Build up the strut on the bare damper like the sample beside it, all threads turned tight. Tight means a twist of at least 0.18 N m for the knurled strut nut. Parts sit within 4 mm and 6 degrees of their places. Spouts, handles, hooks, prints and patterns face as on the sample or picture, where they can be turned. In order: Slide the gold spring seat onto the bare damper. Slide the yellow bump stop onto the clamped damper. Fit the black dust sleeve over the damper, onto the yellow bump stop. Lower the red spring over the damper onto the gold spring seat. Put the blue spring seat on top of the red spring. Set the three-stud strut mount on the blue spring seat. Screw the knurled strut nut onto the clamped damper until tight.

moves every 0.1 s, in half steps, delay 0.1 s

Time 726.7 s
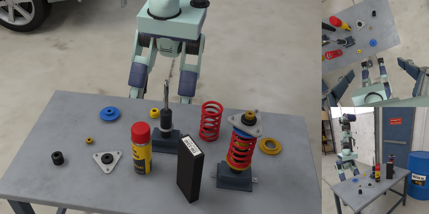C543 R451621503500600500404500527138e499541577

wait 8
R512506495499500501471e495500510
R527516488497498500500
R558530477493496501500
R578542469491494502500
R588548465491494502500
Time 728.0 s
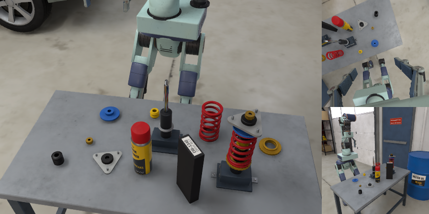C543 R457624501500600498403500526117e499541579

R591548463491494502500
R593550463489492502500
R596550463487492501500
R593550463489494500500
R592550461490494501500
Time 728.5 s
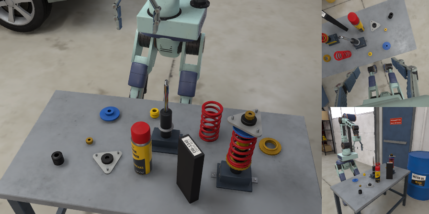C543 R482637491497599489402499520109e501541581

R593550463489492502500
R596550463487492501500
R593552463489494500500
R592550461489494500500
R592550461489492500500
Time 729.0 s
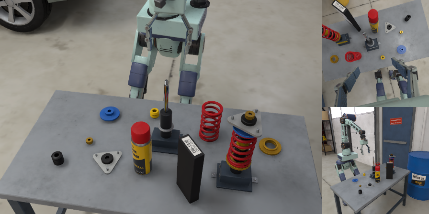C543 R507651481496598479401499514108e503541573

R593550463489492500500
R593550463489494500500
R595552461487494498500e539516442
R593552463487492498500
R592550461487492501500
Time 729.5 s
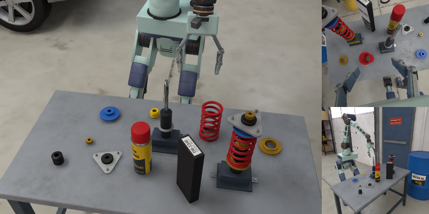C543 R532665471497595469400500508109e509544557

R589550461487494501500
R592552461489494500500
R592552461489494500500
R589552461489494500500
R588554462489492500500
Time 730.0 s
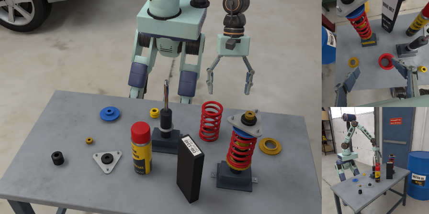C543 R558679460499592460400500502109e527553542

R586556461487492498500
R586560461487494498500
R585562462489494500500
R582566462489494500500
R577570462489494500500
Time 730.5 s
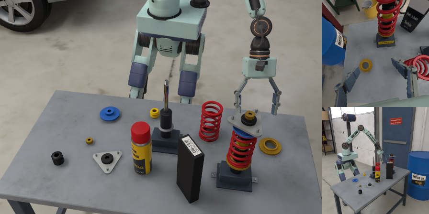C543 R582696451502588452400500496109e549569535

R564576469489494500500
R549576476492496500500
R527558486
R506534492
R497516494
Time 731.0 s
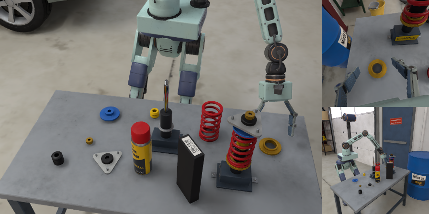C543 R597715445504585447400500492109e566590533

R497510497
hold
hold
hold
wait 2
R501508501
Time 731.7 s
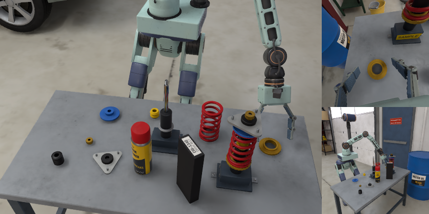C543 R597717444504584446400500492109e567592533

R500518503
R500530503
R501532501
R501526501
R501516501
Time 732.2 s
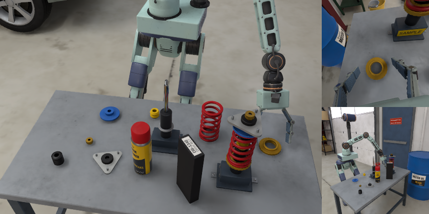C543 R597723445504584446400500492109e570596533

R500510500
R500506500
R500504500
hold
hold
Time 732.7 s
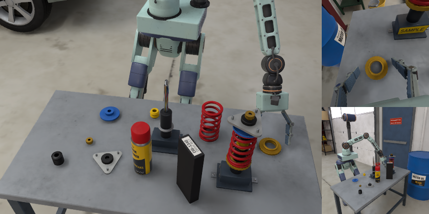C543 R597725445504584446400500492109e571599533

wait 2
R499500499500500500460
R499500499500500500460
R500500500500500500460
R501500501500500500460
R500500500500500500460
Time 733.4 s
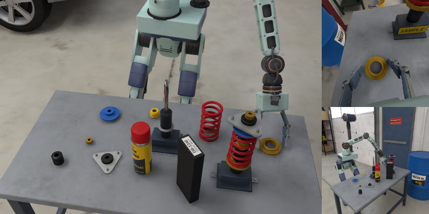C543 R597725445504584446400500492081e571599533

R500500500500500500490
R500500500500500500490
R500500500500500500490
R500494500
R500480500
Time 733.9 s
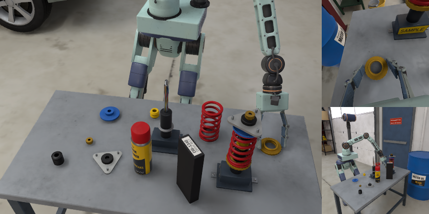C543 R597725445504584446400500492078e571599533

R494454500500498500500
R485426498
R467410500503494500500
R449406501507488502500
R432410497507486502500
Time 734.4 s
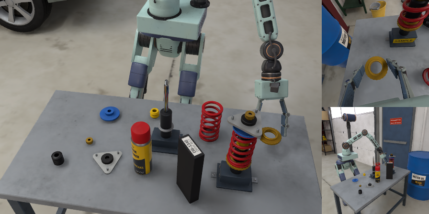C543 R592709445506585447401500488078e564586534

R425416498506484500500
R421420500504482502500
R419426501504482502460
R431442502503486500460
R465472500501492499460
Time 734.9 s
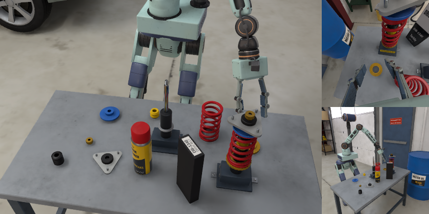C543 R572687445513586452404500473063e534564531

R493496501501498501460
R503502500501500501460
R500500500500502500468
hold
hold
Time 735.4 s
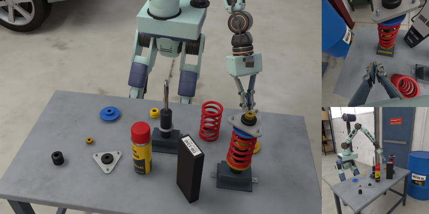C543 R570685445514587452404500472000e528561531

R503504500500504500540
R506510500500508500540
R513522499501516501540
R514530498501524501540
R518538499500528500540
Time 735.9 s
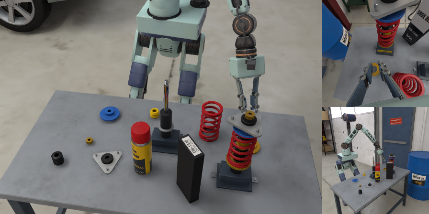C543 R571688445509587452402500481027e533563531

R520542501500532500540
R521548502497534500540
R521552502494534500540
R517554503493532501533
R514558503493530501500
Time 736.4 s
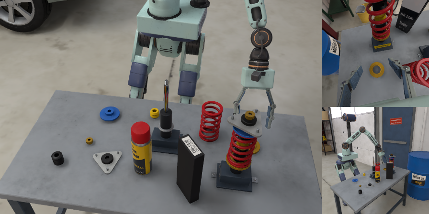C543 R576701445494586449401500511098e553574534

R513568505493524501500
R510568502496516501500
R504550502497508500500
R501528501
R501512501
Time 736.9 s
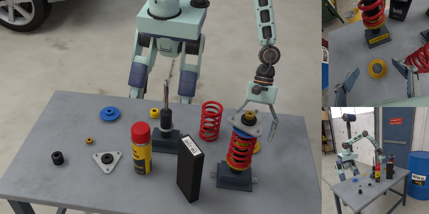C543 R579716446485584448404500528110e568590536

R500508500
R499504499
hold
hold
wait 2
R499508501
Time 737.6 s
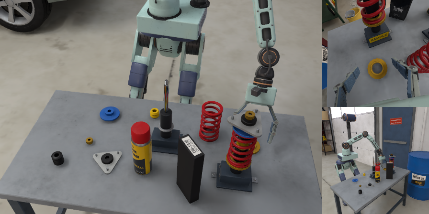C543 R579718446485584448404500527110e569592536

R499518501
R500526500
R500530500
R500524500
R500514500
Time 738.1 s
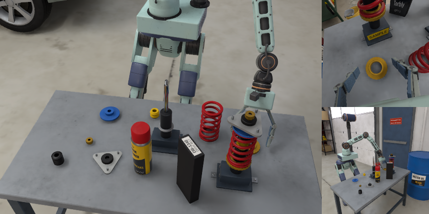C543 R578724446485584448404500527110e571596535

R500508500
R500506500
R501504501
hold
hold
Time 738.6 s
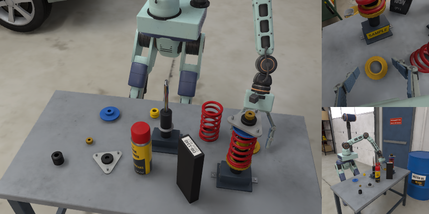C543 R579725446485584448404500527110e572598535

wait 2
R500500500500500500460
R500500500500500500460
R500500500500500500460
R500500500500500500460
R500500500500500500460
R500500500500500500460
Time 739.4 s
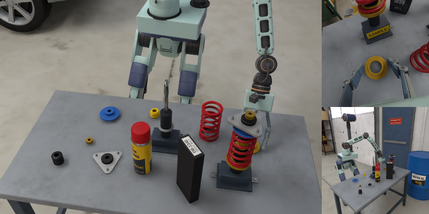C543 R579725446485584448404500527079e572598535

R500500500500500500490
R500500500500500500490
R500492500500500500490
R499480499
R497454497
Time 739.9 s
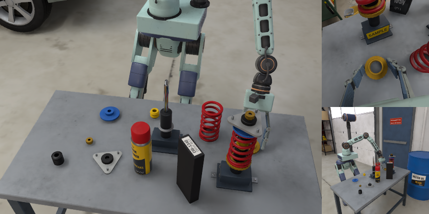C543 R578725446485584448404500527078e572598536

R493424498500498500500
R480404496501494501500
R466396493503488500500
R454400494503484500500e419406498
R444402495501482501500e412410502
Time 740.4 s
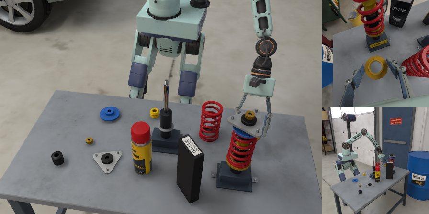C543 R575705445488584447403500522078e562581537

R436408496501482501500
R431412499503482500500
R423414503501482499500
R423418505500480500500
R423422505501480501500
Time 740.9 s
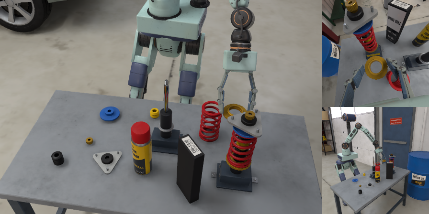C543 R557680445498585447400500505078e536558540

R418422505501480501500
R418426505500480500500
R418426508500480500500e415470549
R415426508500480500500e434476555
R416430509500480500500e448480553
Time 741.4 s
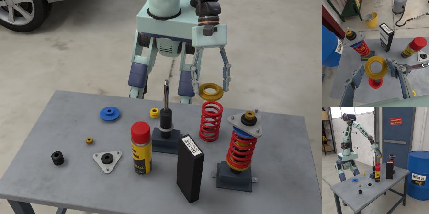C543 R535659447507585447401500486078e508546550

R408436506500478500500e456486549
R402446506500478500500e465490538
R408466506499480501500
R418488505497482500500
R442508502497488500500
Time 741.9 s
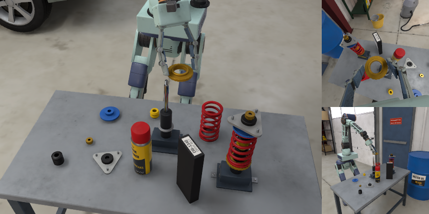C543 R511644449518584449406500467078e497543562

R470520500499494501500
R491522502
R499514501
hold
R500502500
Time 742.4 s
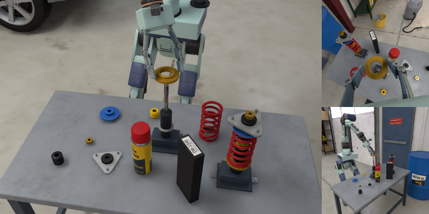C543 R503647449521584449408500462078e494543560

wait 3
R500500500
hold
hold
R500510500499500499500
R500522500496500498500
R500544503490500495500
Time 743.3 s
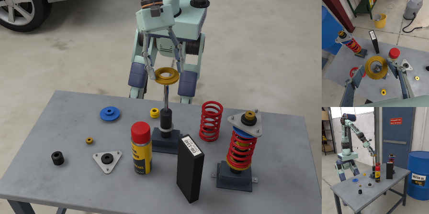C543 R503648449521584449408500461078e493544560

R498560504488500492500
R497558503487500495500
R497550503490500495500
R497550506492500497500
R497550506493498498500
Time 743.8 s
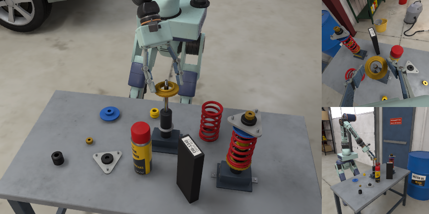C543 R503662450524577441408500462078e481547555

R497544506492498497500
R500540503490500495500e337606495
R497536500489500494500e376604495
R503544500489498494500e400606489
R501552501489500494500
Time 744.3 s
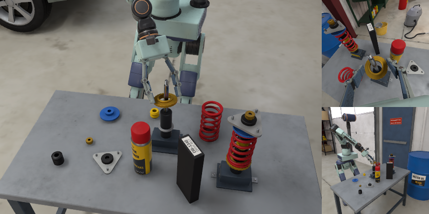C543 R502674451526572436408500462078e442570552

R500548503490500495500
R503536503
R501522499501500501500
R503512492504500502500
R505508490513500505500
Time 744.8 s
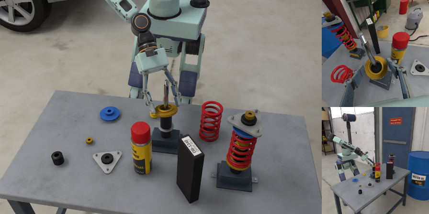C543 R502685451529567431408500461078e428591550

R505508490525500512500
R505512490529500514500e642378445
R505518493528500512500e653400448
R503524492517500509500e604452456
R502536493e511516468
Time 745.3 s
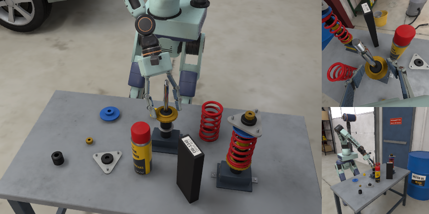C543 R503689450523582448408501461078e455567538

R502544496e447558475
R500544494e438564481
R502532496e458548487
R502520496e478528493
R500510497e490516495
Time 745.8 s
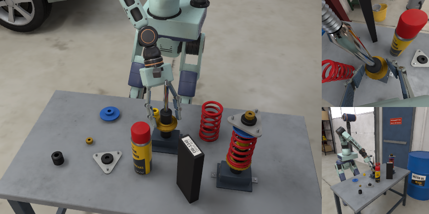C543 R503700450521584450408499461078e450576531

R500506497e493510495
R502504496e494510497
Re496506498
hold
hold
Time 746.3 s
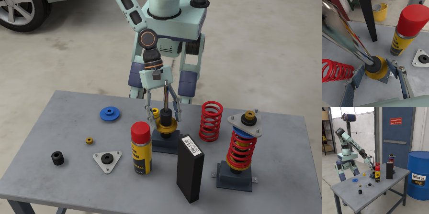C543 R503701450521584450408500461078e448579531

hold
R502502496500502500523
hold
R500500497
R497494500
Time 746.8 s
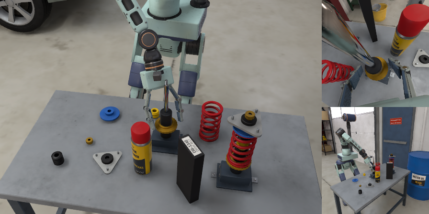C543 R503701449521584450408500462097e448579530

R499484501
R500474503
R495466510504498502500
R492466515508496503500
R492478515507494505500e647418500
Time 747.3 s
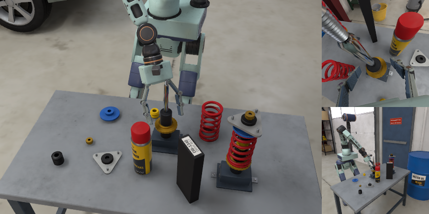C543 R502696451521585452408500461101e455571533

R491488517507494505500e636444494
R488498522510496505500e602468496
R488504528513496505500e570482496
R487512536515492508500
R485520552522488512500
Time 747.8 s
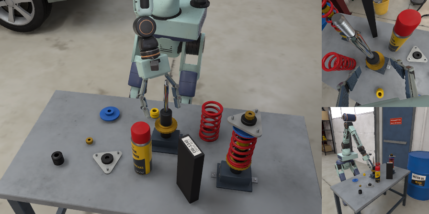C543 R499694456520589460410500456101e484557532

R483528564528486515500
R480530570530484518500
R480534573529484520500
R482536571529484520500
R482544566526486519500
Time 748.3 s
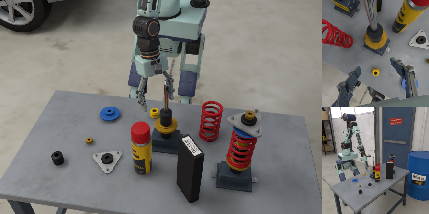C543 R495701474510598485417500444101e501557530

R485552555522488518500
R490554539517490512500
R497540517
R500526506
R501514501
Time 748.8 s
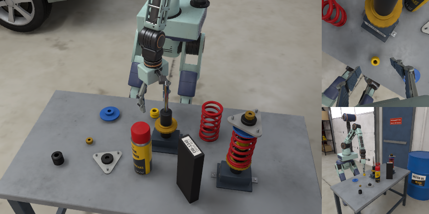C543 R492713484501600500422500437101e509564522

R500508500
hold
hold
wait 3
R500508500501500501465
R500516500
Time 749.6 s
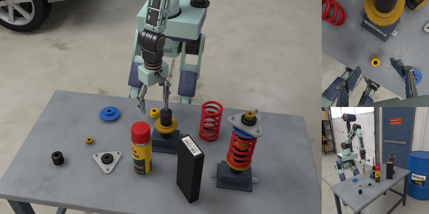C543 R492714485500600500422500437101e508565520

R500526500
R499530501
R500524500
R500516500
R500508500
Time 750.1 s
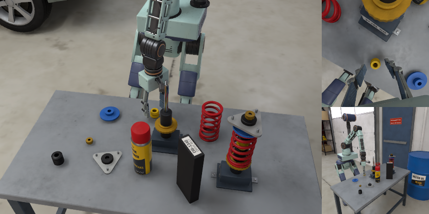C543 R492721485500600501422500437066e507569516

R500506500
R501504501
hold
hold
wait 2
R500500500500500500460
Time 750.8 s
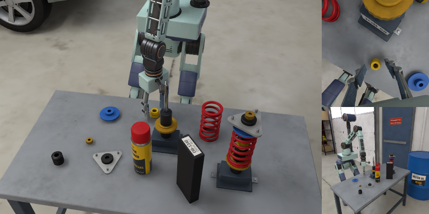C543 R492722485500600500422500437066e507570515

R500500500500500500460
R500500500500500500460
R500500500500500500460
R500500500500500500460
R500500500500500500490
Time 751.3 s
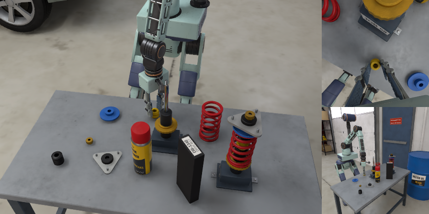C543 R492722485500600500422500437035e507570515

R500500500500500500490
R500500500500500500490
R500492500
R500480500
R500454497e520472531
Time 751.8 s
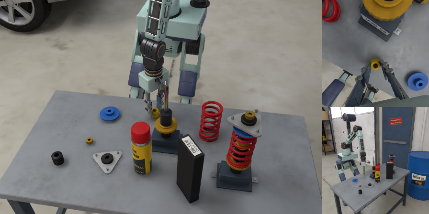C543 R492721485500600500422500437034e507570515

R502426493500504500500e529456549
R506406486500508500500e532450561
R507398478500512500500e530454562
R510396469501516501500
R511392465501518501500
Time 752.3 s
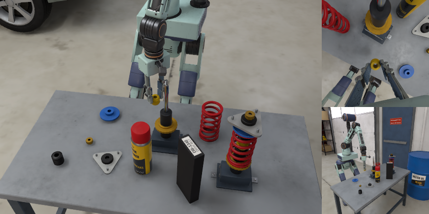C543 R493698481500600499418500443034e513559528

R511396462501520501500
R512396459501522499500
R513396458501522499500
R512400459501520501500
R512400457501522501500
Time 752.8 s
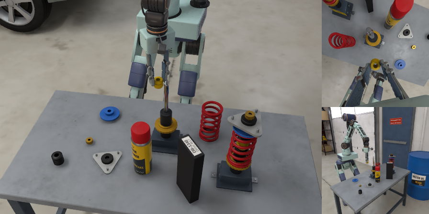C543 R496670471500600500409500459034e516552541

R515400454500522500500e510500505
R516402447500522500500
R518410440500522500500
R518434437500522500500
R517464438500518500500
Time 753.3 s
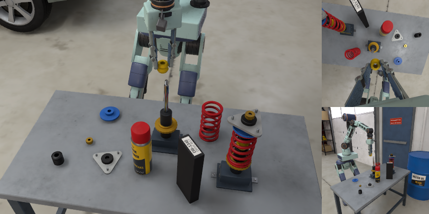C543 R501644457500600501402500479034e518552541

R513494455497512500500
R507514475497506500500
R502518493
R500514497
R500508500
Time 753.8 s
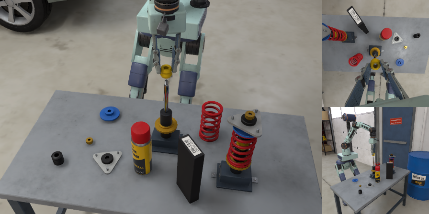C543 R503644449500600500401500486034e520557534

hold
hold
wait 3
R501508499
R501518499
R501528499
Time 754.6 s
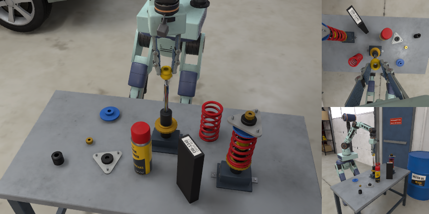C543 R503645449500600500401500486034e520557534

R500530500
R500534500
R500538500
R500548500e512512486
R500558500
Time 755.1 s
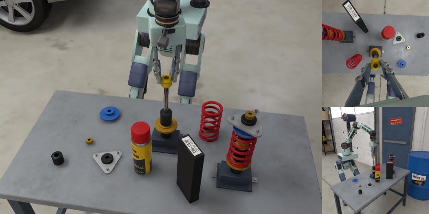C543 R503654449500600500401500486034e521558531

R500570500
R500572500
R500574500
R500572500
R500560500
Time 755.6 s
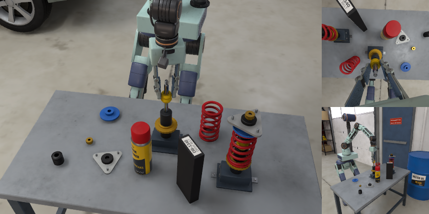C543 R503670449500600500401500486034e523563526

R500548500
R500538500
R500532500
R500528500
R500534500
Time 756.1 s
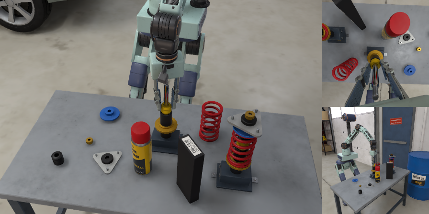C543 R503681449500600500401500486034e523567522

hold
hold
R500526500
R500516500
R500510500e507506499
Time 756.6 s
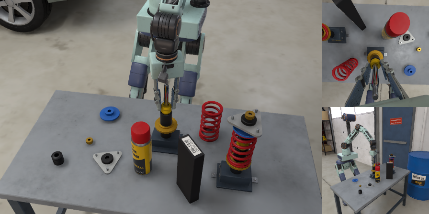C543 R503681449500600499401500486034e523567522

R500506500
R500504500
hold
hold
R500504500501500499533
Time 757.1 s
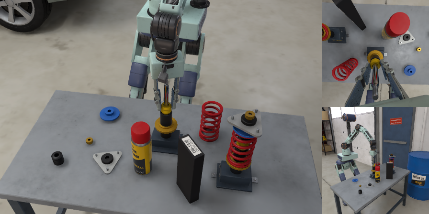C543 R503681449500600499401500486034e524567523

R500502500
R500500500
R500494500
R499482499
R500470497
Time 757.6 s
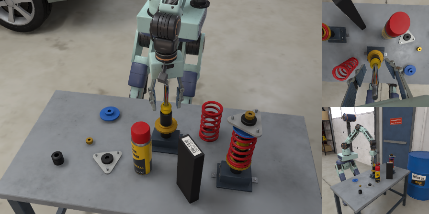C543 R503680449500600500401500486067e524567522

R501460483501504501500
R496462466501508501500
R476478451503510500500
R453496446503512500500
R424510462500512500500
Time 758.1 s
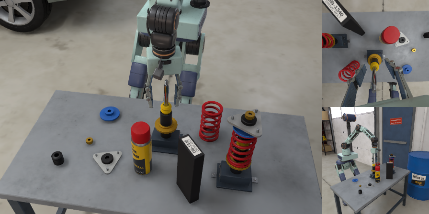C543 R499672441500600501400500492067e522568520

R403518483497510500500
R390522498494506500500e455510481
R390528501492502500500e454508485
R392532501492502500500e450508487
R392534499490502501500e445514485
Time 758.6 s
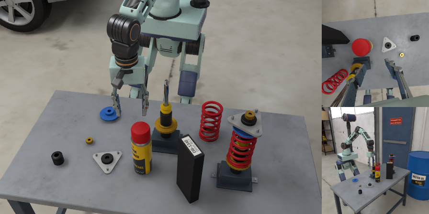C543 R472678438500600498400500499067e511574512

R396540493490502501500e444520484
R396542490489502500500e438526481
R394540486487500501500
R399542485489500502500
R396544482489502502500
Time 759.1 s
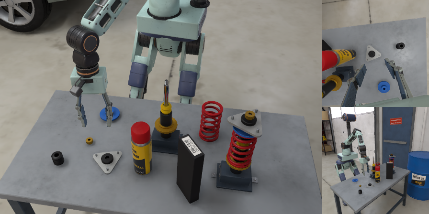C543 R444689435500599488400500500067e494580507

R396544479487502501500
R396546479487502501500
R405548479489502500500
R414554481490502501500
R430556486490502501500
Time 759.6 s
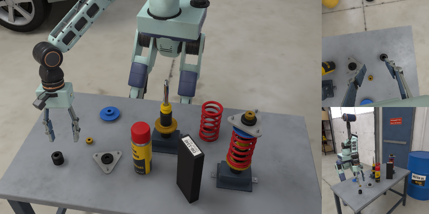C543 R417702430500598479400501502067e473595504

R461546490
R487532495
R500518497
R500508500
R500504500
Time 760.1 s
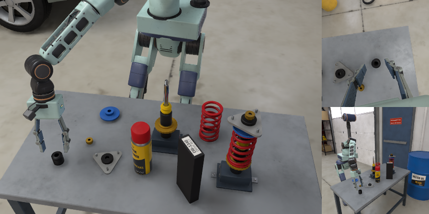C543 R409711429500597476400500502067e464606503

hold
hold
hold
hold
R500510500e506510495
R500522497
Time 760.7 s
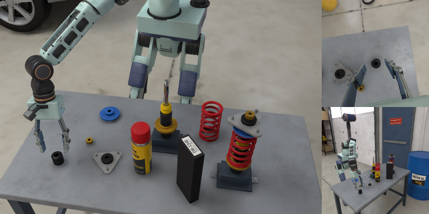C543 R409712429499597476400500502067e465606503

R500534497
R499536499
R500530500
R500518500
R500510500
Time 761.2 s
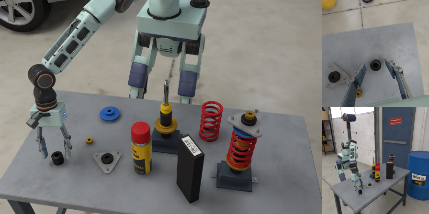C543 R409720428500597476400500502067e464612502

R500508500
hold
hold
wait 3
R500500500500500500464
hold
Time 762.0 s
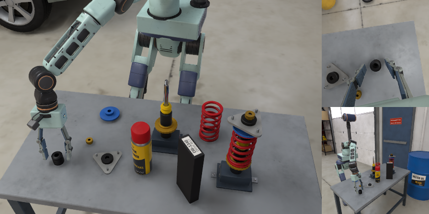C543 R409721428499597476400500502067e464613502

hold
hold
hold
hold
hold
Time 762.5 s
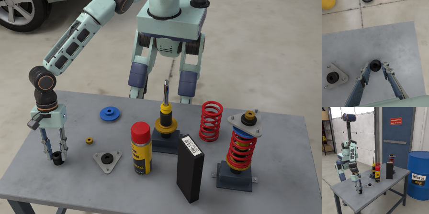C543 R409721428499597476400500502035e464613502

R500500500500500500495
R500492500
R500480500
R507456502
R518432505
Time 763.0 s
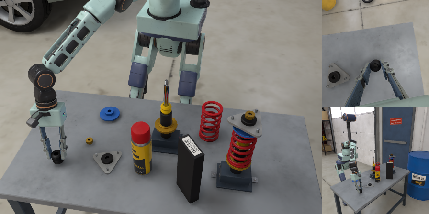C543 R409718428499597476400500502035e464611502

R538416509
R559414514
R573418517
R580424519501498499500
R584428520e568426524
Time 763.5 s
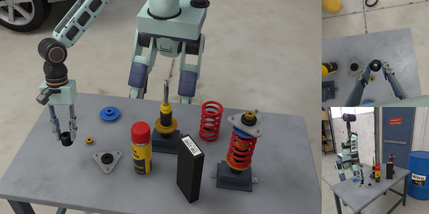C543 R423696431499597475400500502035e475590506

R586430519e570432528
R586432519
R584434520503498500500
R587432520
R587434520
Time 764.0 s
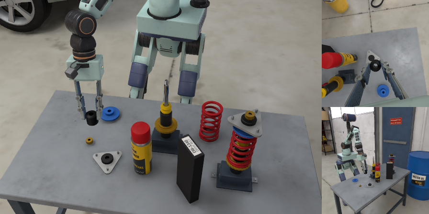C543 R446677437499597475400500501035e493571515

R587434520
R588434519
R587434518
R586434519
R588434522501498499500e539468557
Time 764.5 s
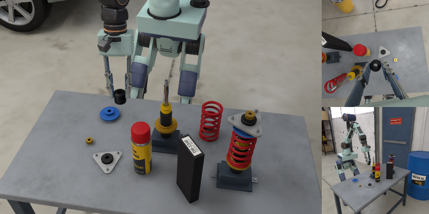C543 R470659442499597475400499501035e506557529

R590436521
R588440519
R588442519
R581454520
R571474518
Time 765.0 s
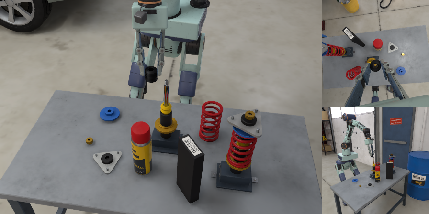C543 R494642447500597475400500500035e514549545

R552494512
R525512504
R507518499
R499514499
R500506500
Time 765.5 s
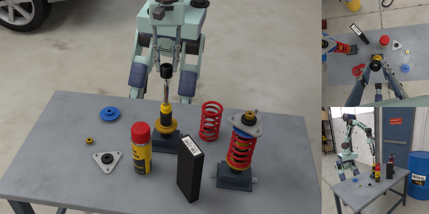C543 R503643449500597476400500500035e516548549

R500502500
hold
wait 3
R500508500
R500518500
R500526500
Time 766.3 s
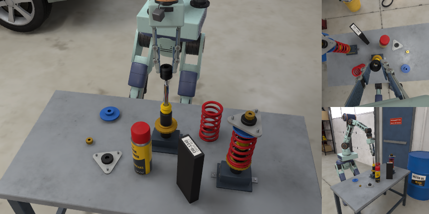C543 R503644449500597476400500500035e517548549

R500532500
R500548500
R500566500e515514475
R500580500
R500580500
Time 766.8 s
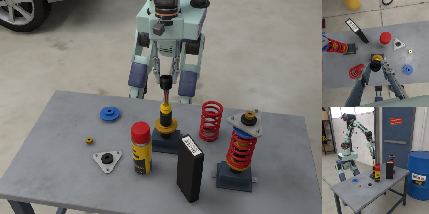C543 R503656449500597476400500500035e519550544

R500568500
R500548500
R499528501
R500512500
R500508500
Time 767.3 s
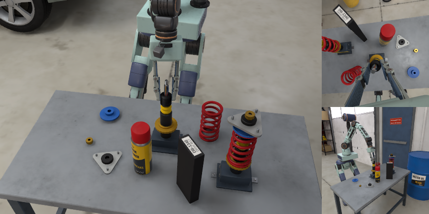C543 R503671449500597476400500500035e520554538

R500508500
hold
hold
R500504500500500500540
R500502500500500500540
R500502500500500500540
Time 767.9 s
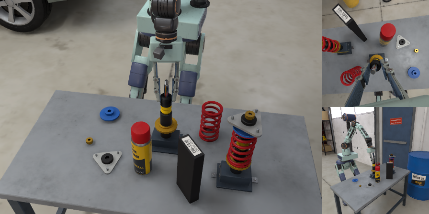C543 R503672449500597476400500500035e520555537

R500496500500500500540
R500484500500500500540
R499472501500500500540
R500462511503498500527
R503460524
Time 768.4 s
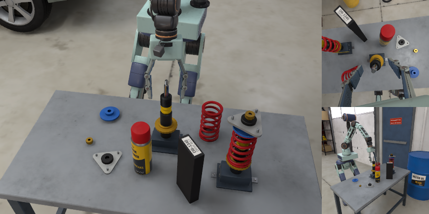C543 R503669450500597476400500500095e520554539

R515474543506498500500
R533490557511496500500
R565508549517492501500
R588518530517490501500e538512494
R597532511515488502500
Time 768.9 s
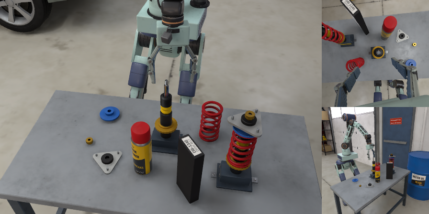C543 R510664460501599483400500496108e520550547

R596542498513486502500
R592550491514488501500
R591554489514488501500
R573558490508490500500
R554562494506492500500
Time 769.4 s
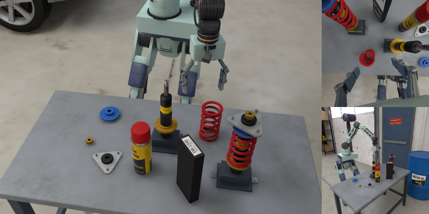C543 R536676460500600497401499485108e533559537

R530548497
R511530498
R499514499
R497510500
hold
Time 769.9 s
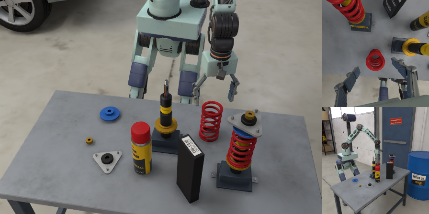C543 R543686459500600500402500481108e538566531

hold
hold
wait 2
R500510500
R500524500
R501536501e512518486
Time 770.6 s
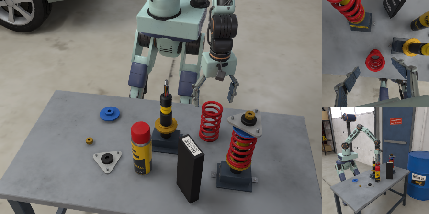C543 R543688459500600500402500481108e538566531

R501540501e513520485
R500534500e509516486
R500522500
R499510499
R499506499
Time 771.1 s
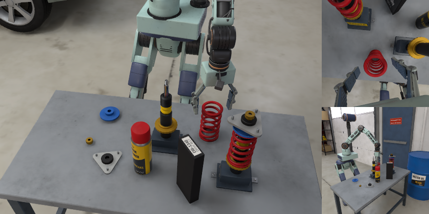C543 R543697460500600500402500481108e541570527

hold
hold
R500500500
hold
hold
R500500500500500500460
R500500500500500500460
R500500500500500500460
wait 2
R500500500500500500460
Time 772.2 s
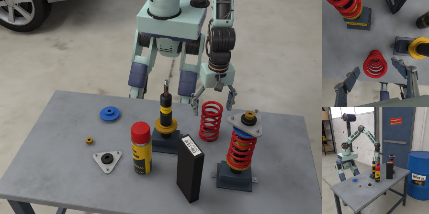C543 R543697459500600500402500481107e541571527

R500500500500500500460
R500500500500500500460
R500500500500500500460
R500500500500500500490
R500500500500500500490
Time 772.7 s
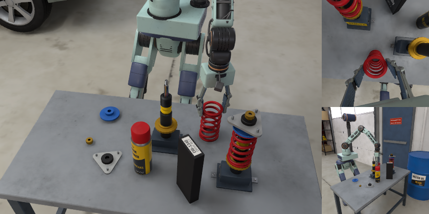C543 R543697459500600500402500481073e541571527

R500500500500500500490
R500494500
R500482500
R499456499
R497426497
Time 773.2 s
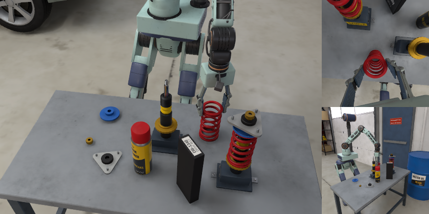C543 R543697460500600500402500481073e541570527

R490406495499502499500
R480394494500504500500
R472392490500504500500
R471394489499504499500e476472527
R467396487499506499500
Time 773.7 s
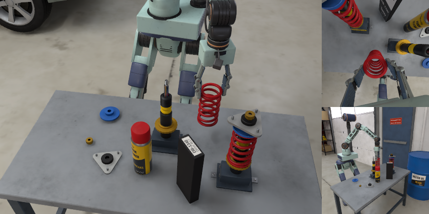C543 R540673458500600500401500483073e535561535

R467398487499506499500
R464400487499506501500
R461400487499506501500
R461402487497506500500
R460402486499506499500
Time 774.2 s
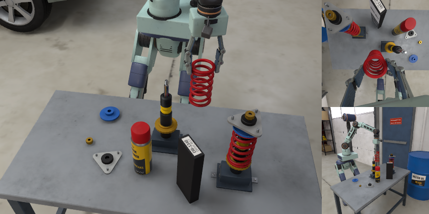C543 R530646455500600500401500489073e528555540

R455404487500508500500
R451406485499508501500
R441414486497508500500
R430428489499506499500
R428452490500506500500e482506481
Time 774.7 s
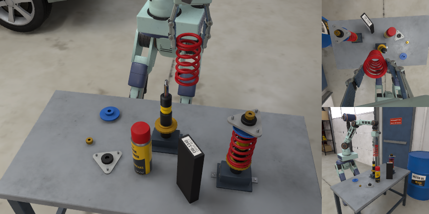C543 R517622451500600500400500496073e521554539

R435482492501506501500
R459506494
R479514498499502501500
R496512501
R501506501
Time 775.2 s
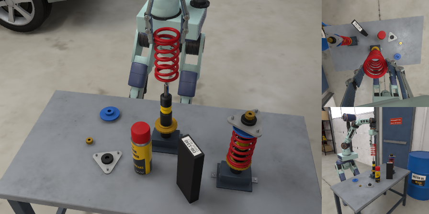C543 R503618449500600500400500500073e517555535

R500502500
hold
hold
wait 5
R500494503
hold
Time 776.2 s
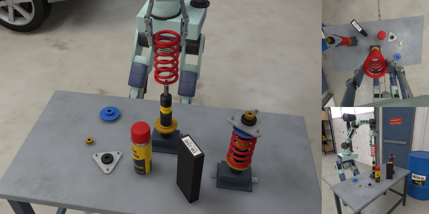C543 R503620449500600500400500500073e518555536

hold
hold
R501508501
R501524501
R500548503
R499568501
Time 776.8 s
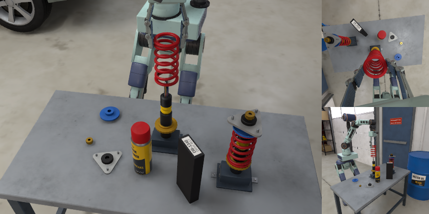C543 R503623449500600500400500500073e518555536

R499582501
R501588501
R501588501
R499586501e516518477
R499586501
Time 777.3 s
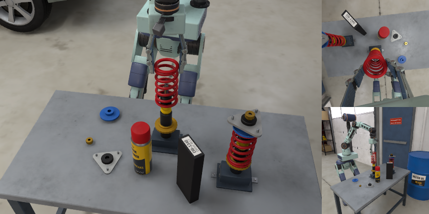C543 R503647449500600499400500500073e520557534

R501584501
R501568501
R500550503
R499530501
R499516501
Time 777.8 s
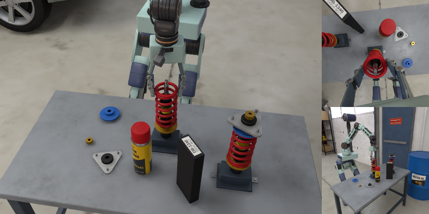C543 R503668449500600500400500500073e523562527

R500506500
R501502501
hold
hold
R501502501500500500526
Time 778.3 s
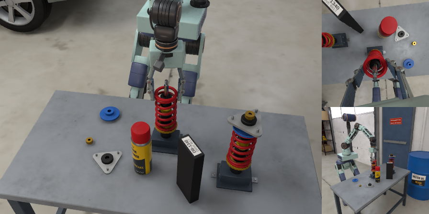C543 R503671449500600500400500500073e523563526

hold
R500500503
R499496501
R500486500
R499474501
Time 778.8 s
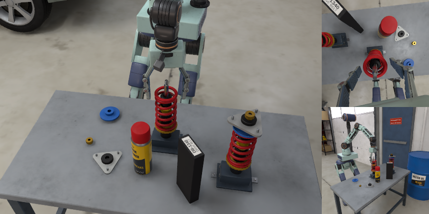C543 R503671449500600500400500500099e523563526

R494458511
R484448523
R463460545
R444480563501502499500
R432506568e477474534
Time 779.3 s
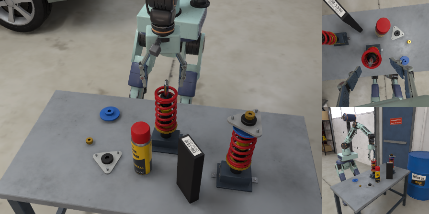C543 R499661455500600499400500500099e520557533

R428526564503502500500
R430544554501504501500
R426558547501506501500
R429566538500506500500
R434570531500506500500
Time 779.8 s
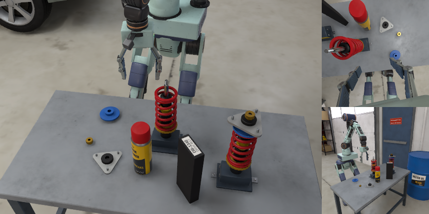C543 R480669471500600500400500503099e513553538

R432572530500506500500
R434572529501504501500
R434574529500506503500
R437574526499506501500
R437578529e456538456
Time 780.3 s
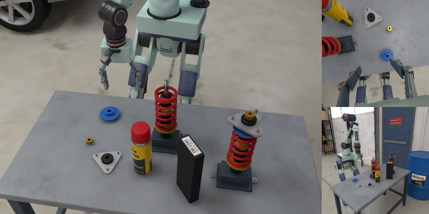C543 R462689479500600501400500508099e504559527

R441580525499504501500
R455580519499504501500
R468572513499504501500
R481554506
R493530501
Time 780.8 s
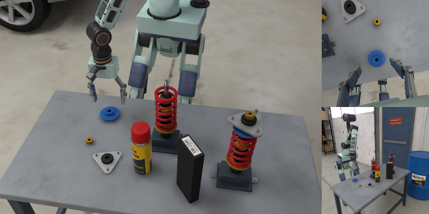C543 R448710485500600500401500512099e491570516

R500514500500500500500
R500508500
R500504500
hold
hold
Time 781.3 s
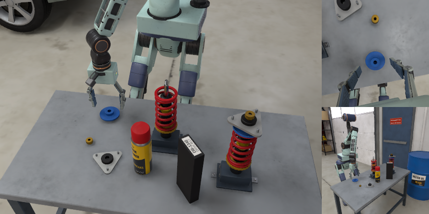C543 R447715486500600500401500513099e489573514

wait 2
R500514500500500500466
R500528500
R500530500
R500524500
R501514499
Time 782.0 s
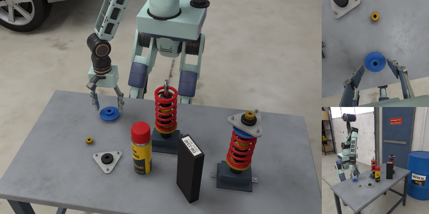C543 R447720486500600500401500513074e487576512

R500508500
hold
R500502500
hold
hold
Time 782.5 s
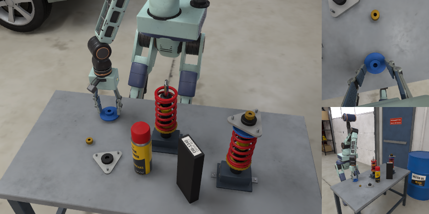C543 R447722486500600500401500513065e486577511

hold
R500500500500500500460
R500500500500500500460
R500500500500500500460
R500500500500500500460
R500500500500500500460
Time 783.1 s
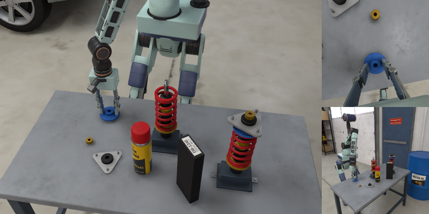C543 R447722486500600500401500513039e486577511

R500500500500500500465
hold
hold
R500492500
R500480500
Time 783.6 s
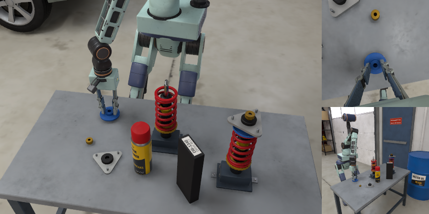C543 R447722486500600500401500513034e486577511

R501458499
R507432496
R517412489500498500500e548452534
R530406483e557454538
R541408476500498500500e554456540
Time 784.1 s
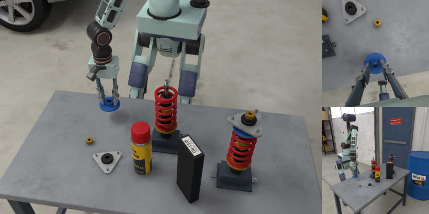C543 R450706484500600500401500512033e492569517

R546408471500496500500
R549412471
R551412469501496499500
R549414468500496500500
R551416467500496500500
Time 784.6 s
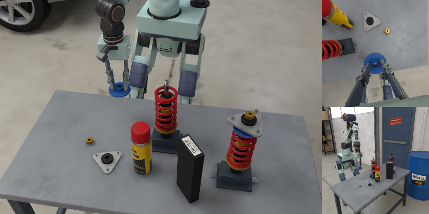C543 R463681476500600500400500509033e505557529

R555414465500496500500
R555414465501496499500
R555416465501496499500e522490523
R557418464500496500500
R560420461500496500500
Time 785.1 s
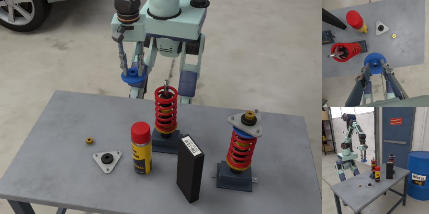C543 R477658467500600500400500505033e512552538

R560424461499496499500
R565434456499496499500
R573446452500496500500
R573468452500496500500
R564496457500496500500
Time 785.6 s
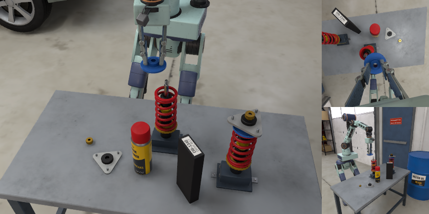C543 R495640455499600500400499501033e516553539

R542514469
R519522485
R504518496e507506496
R500512500e506502497
R500506500e503500500
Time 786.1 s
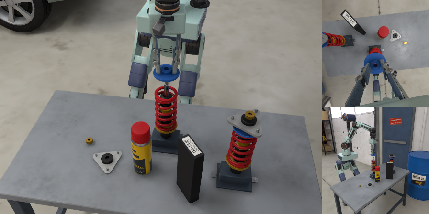C543 R503644449500600500400500500033e520557534

hold
hold
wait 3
R500506500
R500516500
R500524500
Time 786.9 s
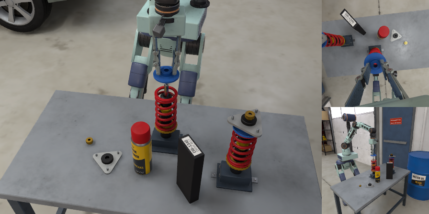C543 R503646449500600500400500500033e521557534

R500528500
R500542500
R500554500
R500552500
R499542501
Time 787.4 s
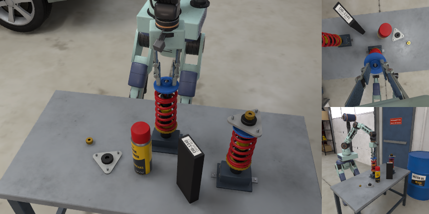C543 R503657449500600500400500500033e521559531

R500524500
R500512500
R500506500
R500504500
R500502500
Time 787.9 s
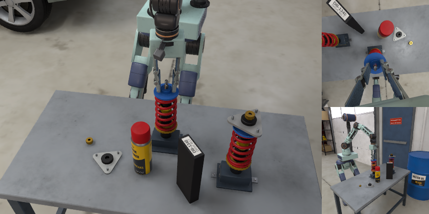C543 R503662449500600500400500500033e522560529

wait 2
R500502500499500499533
hold
R500500500
R500494500
R500484500
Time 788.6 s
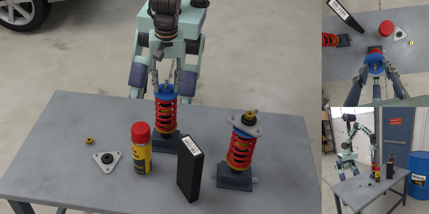C543 R503663449500600500400500500052e521560529

R500472497
R499462487e504500502
R494462476
R478478455500498500500
R453498443499498501500
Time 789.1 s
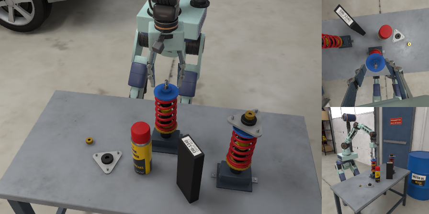C543 R503655446500600500400500500067e521560529

R427518450499496501500
R409530464499494499500
R406544484499494499500
R411556495499494501500
R422568501499494501500
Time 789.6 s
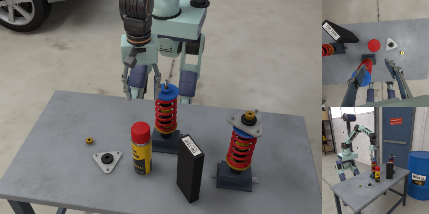C543 R483660436500600499400500496067e512569517

R423578503500494500500e469534469
R432586500500494500500
R441586492499494501500
R448590485499496501500
R451594480501496501500
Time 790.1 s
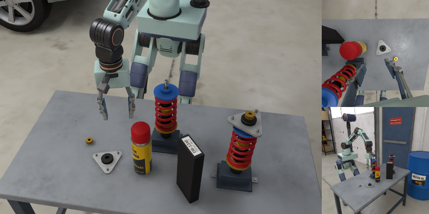C543 R464681435500600500401500490067e502579508

R457596477
R464596476499498501500
R474594481
R484586485
R492558491e495542486
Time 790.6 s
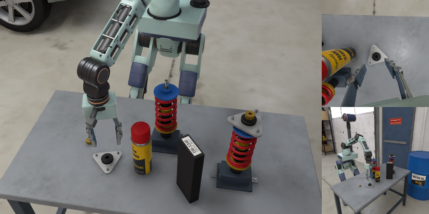C543 R453707430500600501401500487067e492599498

R497534497
R501516499
R500508500500498500500
hold
R500502500
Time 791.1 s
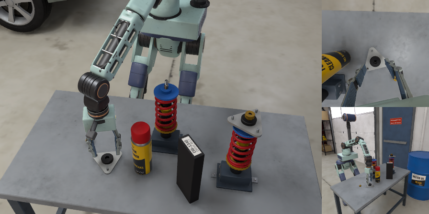C543 R452717429500600500401500487067e491605496

hold
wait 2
R500512500
R500526500
R500528500
R500522500
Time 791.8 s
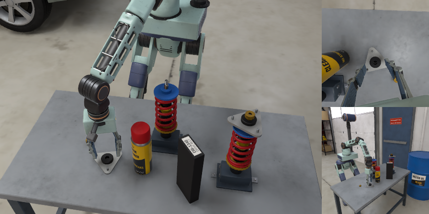C543 R452720429500600500401500487067e491607495

R500514500
R500510500
hold
hold
hold
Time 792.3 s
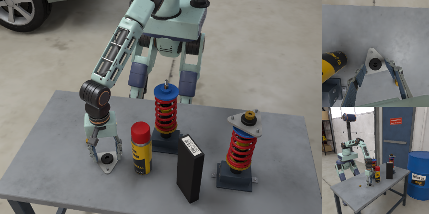C543 R452724429500600500401500487067e490610495

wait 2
R500500500500500500460
R500500500500500500460
R500500500500500500460
R500500500500500500460
R500500500500500500460
R500500500500500500490
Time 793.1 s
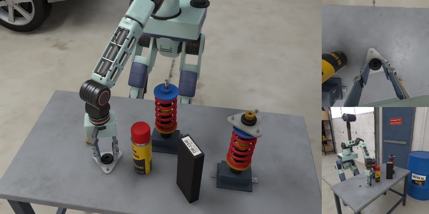C543 R452723429500600500401500487041e490610495

R500500500500500500490
R500500500500500500490
R500492500
R500478500
R503452503
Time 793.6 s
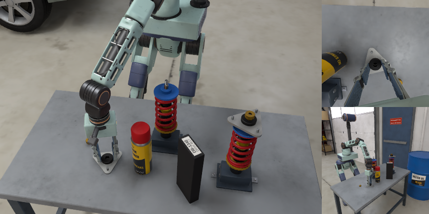C543 R452723429500600500401500487041e490609495

R505424509
R511402515500496500500
R520394525500494500500
R528394534503494500500e535418535
R531398537503492500500e537424540
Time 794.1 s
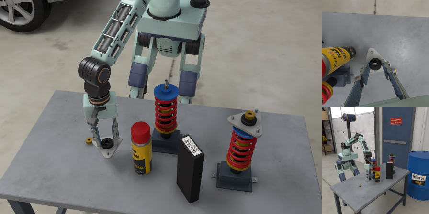C543 R454703432500600500401500484041e494593500

R535400535503492500500e534426545
R540398537503492500500e532428549
R541398536503492500500e529434552
R544400533501490499500e528440553
R550402530501490499500e526444555
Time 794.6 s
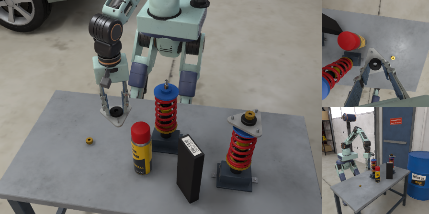C543 R464675442499600501403499477041e503572513

R556404528503492500500
R563406524503492500500
R567412520500492500500
R579422514499492499500
R592438511499492499500
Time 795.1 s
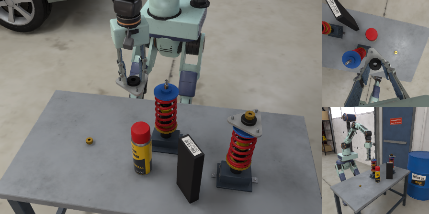C543 R480650449499600501405499469041e510559528

R592464502500494500500
R586490496500496500500
R564510495
R530520497500498497500
R507520499
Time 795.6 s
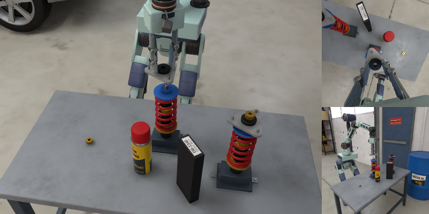C543 R502642449499600500406499465041e517555535

R500514500
R500506500
hold
hold
hold
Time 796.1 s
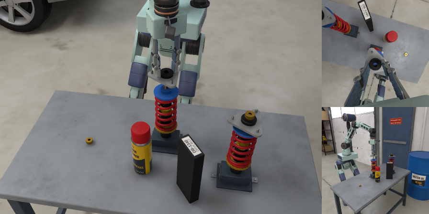C543 R503646449500600500407500464041e517556534

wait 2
R500508500e510502499
R500516500
R501524499
R500528500
R500534500
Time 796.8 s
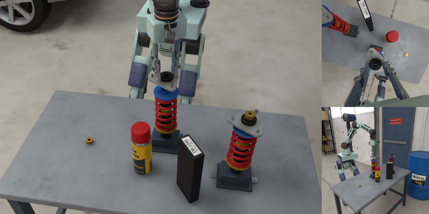C543 R503650449500600500407500464041e518557533

R500534500
R501524501
R501514501
R500506500
R500506500
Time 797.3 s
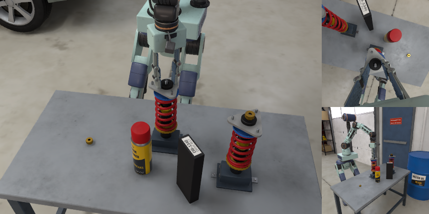C543 R503657449500600500407500464041e519558531

hold
hold
R500504500500500500526
R500502500
R500498500
R500494500
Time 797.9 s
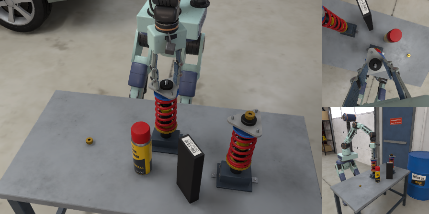C543 R503657449500600500407500464061e519558531

R500484500
R496472501
R486458505500496500500
R470450509500492500500
R439462516501484501500
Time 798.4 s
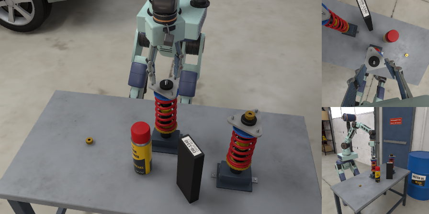C543 R501650450500600500408500462067e517556533

R411484519501478501500
R400510516501474499500
R401530510500474500500
R406550505501476501500e471518472
R414562501501476501500e472524464
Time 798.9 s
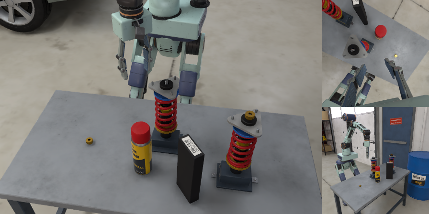C543 R477651454500600500418500443067e508555533

R420572495500476500500e468528459
R428576493499478501500
R432582495499480501500
R437586493499480501500
R435586492499480501500
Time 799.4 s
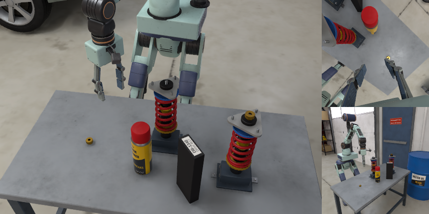C543 R457671453500600501431501427067e499563522

R440586491499480501500
R441588492499480501500
R441588492497482500500
R444592492499482499500e455560466
R451592494500484500500
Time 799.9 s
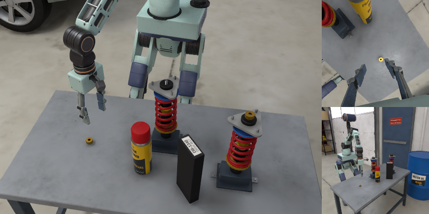C543 R440695451500600500446501416067e485577511

R462592494499488501500
R475582496499492501500
R487560498499496501500
R496534498
R500514500
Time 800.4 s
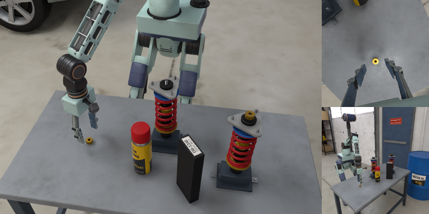C543 R433716450500600501453501412067e476592504

R500508500
hold
hold
R500500500
hold
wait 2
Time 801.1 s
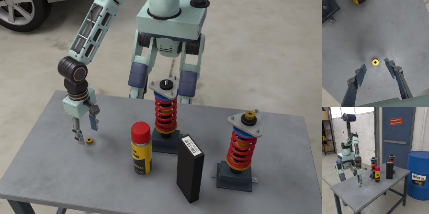C543 R433718450500600500453500412067e476593504

R500514500500500500483
R500526500
R501528501
R500520500
R500514500
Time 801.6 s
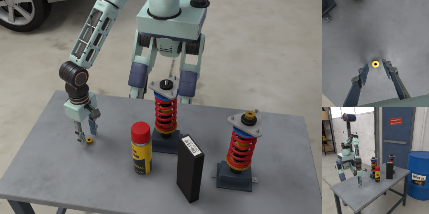C543 R433722450500600500453500412050e475596503

R500510500
hold
R500502500
hold
hold
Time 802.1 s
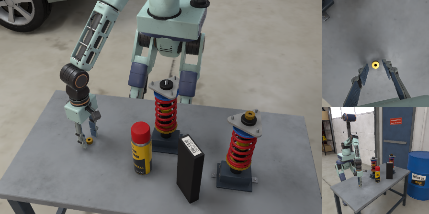C543 R433724450500600500453500412050e475597502

hold
R500500500500500500460
R500500500500500500460
R500500500500500500460
R500500500500500500460
hold
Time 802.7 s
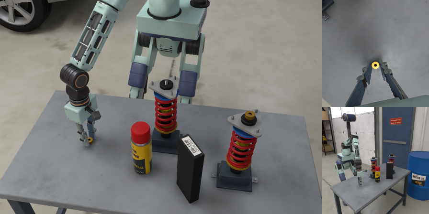C543 R433724450500600500453500412026e474597502

hold
hold
hold
R500492500
R500478500
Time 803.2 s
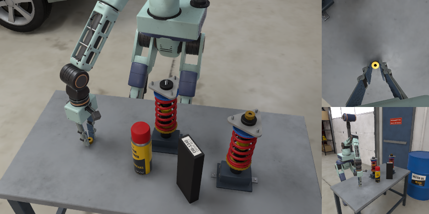C543 R433724450500600500453500412025e474597502

R504454499500496500500
R511428500500490500500e521454516
R521410499500482500500e529442522
R533406500500472500500
R540416499503464500500
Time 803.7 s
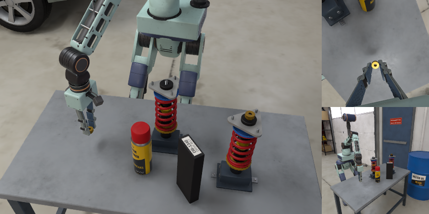C543 R436707450500600499462499407025e478587506

R543426499503462500500
R543432499501462499500
R544436500500462500500
R544438500500462500500
R544438497500462500500
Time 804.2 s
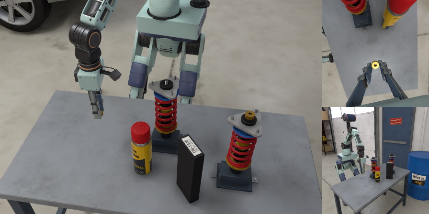C543 R448688450499600500498500400025e485573515

R543438499501462499500
R543440499501462499500
R543442499500462500500
R543442499500464500500e522474523
R544442500500462500500
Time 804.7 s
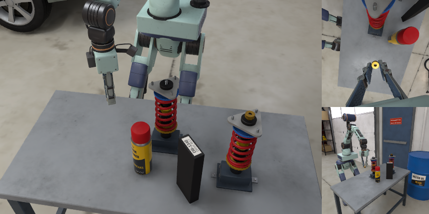C543 R459671449499600499533500406025e489564523

R545442499501462499500
R545446499501462499500
R545450499500464500500
R548452499500464500500
R552452501500462500500
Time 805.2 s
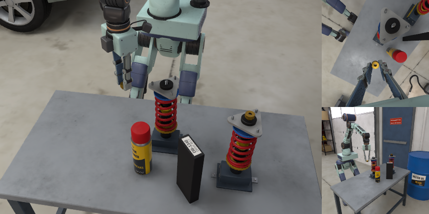C543 R472656449500600499564500423025e493558529

R554456499500460500500
R554462499500462500500
R555466501501462499500
R558470501501462499500
R561474501500462500500
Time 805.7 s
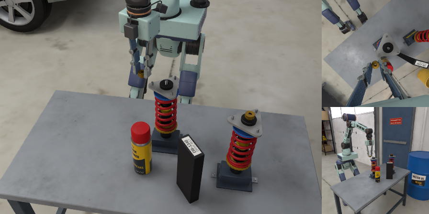C543 R486645449500600500587500451025e497554534

R564480501500462500500
R558492504501466499500
R551504502501472499500
R534514501500480500500
R517522501
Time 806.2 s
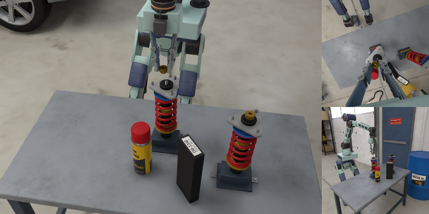C543 R502643449500600500598500481025e500553535

R504520499
R501514499
R500506500
hold
R500500500500498500500
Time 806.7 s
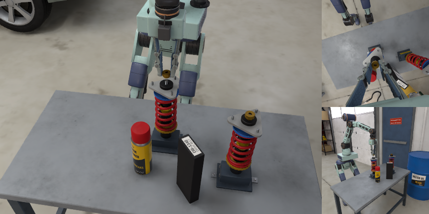C543 R503647449500600500598500483025e501554534

R500500500
R500500500500500500500
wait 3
R500508500
R500516500
R500518500
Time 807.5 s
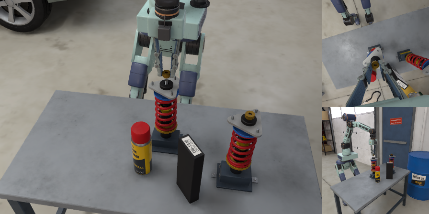C543 R503647449500600500599500483025e500554534

R500516500
R500514500
R501514501
hold
hold
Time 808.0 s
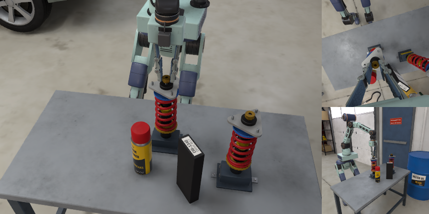C543 R503652449500600500599500483025e500555533

R500504503500544500500e516500499
R500504503500588500500
R501504501501604499500
R501504501501606499500
R503504503500606500500
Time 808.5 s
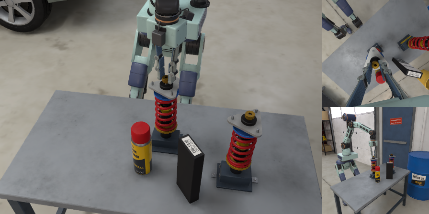C543 R503652449500600500578500437025e504555533

R503502503500608500500
R501502501500606497500
R501502501499606499500e524504500
R501502501500608500500
R501502501500608500500
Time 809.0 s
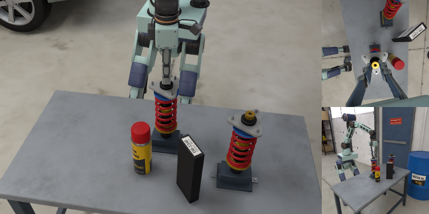C543 R503652449500600500490500400025e509555533

R501500501500606500500
R503500500500606500500
R503500500500606500500e527502500
R501500501500606500500
R501500501500606500500
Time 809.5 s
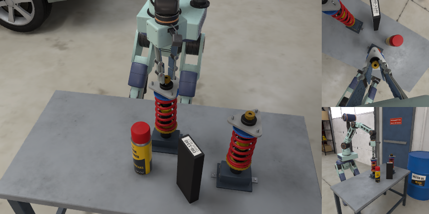C543 R503652449500600500411500454025e514556533

R501500501500606500500
R501500501500604500500
R501500501500604500500e528510498
R501500501500604500500
R501500501500606500500
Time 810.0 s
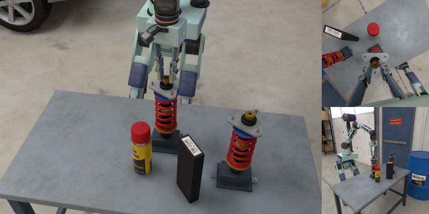C543 R503652449500600500413500549025e521558532

R501500501500604500500
R501500501500606500500
R501500501500606500500e531514496
R501500501500606500500
R500500503500604500500
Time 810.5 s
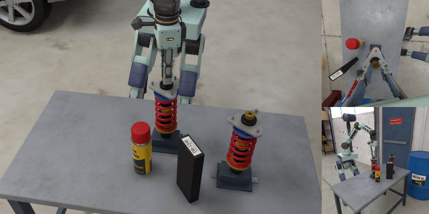C543 R503652449500600500493500600025e528561531

R500500503500604500500
R501500504500606500500e533520494
R501500504500604500500
R501500504500604500500
R503500503500600500500
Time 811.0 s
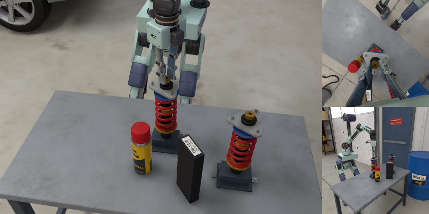C543 R503652449500600500579500561025e536566529

R503500503500562500500
hold
hold
hold
R503500503500492500514
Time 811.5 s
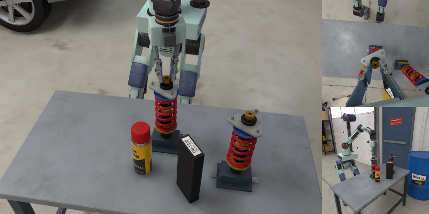C543 R503652449500600499598500518025e539568528

R503500503500478500500
R503500503501442501500e489490502
R499500501501406501500
R499500499500390500500
R497498500500388500500
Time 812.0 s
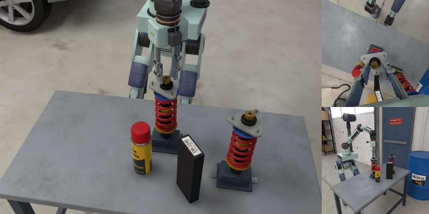C543 R503652449499600500583500556039e536566529

R500500500500388500500e473482506
R500500500500388500500
R500500500500390500500
R500498500500388500500
R500500500500390500500
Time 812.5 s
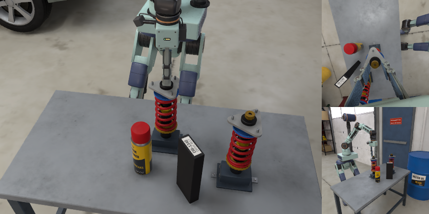C543 R503652449500600500493500600039e528561531

R499500499500388500500e474492502
R497500500500390500500
R500500500500388500500
R500498500500388500500
R500500500500390500500
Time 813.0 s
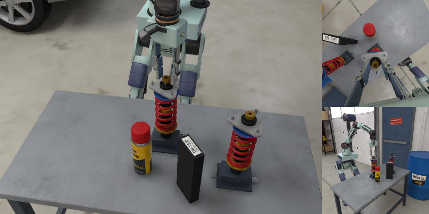C543 R503652449500600500410500544039e520558532

R500500500500388500500
R500500500500388500500e482496501
R500500500500390500500
R500500500501390501500
R500500500500390500500
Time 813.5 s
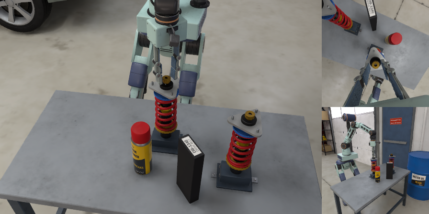C543 R503652449500600500417500444039e514556533

R500500500500386500500
R500500500500388500500
R500500500500390500500
R500500500500390500500e487498501
R500500500500388500500
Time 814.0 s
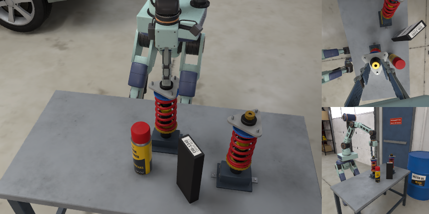C543 R503652449500600500506500400039e507555533

R501500499500388500500
R499500499500388500500
R500500500500386500500
R501500501500396500500
R500500500500436500500
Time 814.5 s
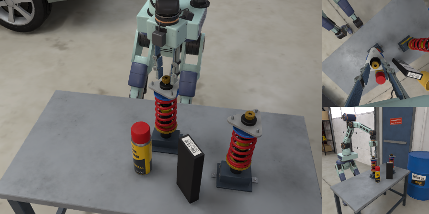C543 R503652449500600500590500456039e502555533

R499500501500478500500
R500500500
hold
R500500500500502500461
R500500500500508500500
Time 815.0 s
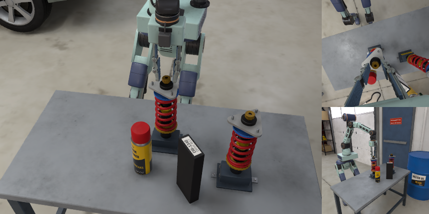C543 R503652449500600500599500483039e501555533

R500500500500522500500
R500500500500558500500
R500500500500592500500e523498501
R500500500500608500500
R500500500500612500500
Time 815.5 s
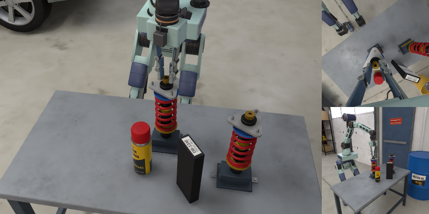C543 R503652449500600500584500445025e503555533

R500500500500612500500
R500500500500614500500
R499500501500610500500
R500500503500610500500
R500500503499612501500e527502502
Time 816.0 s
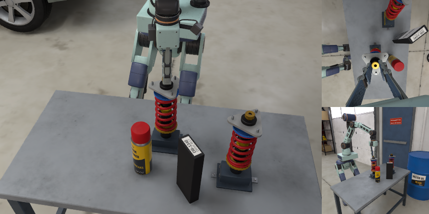C543 R503652449500600500495500400024e508555533

R500500503500612500500
R500500503500612500500
R500500503500612500500
R500500503500612500500
R501500504500610500500e531506501
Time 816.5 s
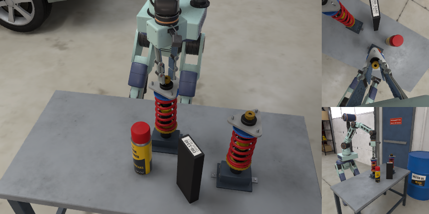C543 R503652449500600500411500455024e514556532

R501500504500610500500
R501500504500612500500
R501500504500610500500
R503500503500610500500
R503500503500614500500
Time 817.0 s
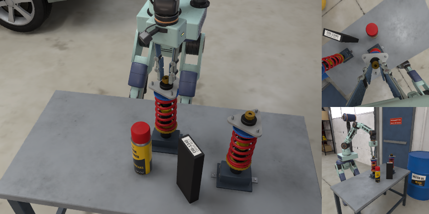C543 R503652449500600500416500554024e521558532

R503500503500614500500e534514496
R503500503501612499500
R503502503500610500500
R504502502500612500500
R504502502501612499500
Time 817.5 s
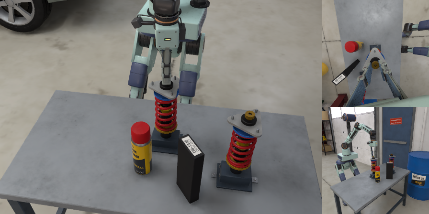C543 R503652449500600500505500600024e529561531

R504502502500612500500e534522493
R504502502500610500500
R504502502500610500500
R504502502500604500500
R503502500499568499500e521516494
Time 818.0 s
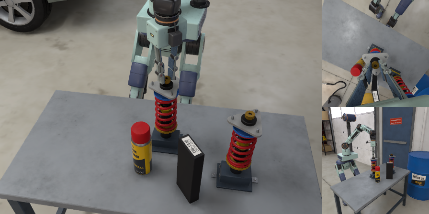C543 R503652449499600500589501546024e537567529

hold
R503500500500502500500
hold
hold
R503500500500492500515
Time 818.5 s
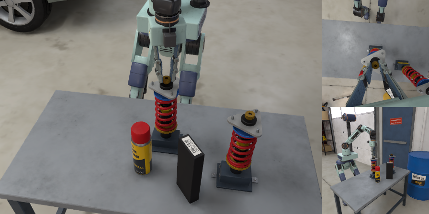C543 R503652449499600500598501518024e540569528

R503500500500478500500
R503502500501442499500
R499502501500406500500
R497500500500390500500
R500498500500388500500e471480507
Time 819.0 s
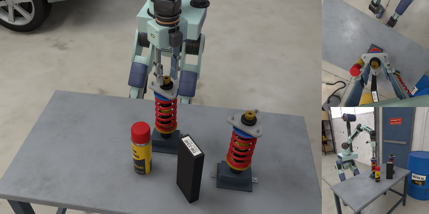C543 R503652449500600500577500564040e536566529

R499500499500388500500
R500500500500390500500
R500498500500388500500
R500500500500386500500
R500500500500388500500e474488505
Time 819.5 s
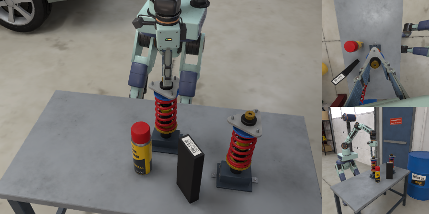C543 R503652449500600500484500599040e528561531

R500500500500388500500
R500500500500388500500
R499500501500390500500
R500498500500390500500
R500500500500390500500e480494499
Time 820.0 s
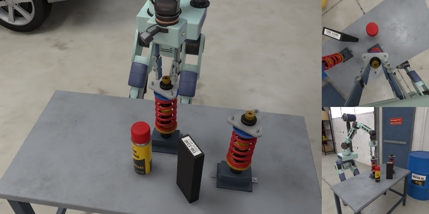C543 R503652449500600500406500535040e520558532

R500500500500390500500
R500500500500388500500
R500500500500388500500
R500500500500388500500
R500500500500390500500
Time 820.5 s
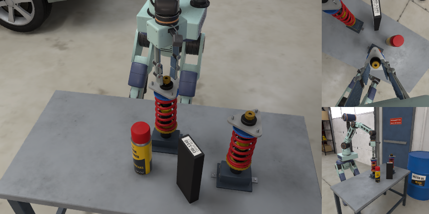C543 R503652449500600500423500436040e513556533

R500500500500388500500
R500500500500390500500e486500499
R500500500499390501500
R500500500499388501500
R499500501501388501500
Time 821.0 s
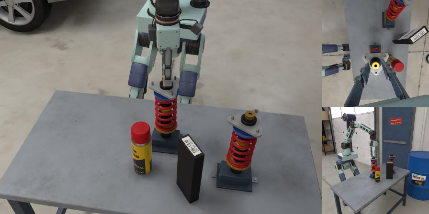C543 R503652449500600499517499401040e508555533

R500500500501388501500
R501500499500388500500
R500500500500390500500
R499500501500396500500
R500500500500436500500
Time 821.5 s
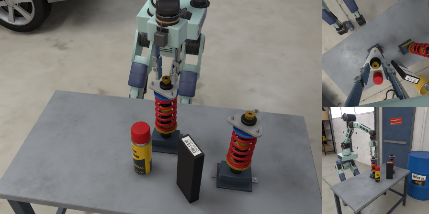C543 R503652449500600500594500465040e502555533

R500500500500478500500
R500500500
hold
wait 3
R500500497
hold
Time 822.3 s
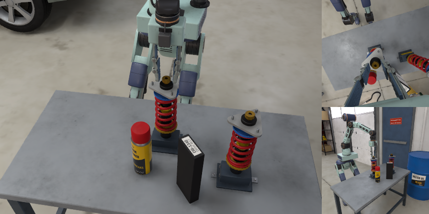C543 R503652449500600500599500483040e500555533

hold
hold
R500500500500508500460
R500500500500522500500e511500500
R500500500500556500500
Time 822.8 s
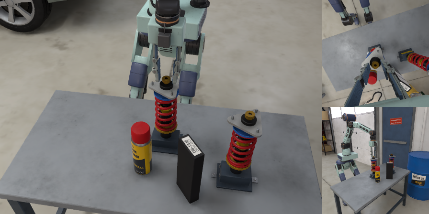C543 R503652449500600500598500479035e500555533

R501500501500592500500
R501500501500608500500
R501500501499612499500
R501500501499610499500
R501500501500612500500e526502498
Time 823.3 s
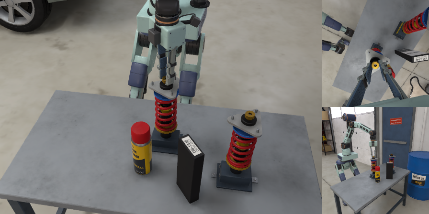C543 R503652449500600500546500411025e505555533

R501500501499614499500
R501500501499614499500
R501500501499612499500
R501500501500610500500
R501500501500610500500e527504500
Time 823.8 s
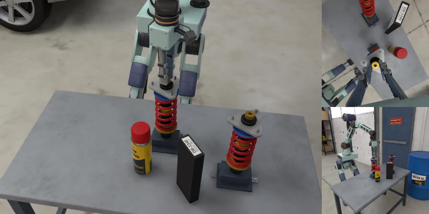C543 R503652449500600500446500416025e511556533

R501500501500612500500
R501500501500612500500
R501500501500612500500
R501500501500612500500
R501500501500612500500e528508498
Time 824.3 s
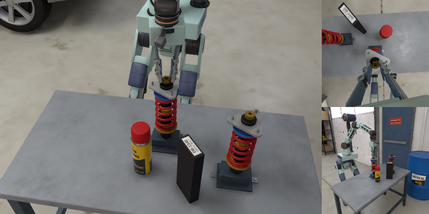C543 R503652449500600500400500505025e517557532

R501500501500612500500
R501500501500612500500
R501500501500612500500
R501500501500610500500e531514496
R501500501500610500500
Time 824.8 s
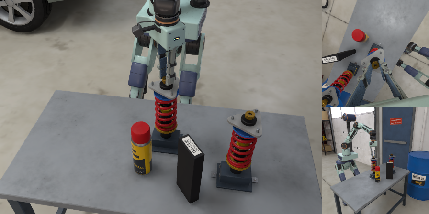C543 R503652449500600500455500589025e524559531

R501500501500612500500
R501500501500610500500
R501502501500610500500
R501502501500612500500e536522491
R501502501500612500500
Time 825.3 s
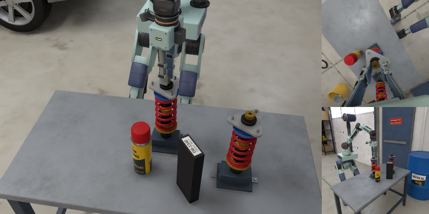C543 R503652449500600500555500584025e532563530

R501502501500610500500
R501502501500604500500
R501502501500564500500
R501500501500524500500
hold
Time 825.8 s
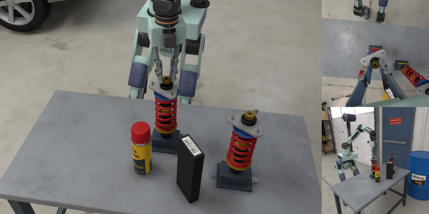C543 R503652449500600500598500518025e539569528

hold
R501500501500492500514
R501500501500476500500
R501500501500440500500e489492502
R500502500500408500500
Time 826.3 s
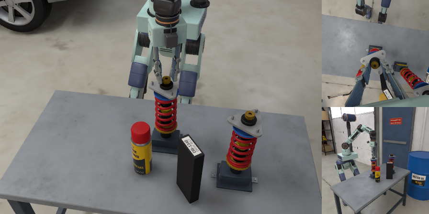C543 R503652449500600500595500531039e539568528

R499500499500394500500
R497500500500388500500
R499500499500388500500
R500500500500388500500
R500498500500386500500e474484507
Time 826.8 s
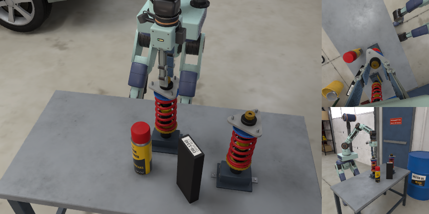C543 R503653449500600500525500597039e531563530

R500498500500390500500
R501500499500388500500
R500500500500390500500
R499500501500390500500
R500500500500388500500
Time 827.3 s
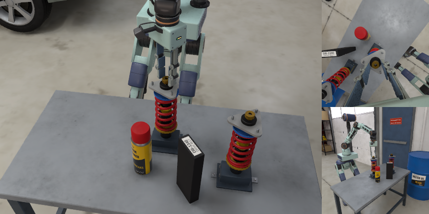C543 R503652449500600500429500570039e523559531

R500500500500388500500e479492503
R500500500500388500500
R500500500500390500500
R499500499500388500500
R500500500500390500500
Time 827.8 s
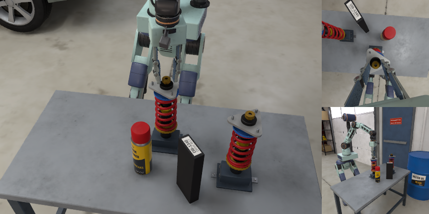C543 R503653449500600500404500473039e516557532

R500500500500388500500
R499500501500388500500e483496502
R500500500500388500500
R503500500500390500500
R500500500500390500500
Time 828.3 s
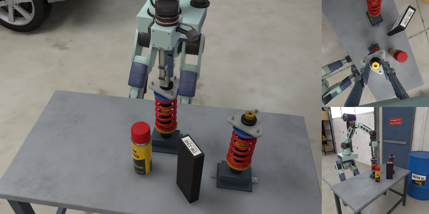C543 R503653449500600500475500403039e510556533

R499500501500388500500
R500500500500388500500
R500500500500386500500
R500500500500388500500e486500499
R500500500500390500500
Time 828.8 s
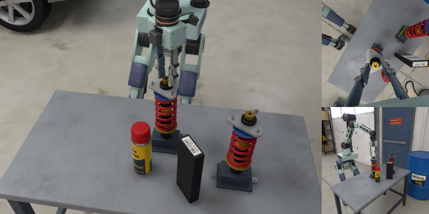C543 R503653449500600500572500431039e504555533

R500500500500398500500
R499500499500434500500
R500500500
hold
R500500500500500500500
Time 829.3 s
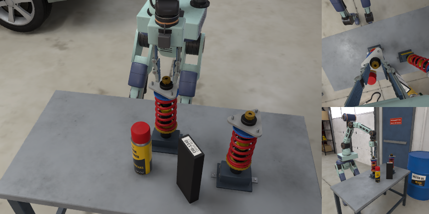C543 R503653449500600500599500483039e501555533

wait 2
R500500500500508500461
R500500500500522500500
R500500500500558500500
R500500500500592500500
R500500500500610500500
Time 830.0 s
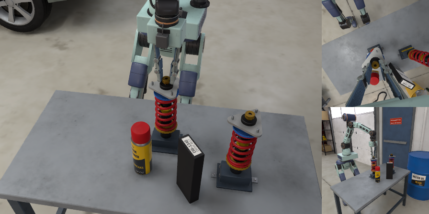C543 R503653449500600500593500463025e502555533

R500500500500612500500
R501500501500610500500e528500501
R501500501500612500500
R501500501500610500500
R500500500500612500500
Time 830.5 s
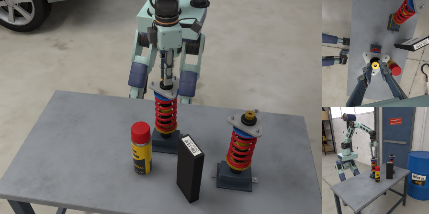C543 R503653449500600500516500401024e508555533

R500500500500614500500
R501500501500612500500
R501500501500612500500
R501500501500610500500e528506498
R501500501500610500500
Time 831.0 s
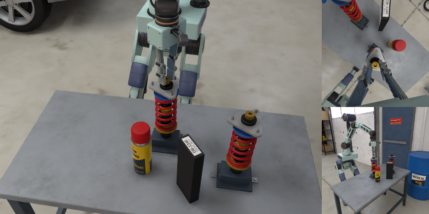C543 R503653449500600500422500437024e513556532

R501500501500612500500
R501500501500610500500
R501500501500610500500
R501500501500612500500e530510497
R501500501500612500500
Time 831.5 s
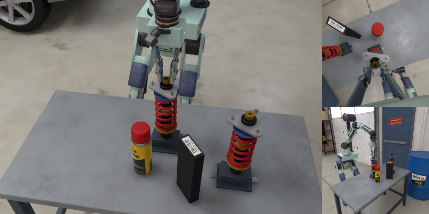C543 R503653449500600500406500535024e519558532

R501500501500612500500
R501500501500614500500
R501500501500612500500
R501500501500610500500e534516496
R501500501500610500500
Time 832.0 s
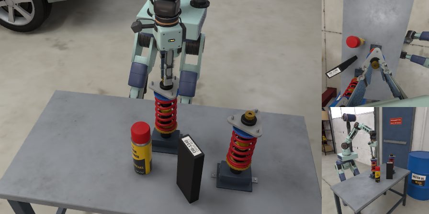C543 R503653449500600500485500599024e527561531

R501500501500612500500
R501500501500612500500
R501500501500612500500
R501500501500610500500e534524493
R503500500500602500500
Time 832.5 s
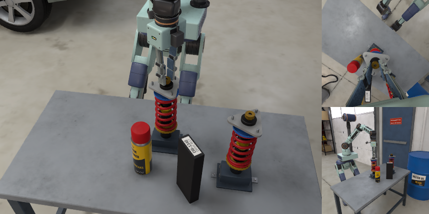C543 R503653449500600500578500562024e535566529

R503500500500566500500
hold
R503500500500504500500
hold
hold
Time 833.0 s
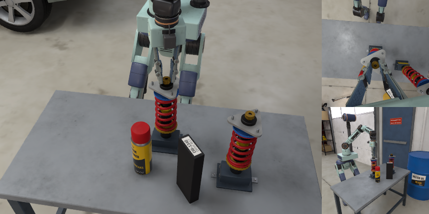C543 R503653449500600500598500517024e539569528

R503500500500490500515
R503500500500476500500
R500500500500442500500
R497500500500408500500
R497500500500390500500e473478509
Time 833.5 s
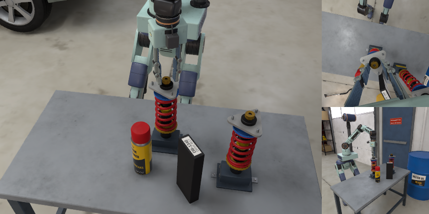C543 R503653449500600500593500538040e538568528

R500500500500388500500
R500500500500390500500
R500498500500390500500
R500500500500388500500
R500500500500390500500e474488505
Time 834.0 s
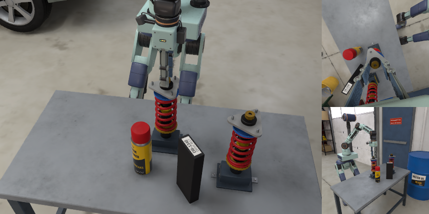C543 R503653449500600500514500599039e529562530

R500500500499390499500
R500500500500390500500
R497498500500390500500
R500500500500390500500
R500500500500388500500e479492503
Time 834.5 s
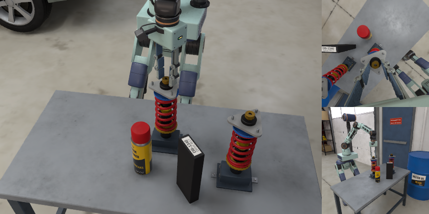C543 R503653449500600500422500562039e521558532

R500500500500388500500
R500500500500388500500
R499500501500388500500
R500500500500390500500
R500500500500390500500
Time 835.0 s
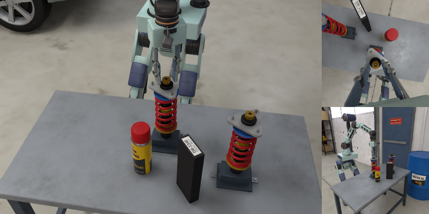C543 R503653449500600500407500462040e514556532

R500500500500390500500e484498501
R500500500500390500500
R501500499500388500500
R499498499500390500500
R500500500500390500500
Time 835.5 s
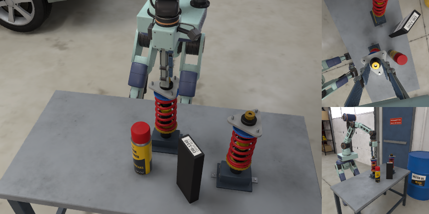C543 R503653449500600500486500401039e509556532

R500500500499388501500
R500500500499388501500
R500500500500388500500
R500500500500388500500e486500499
R499500501500398500500
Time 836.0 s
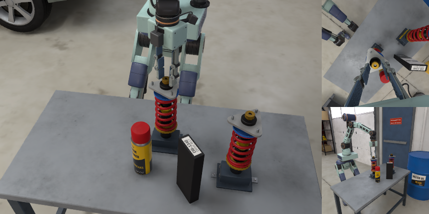C543 R503653449500600500579500438040e503555533

R501500501500436500500
hold
hold
hold
R500500500500508500460
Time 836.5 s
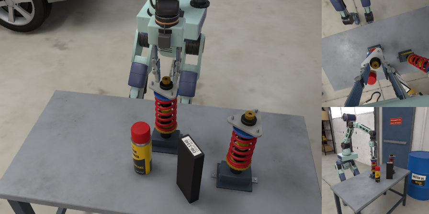C543 R503653449500600500599500483040e501555533

R500500500500520500500
R500500500500550500500
R500500500500578500500
R500500500500592500500
R500500500500592500500
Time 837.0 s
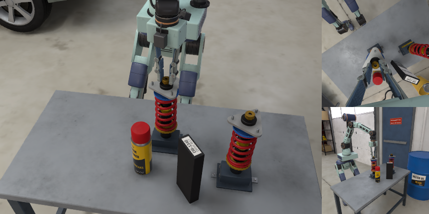C543 R503653449500600500587500450025e502555533

R500500500500592500500
R500500500500594500500
R500500500500592500500e523500498
R500500500499594499500
R500500500499592499500
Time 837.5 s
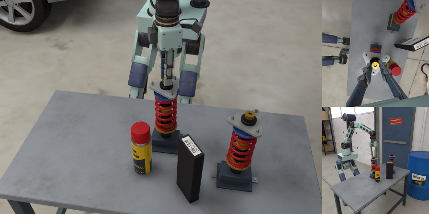C543 R503653449500600500517500402025e507555533

R500500500500592500500
R501500501500594500500
R501500501499588499500
R501500501499554499500
hold
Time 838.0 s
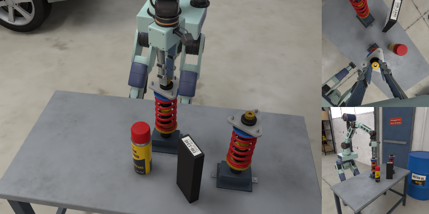C543 R503653449500600500437500423025e511556532

R501500501500502500500
hold
R501500501500506500500
R501500501500538500500e514504501
R501500501500572500500
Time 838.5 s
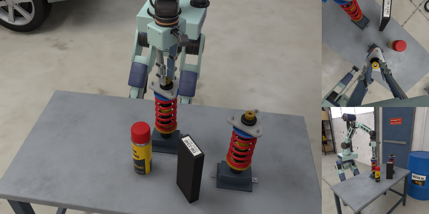C543 R503653449500600500429500429025e512556532

R501500501500588500500
R501500501500594500500
R501500501500592500500
R501500501500592500500
R501500501500592500500e527508497
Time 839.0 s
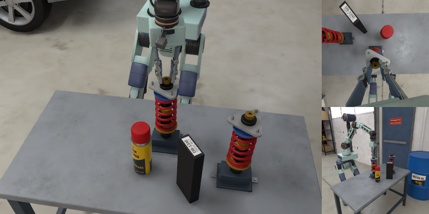C543 R503653449500600500400500500025e517557532

R501500501500592500500
R501500501500592500500
R501500501500594500500
R501500501500592500500
R501500501500586500500
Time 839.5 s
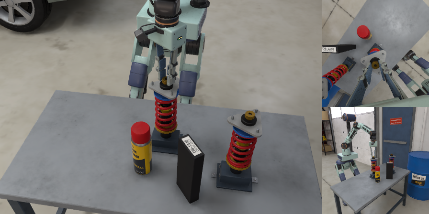C543 R503653449500600500435500576025e523559531

R501500501500554500500
R501500501500520500500
hold
hold
R501500501500546500500e519508496
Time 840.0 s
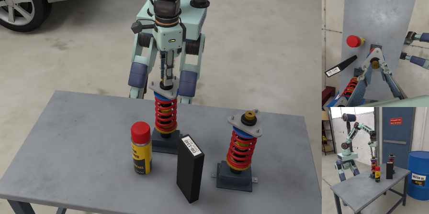C543 R503653449500600500472500596025e526560531

R501500501500592500500
R501500501500610500500
R501500501500610500500
R503500500500612500500e534522493
R503500500500612500500
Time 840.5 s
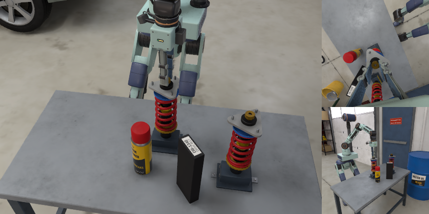C543 R503653449500600500545500589025e532563530

R503500500500612500500
R503500500500602500500
R503500500500566500500
hold
hold
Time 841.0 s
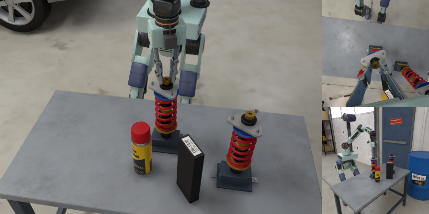C543 R503653449500600500598500519025e539569528

hold
R503500500500492500515
R503500500500478500500
R503500500500446500500e490490504
R499500501500414500500
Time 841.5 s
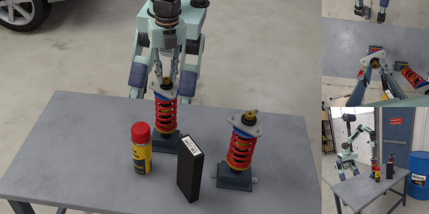C543 R503653449500600500597500524031e539568528

R497500500500400500500
R497500500500400500500
R500500500500400500500
R500500500500398500500e476486506
R499500499499400499500
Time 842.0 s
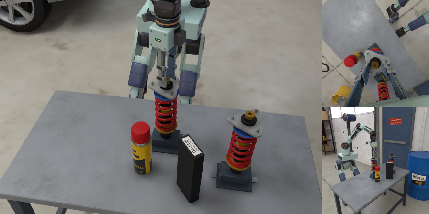C543 R503653449500600500543500590040e532563530

R501500499499398499500
R499500501500398500500
R500500500500398500500
R500500500500398500500e479490503
R500498500500400500500
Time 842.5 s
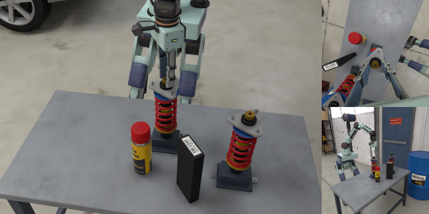C543 R503653449500600500451500587040e524560531

R500500500500400500500
R499500499500400500500
R499500501500398500500
R500500500500400500500
R500500500500400500500
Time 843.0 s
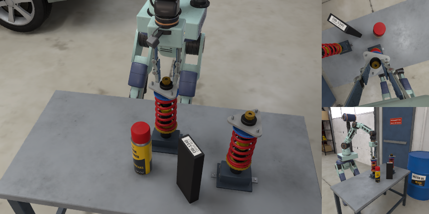C543 R503653449500600500401500511040e517557532

R500498500500404500500e486496502
R500500500500442500500
hold
R500500500500498500500
hold
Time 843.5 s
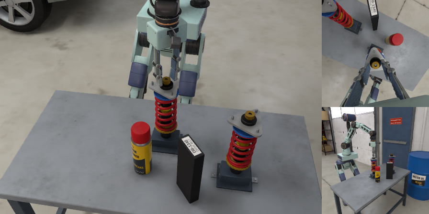C543 R503653449500600500414500449040e514556532

R500500500500502500460
R500500500500508500500
R500500500500520500500
R500500500500550500500
R501500501500578500500
R501500501500590500500
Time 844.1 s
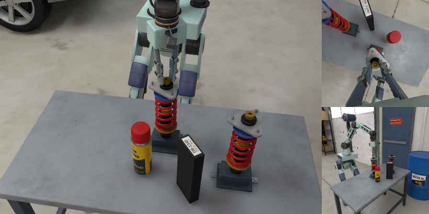C543 R503653449500600500406500467025e515557532

R501500501500594500500
R501500501500594500500
R501502501500596500500e528510498
R501502499500598500500
R501502499500596500500
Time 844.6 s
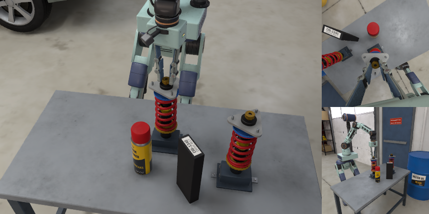C543 R503653449500600500412500548026e521558532

R500502500500598500500
R500502500500598500500
R500502500500598500500
R500502500500592500500e528514495
R500502500500558500500
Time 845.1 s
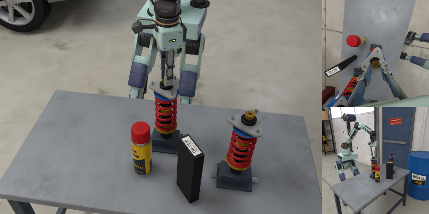C543 R503653449500600500480500598025e526561531

R499500501500524500500
hold
R497500500500506500500
R499500501500506500519
hold
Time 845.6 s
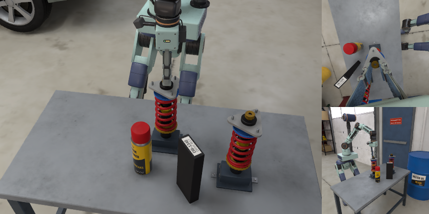C543 R503653449500600500504500600024e529562530

R499498501
hold
R501494499
R500486500
R500474500
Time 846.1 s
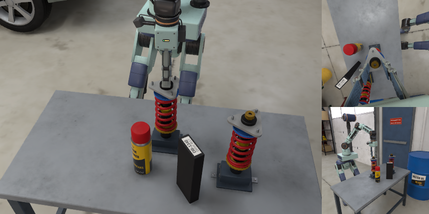C543 R503653449500600500506500600044e529562531

R500452500
R500434500
R499426501
R500426500
R500448500
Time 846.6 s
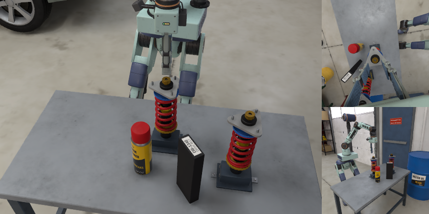C543 R503639449500600500507500600044e527559534

R500470500
R500488500
R500492500
hold
hold
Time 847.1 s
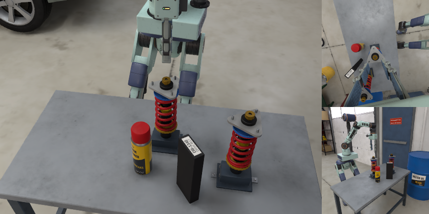C543 R503630449500600500506500600044e525558534

hold
hold
hold
hold
hold
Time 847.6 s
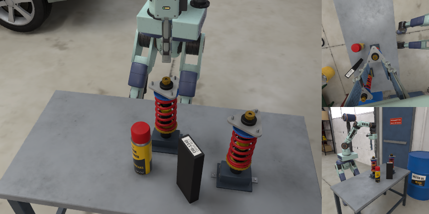C543 R503630449500600500507500600043e525558534

hold
hold
hold
hold
hold
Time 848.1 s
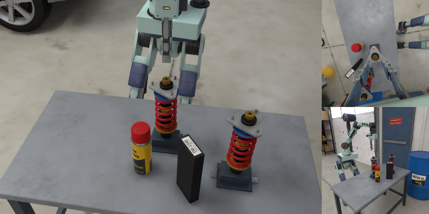C543 R503630449500600500507500600043e525558534

done
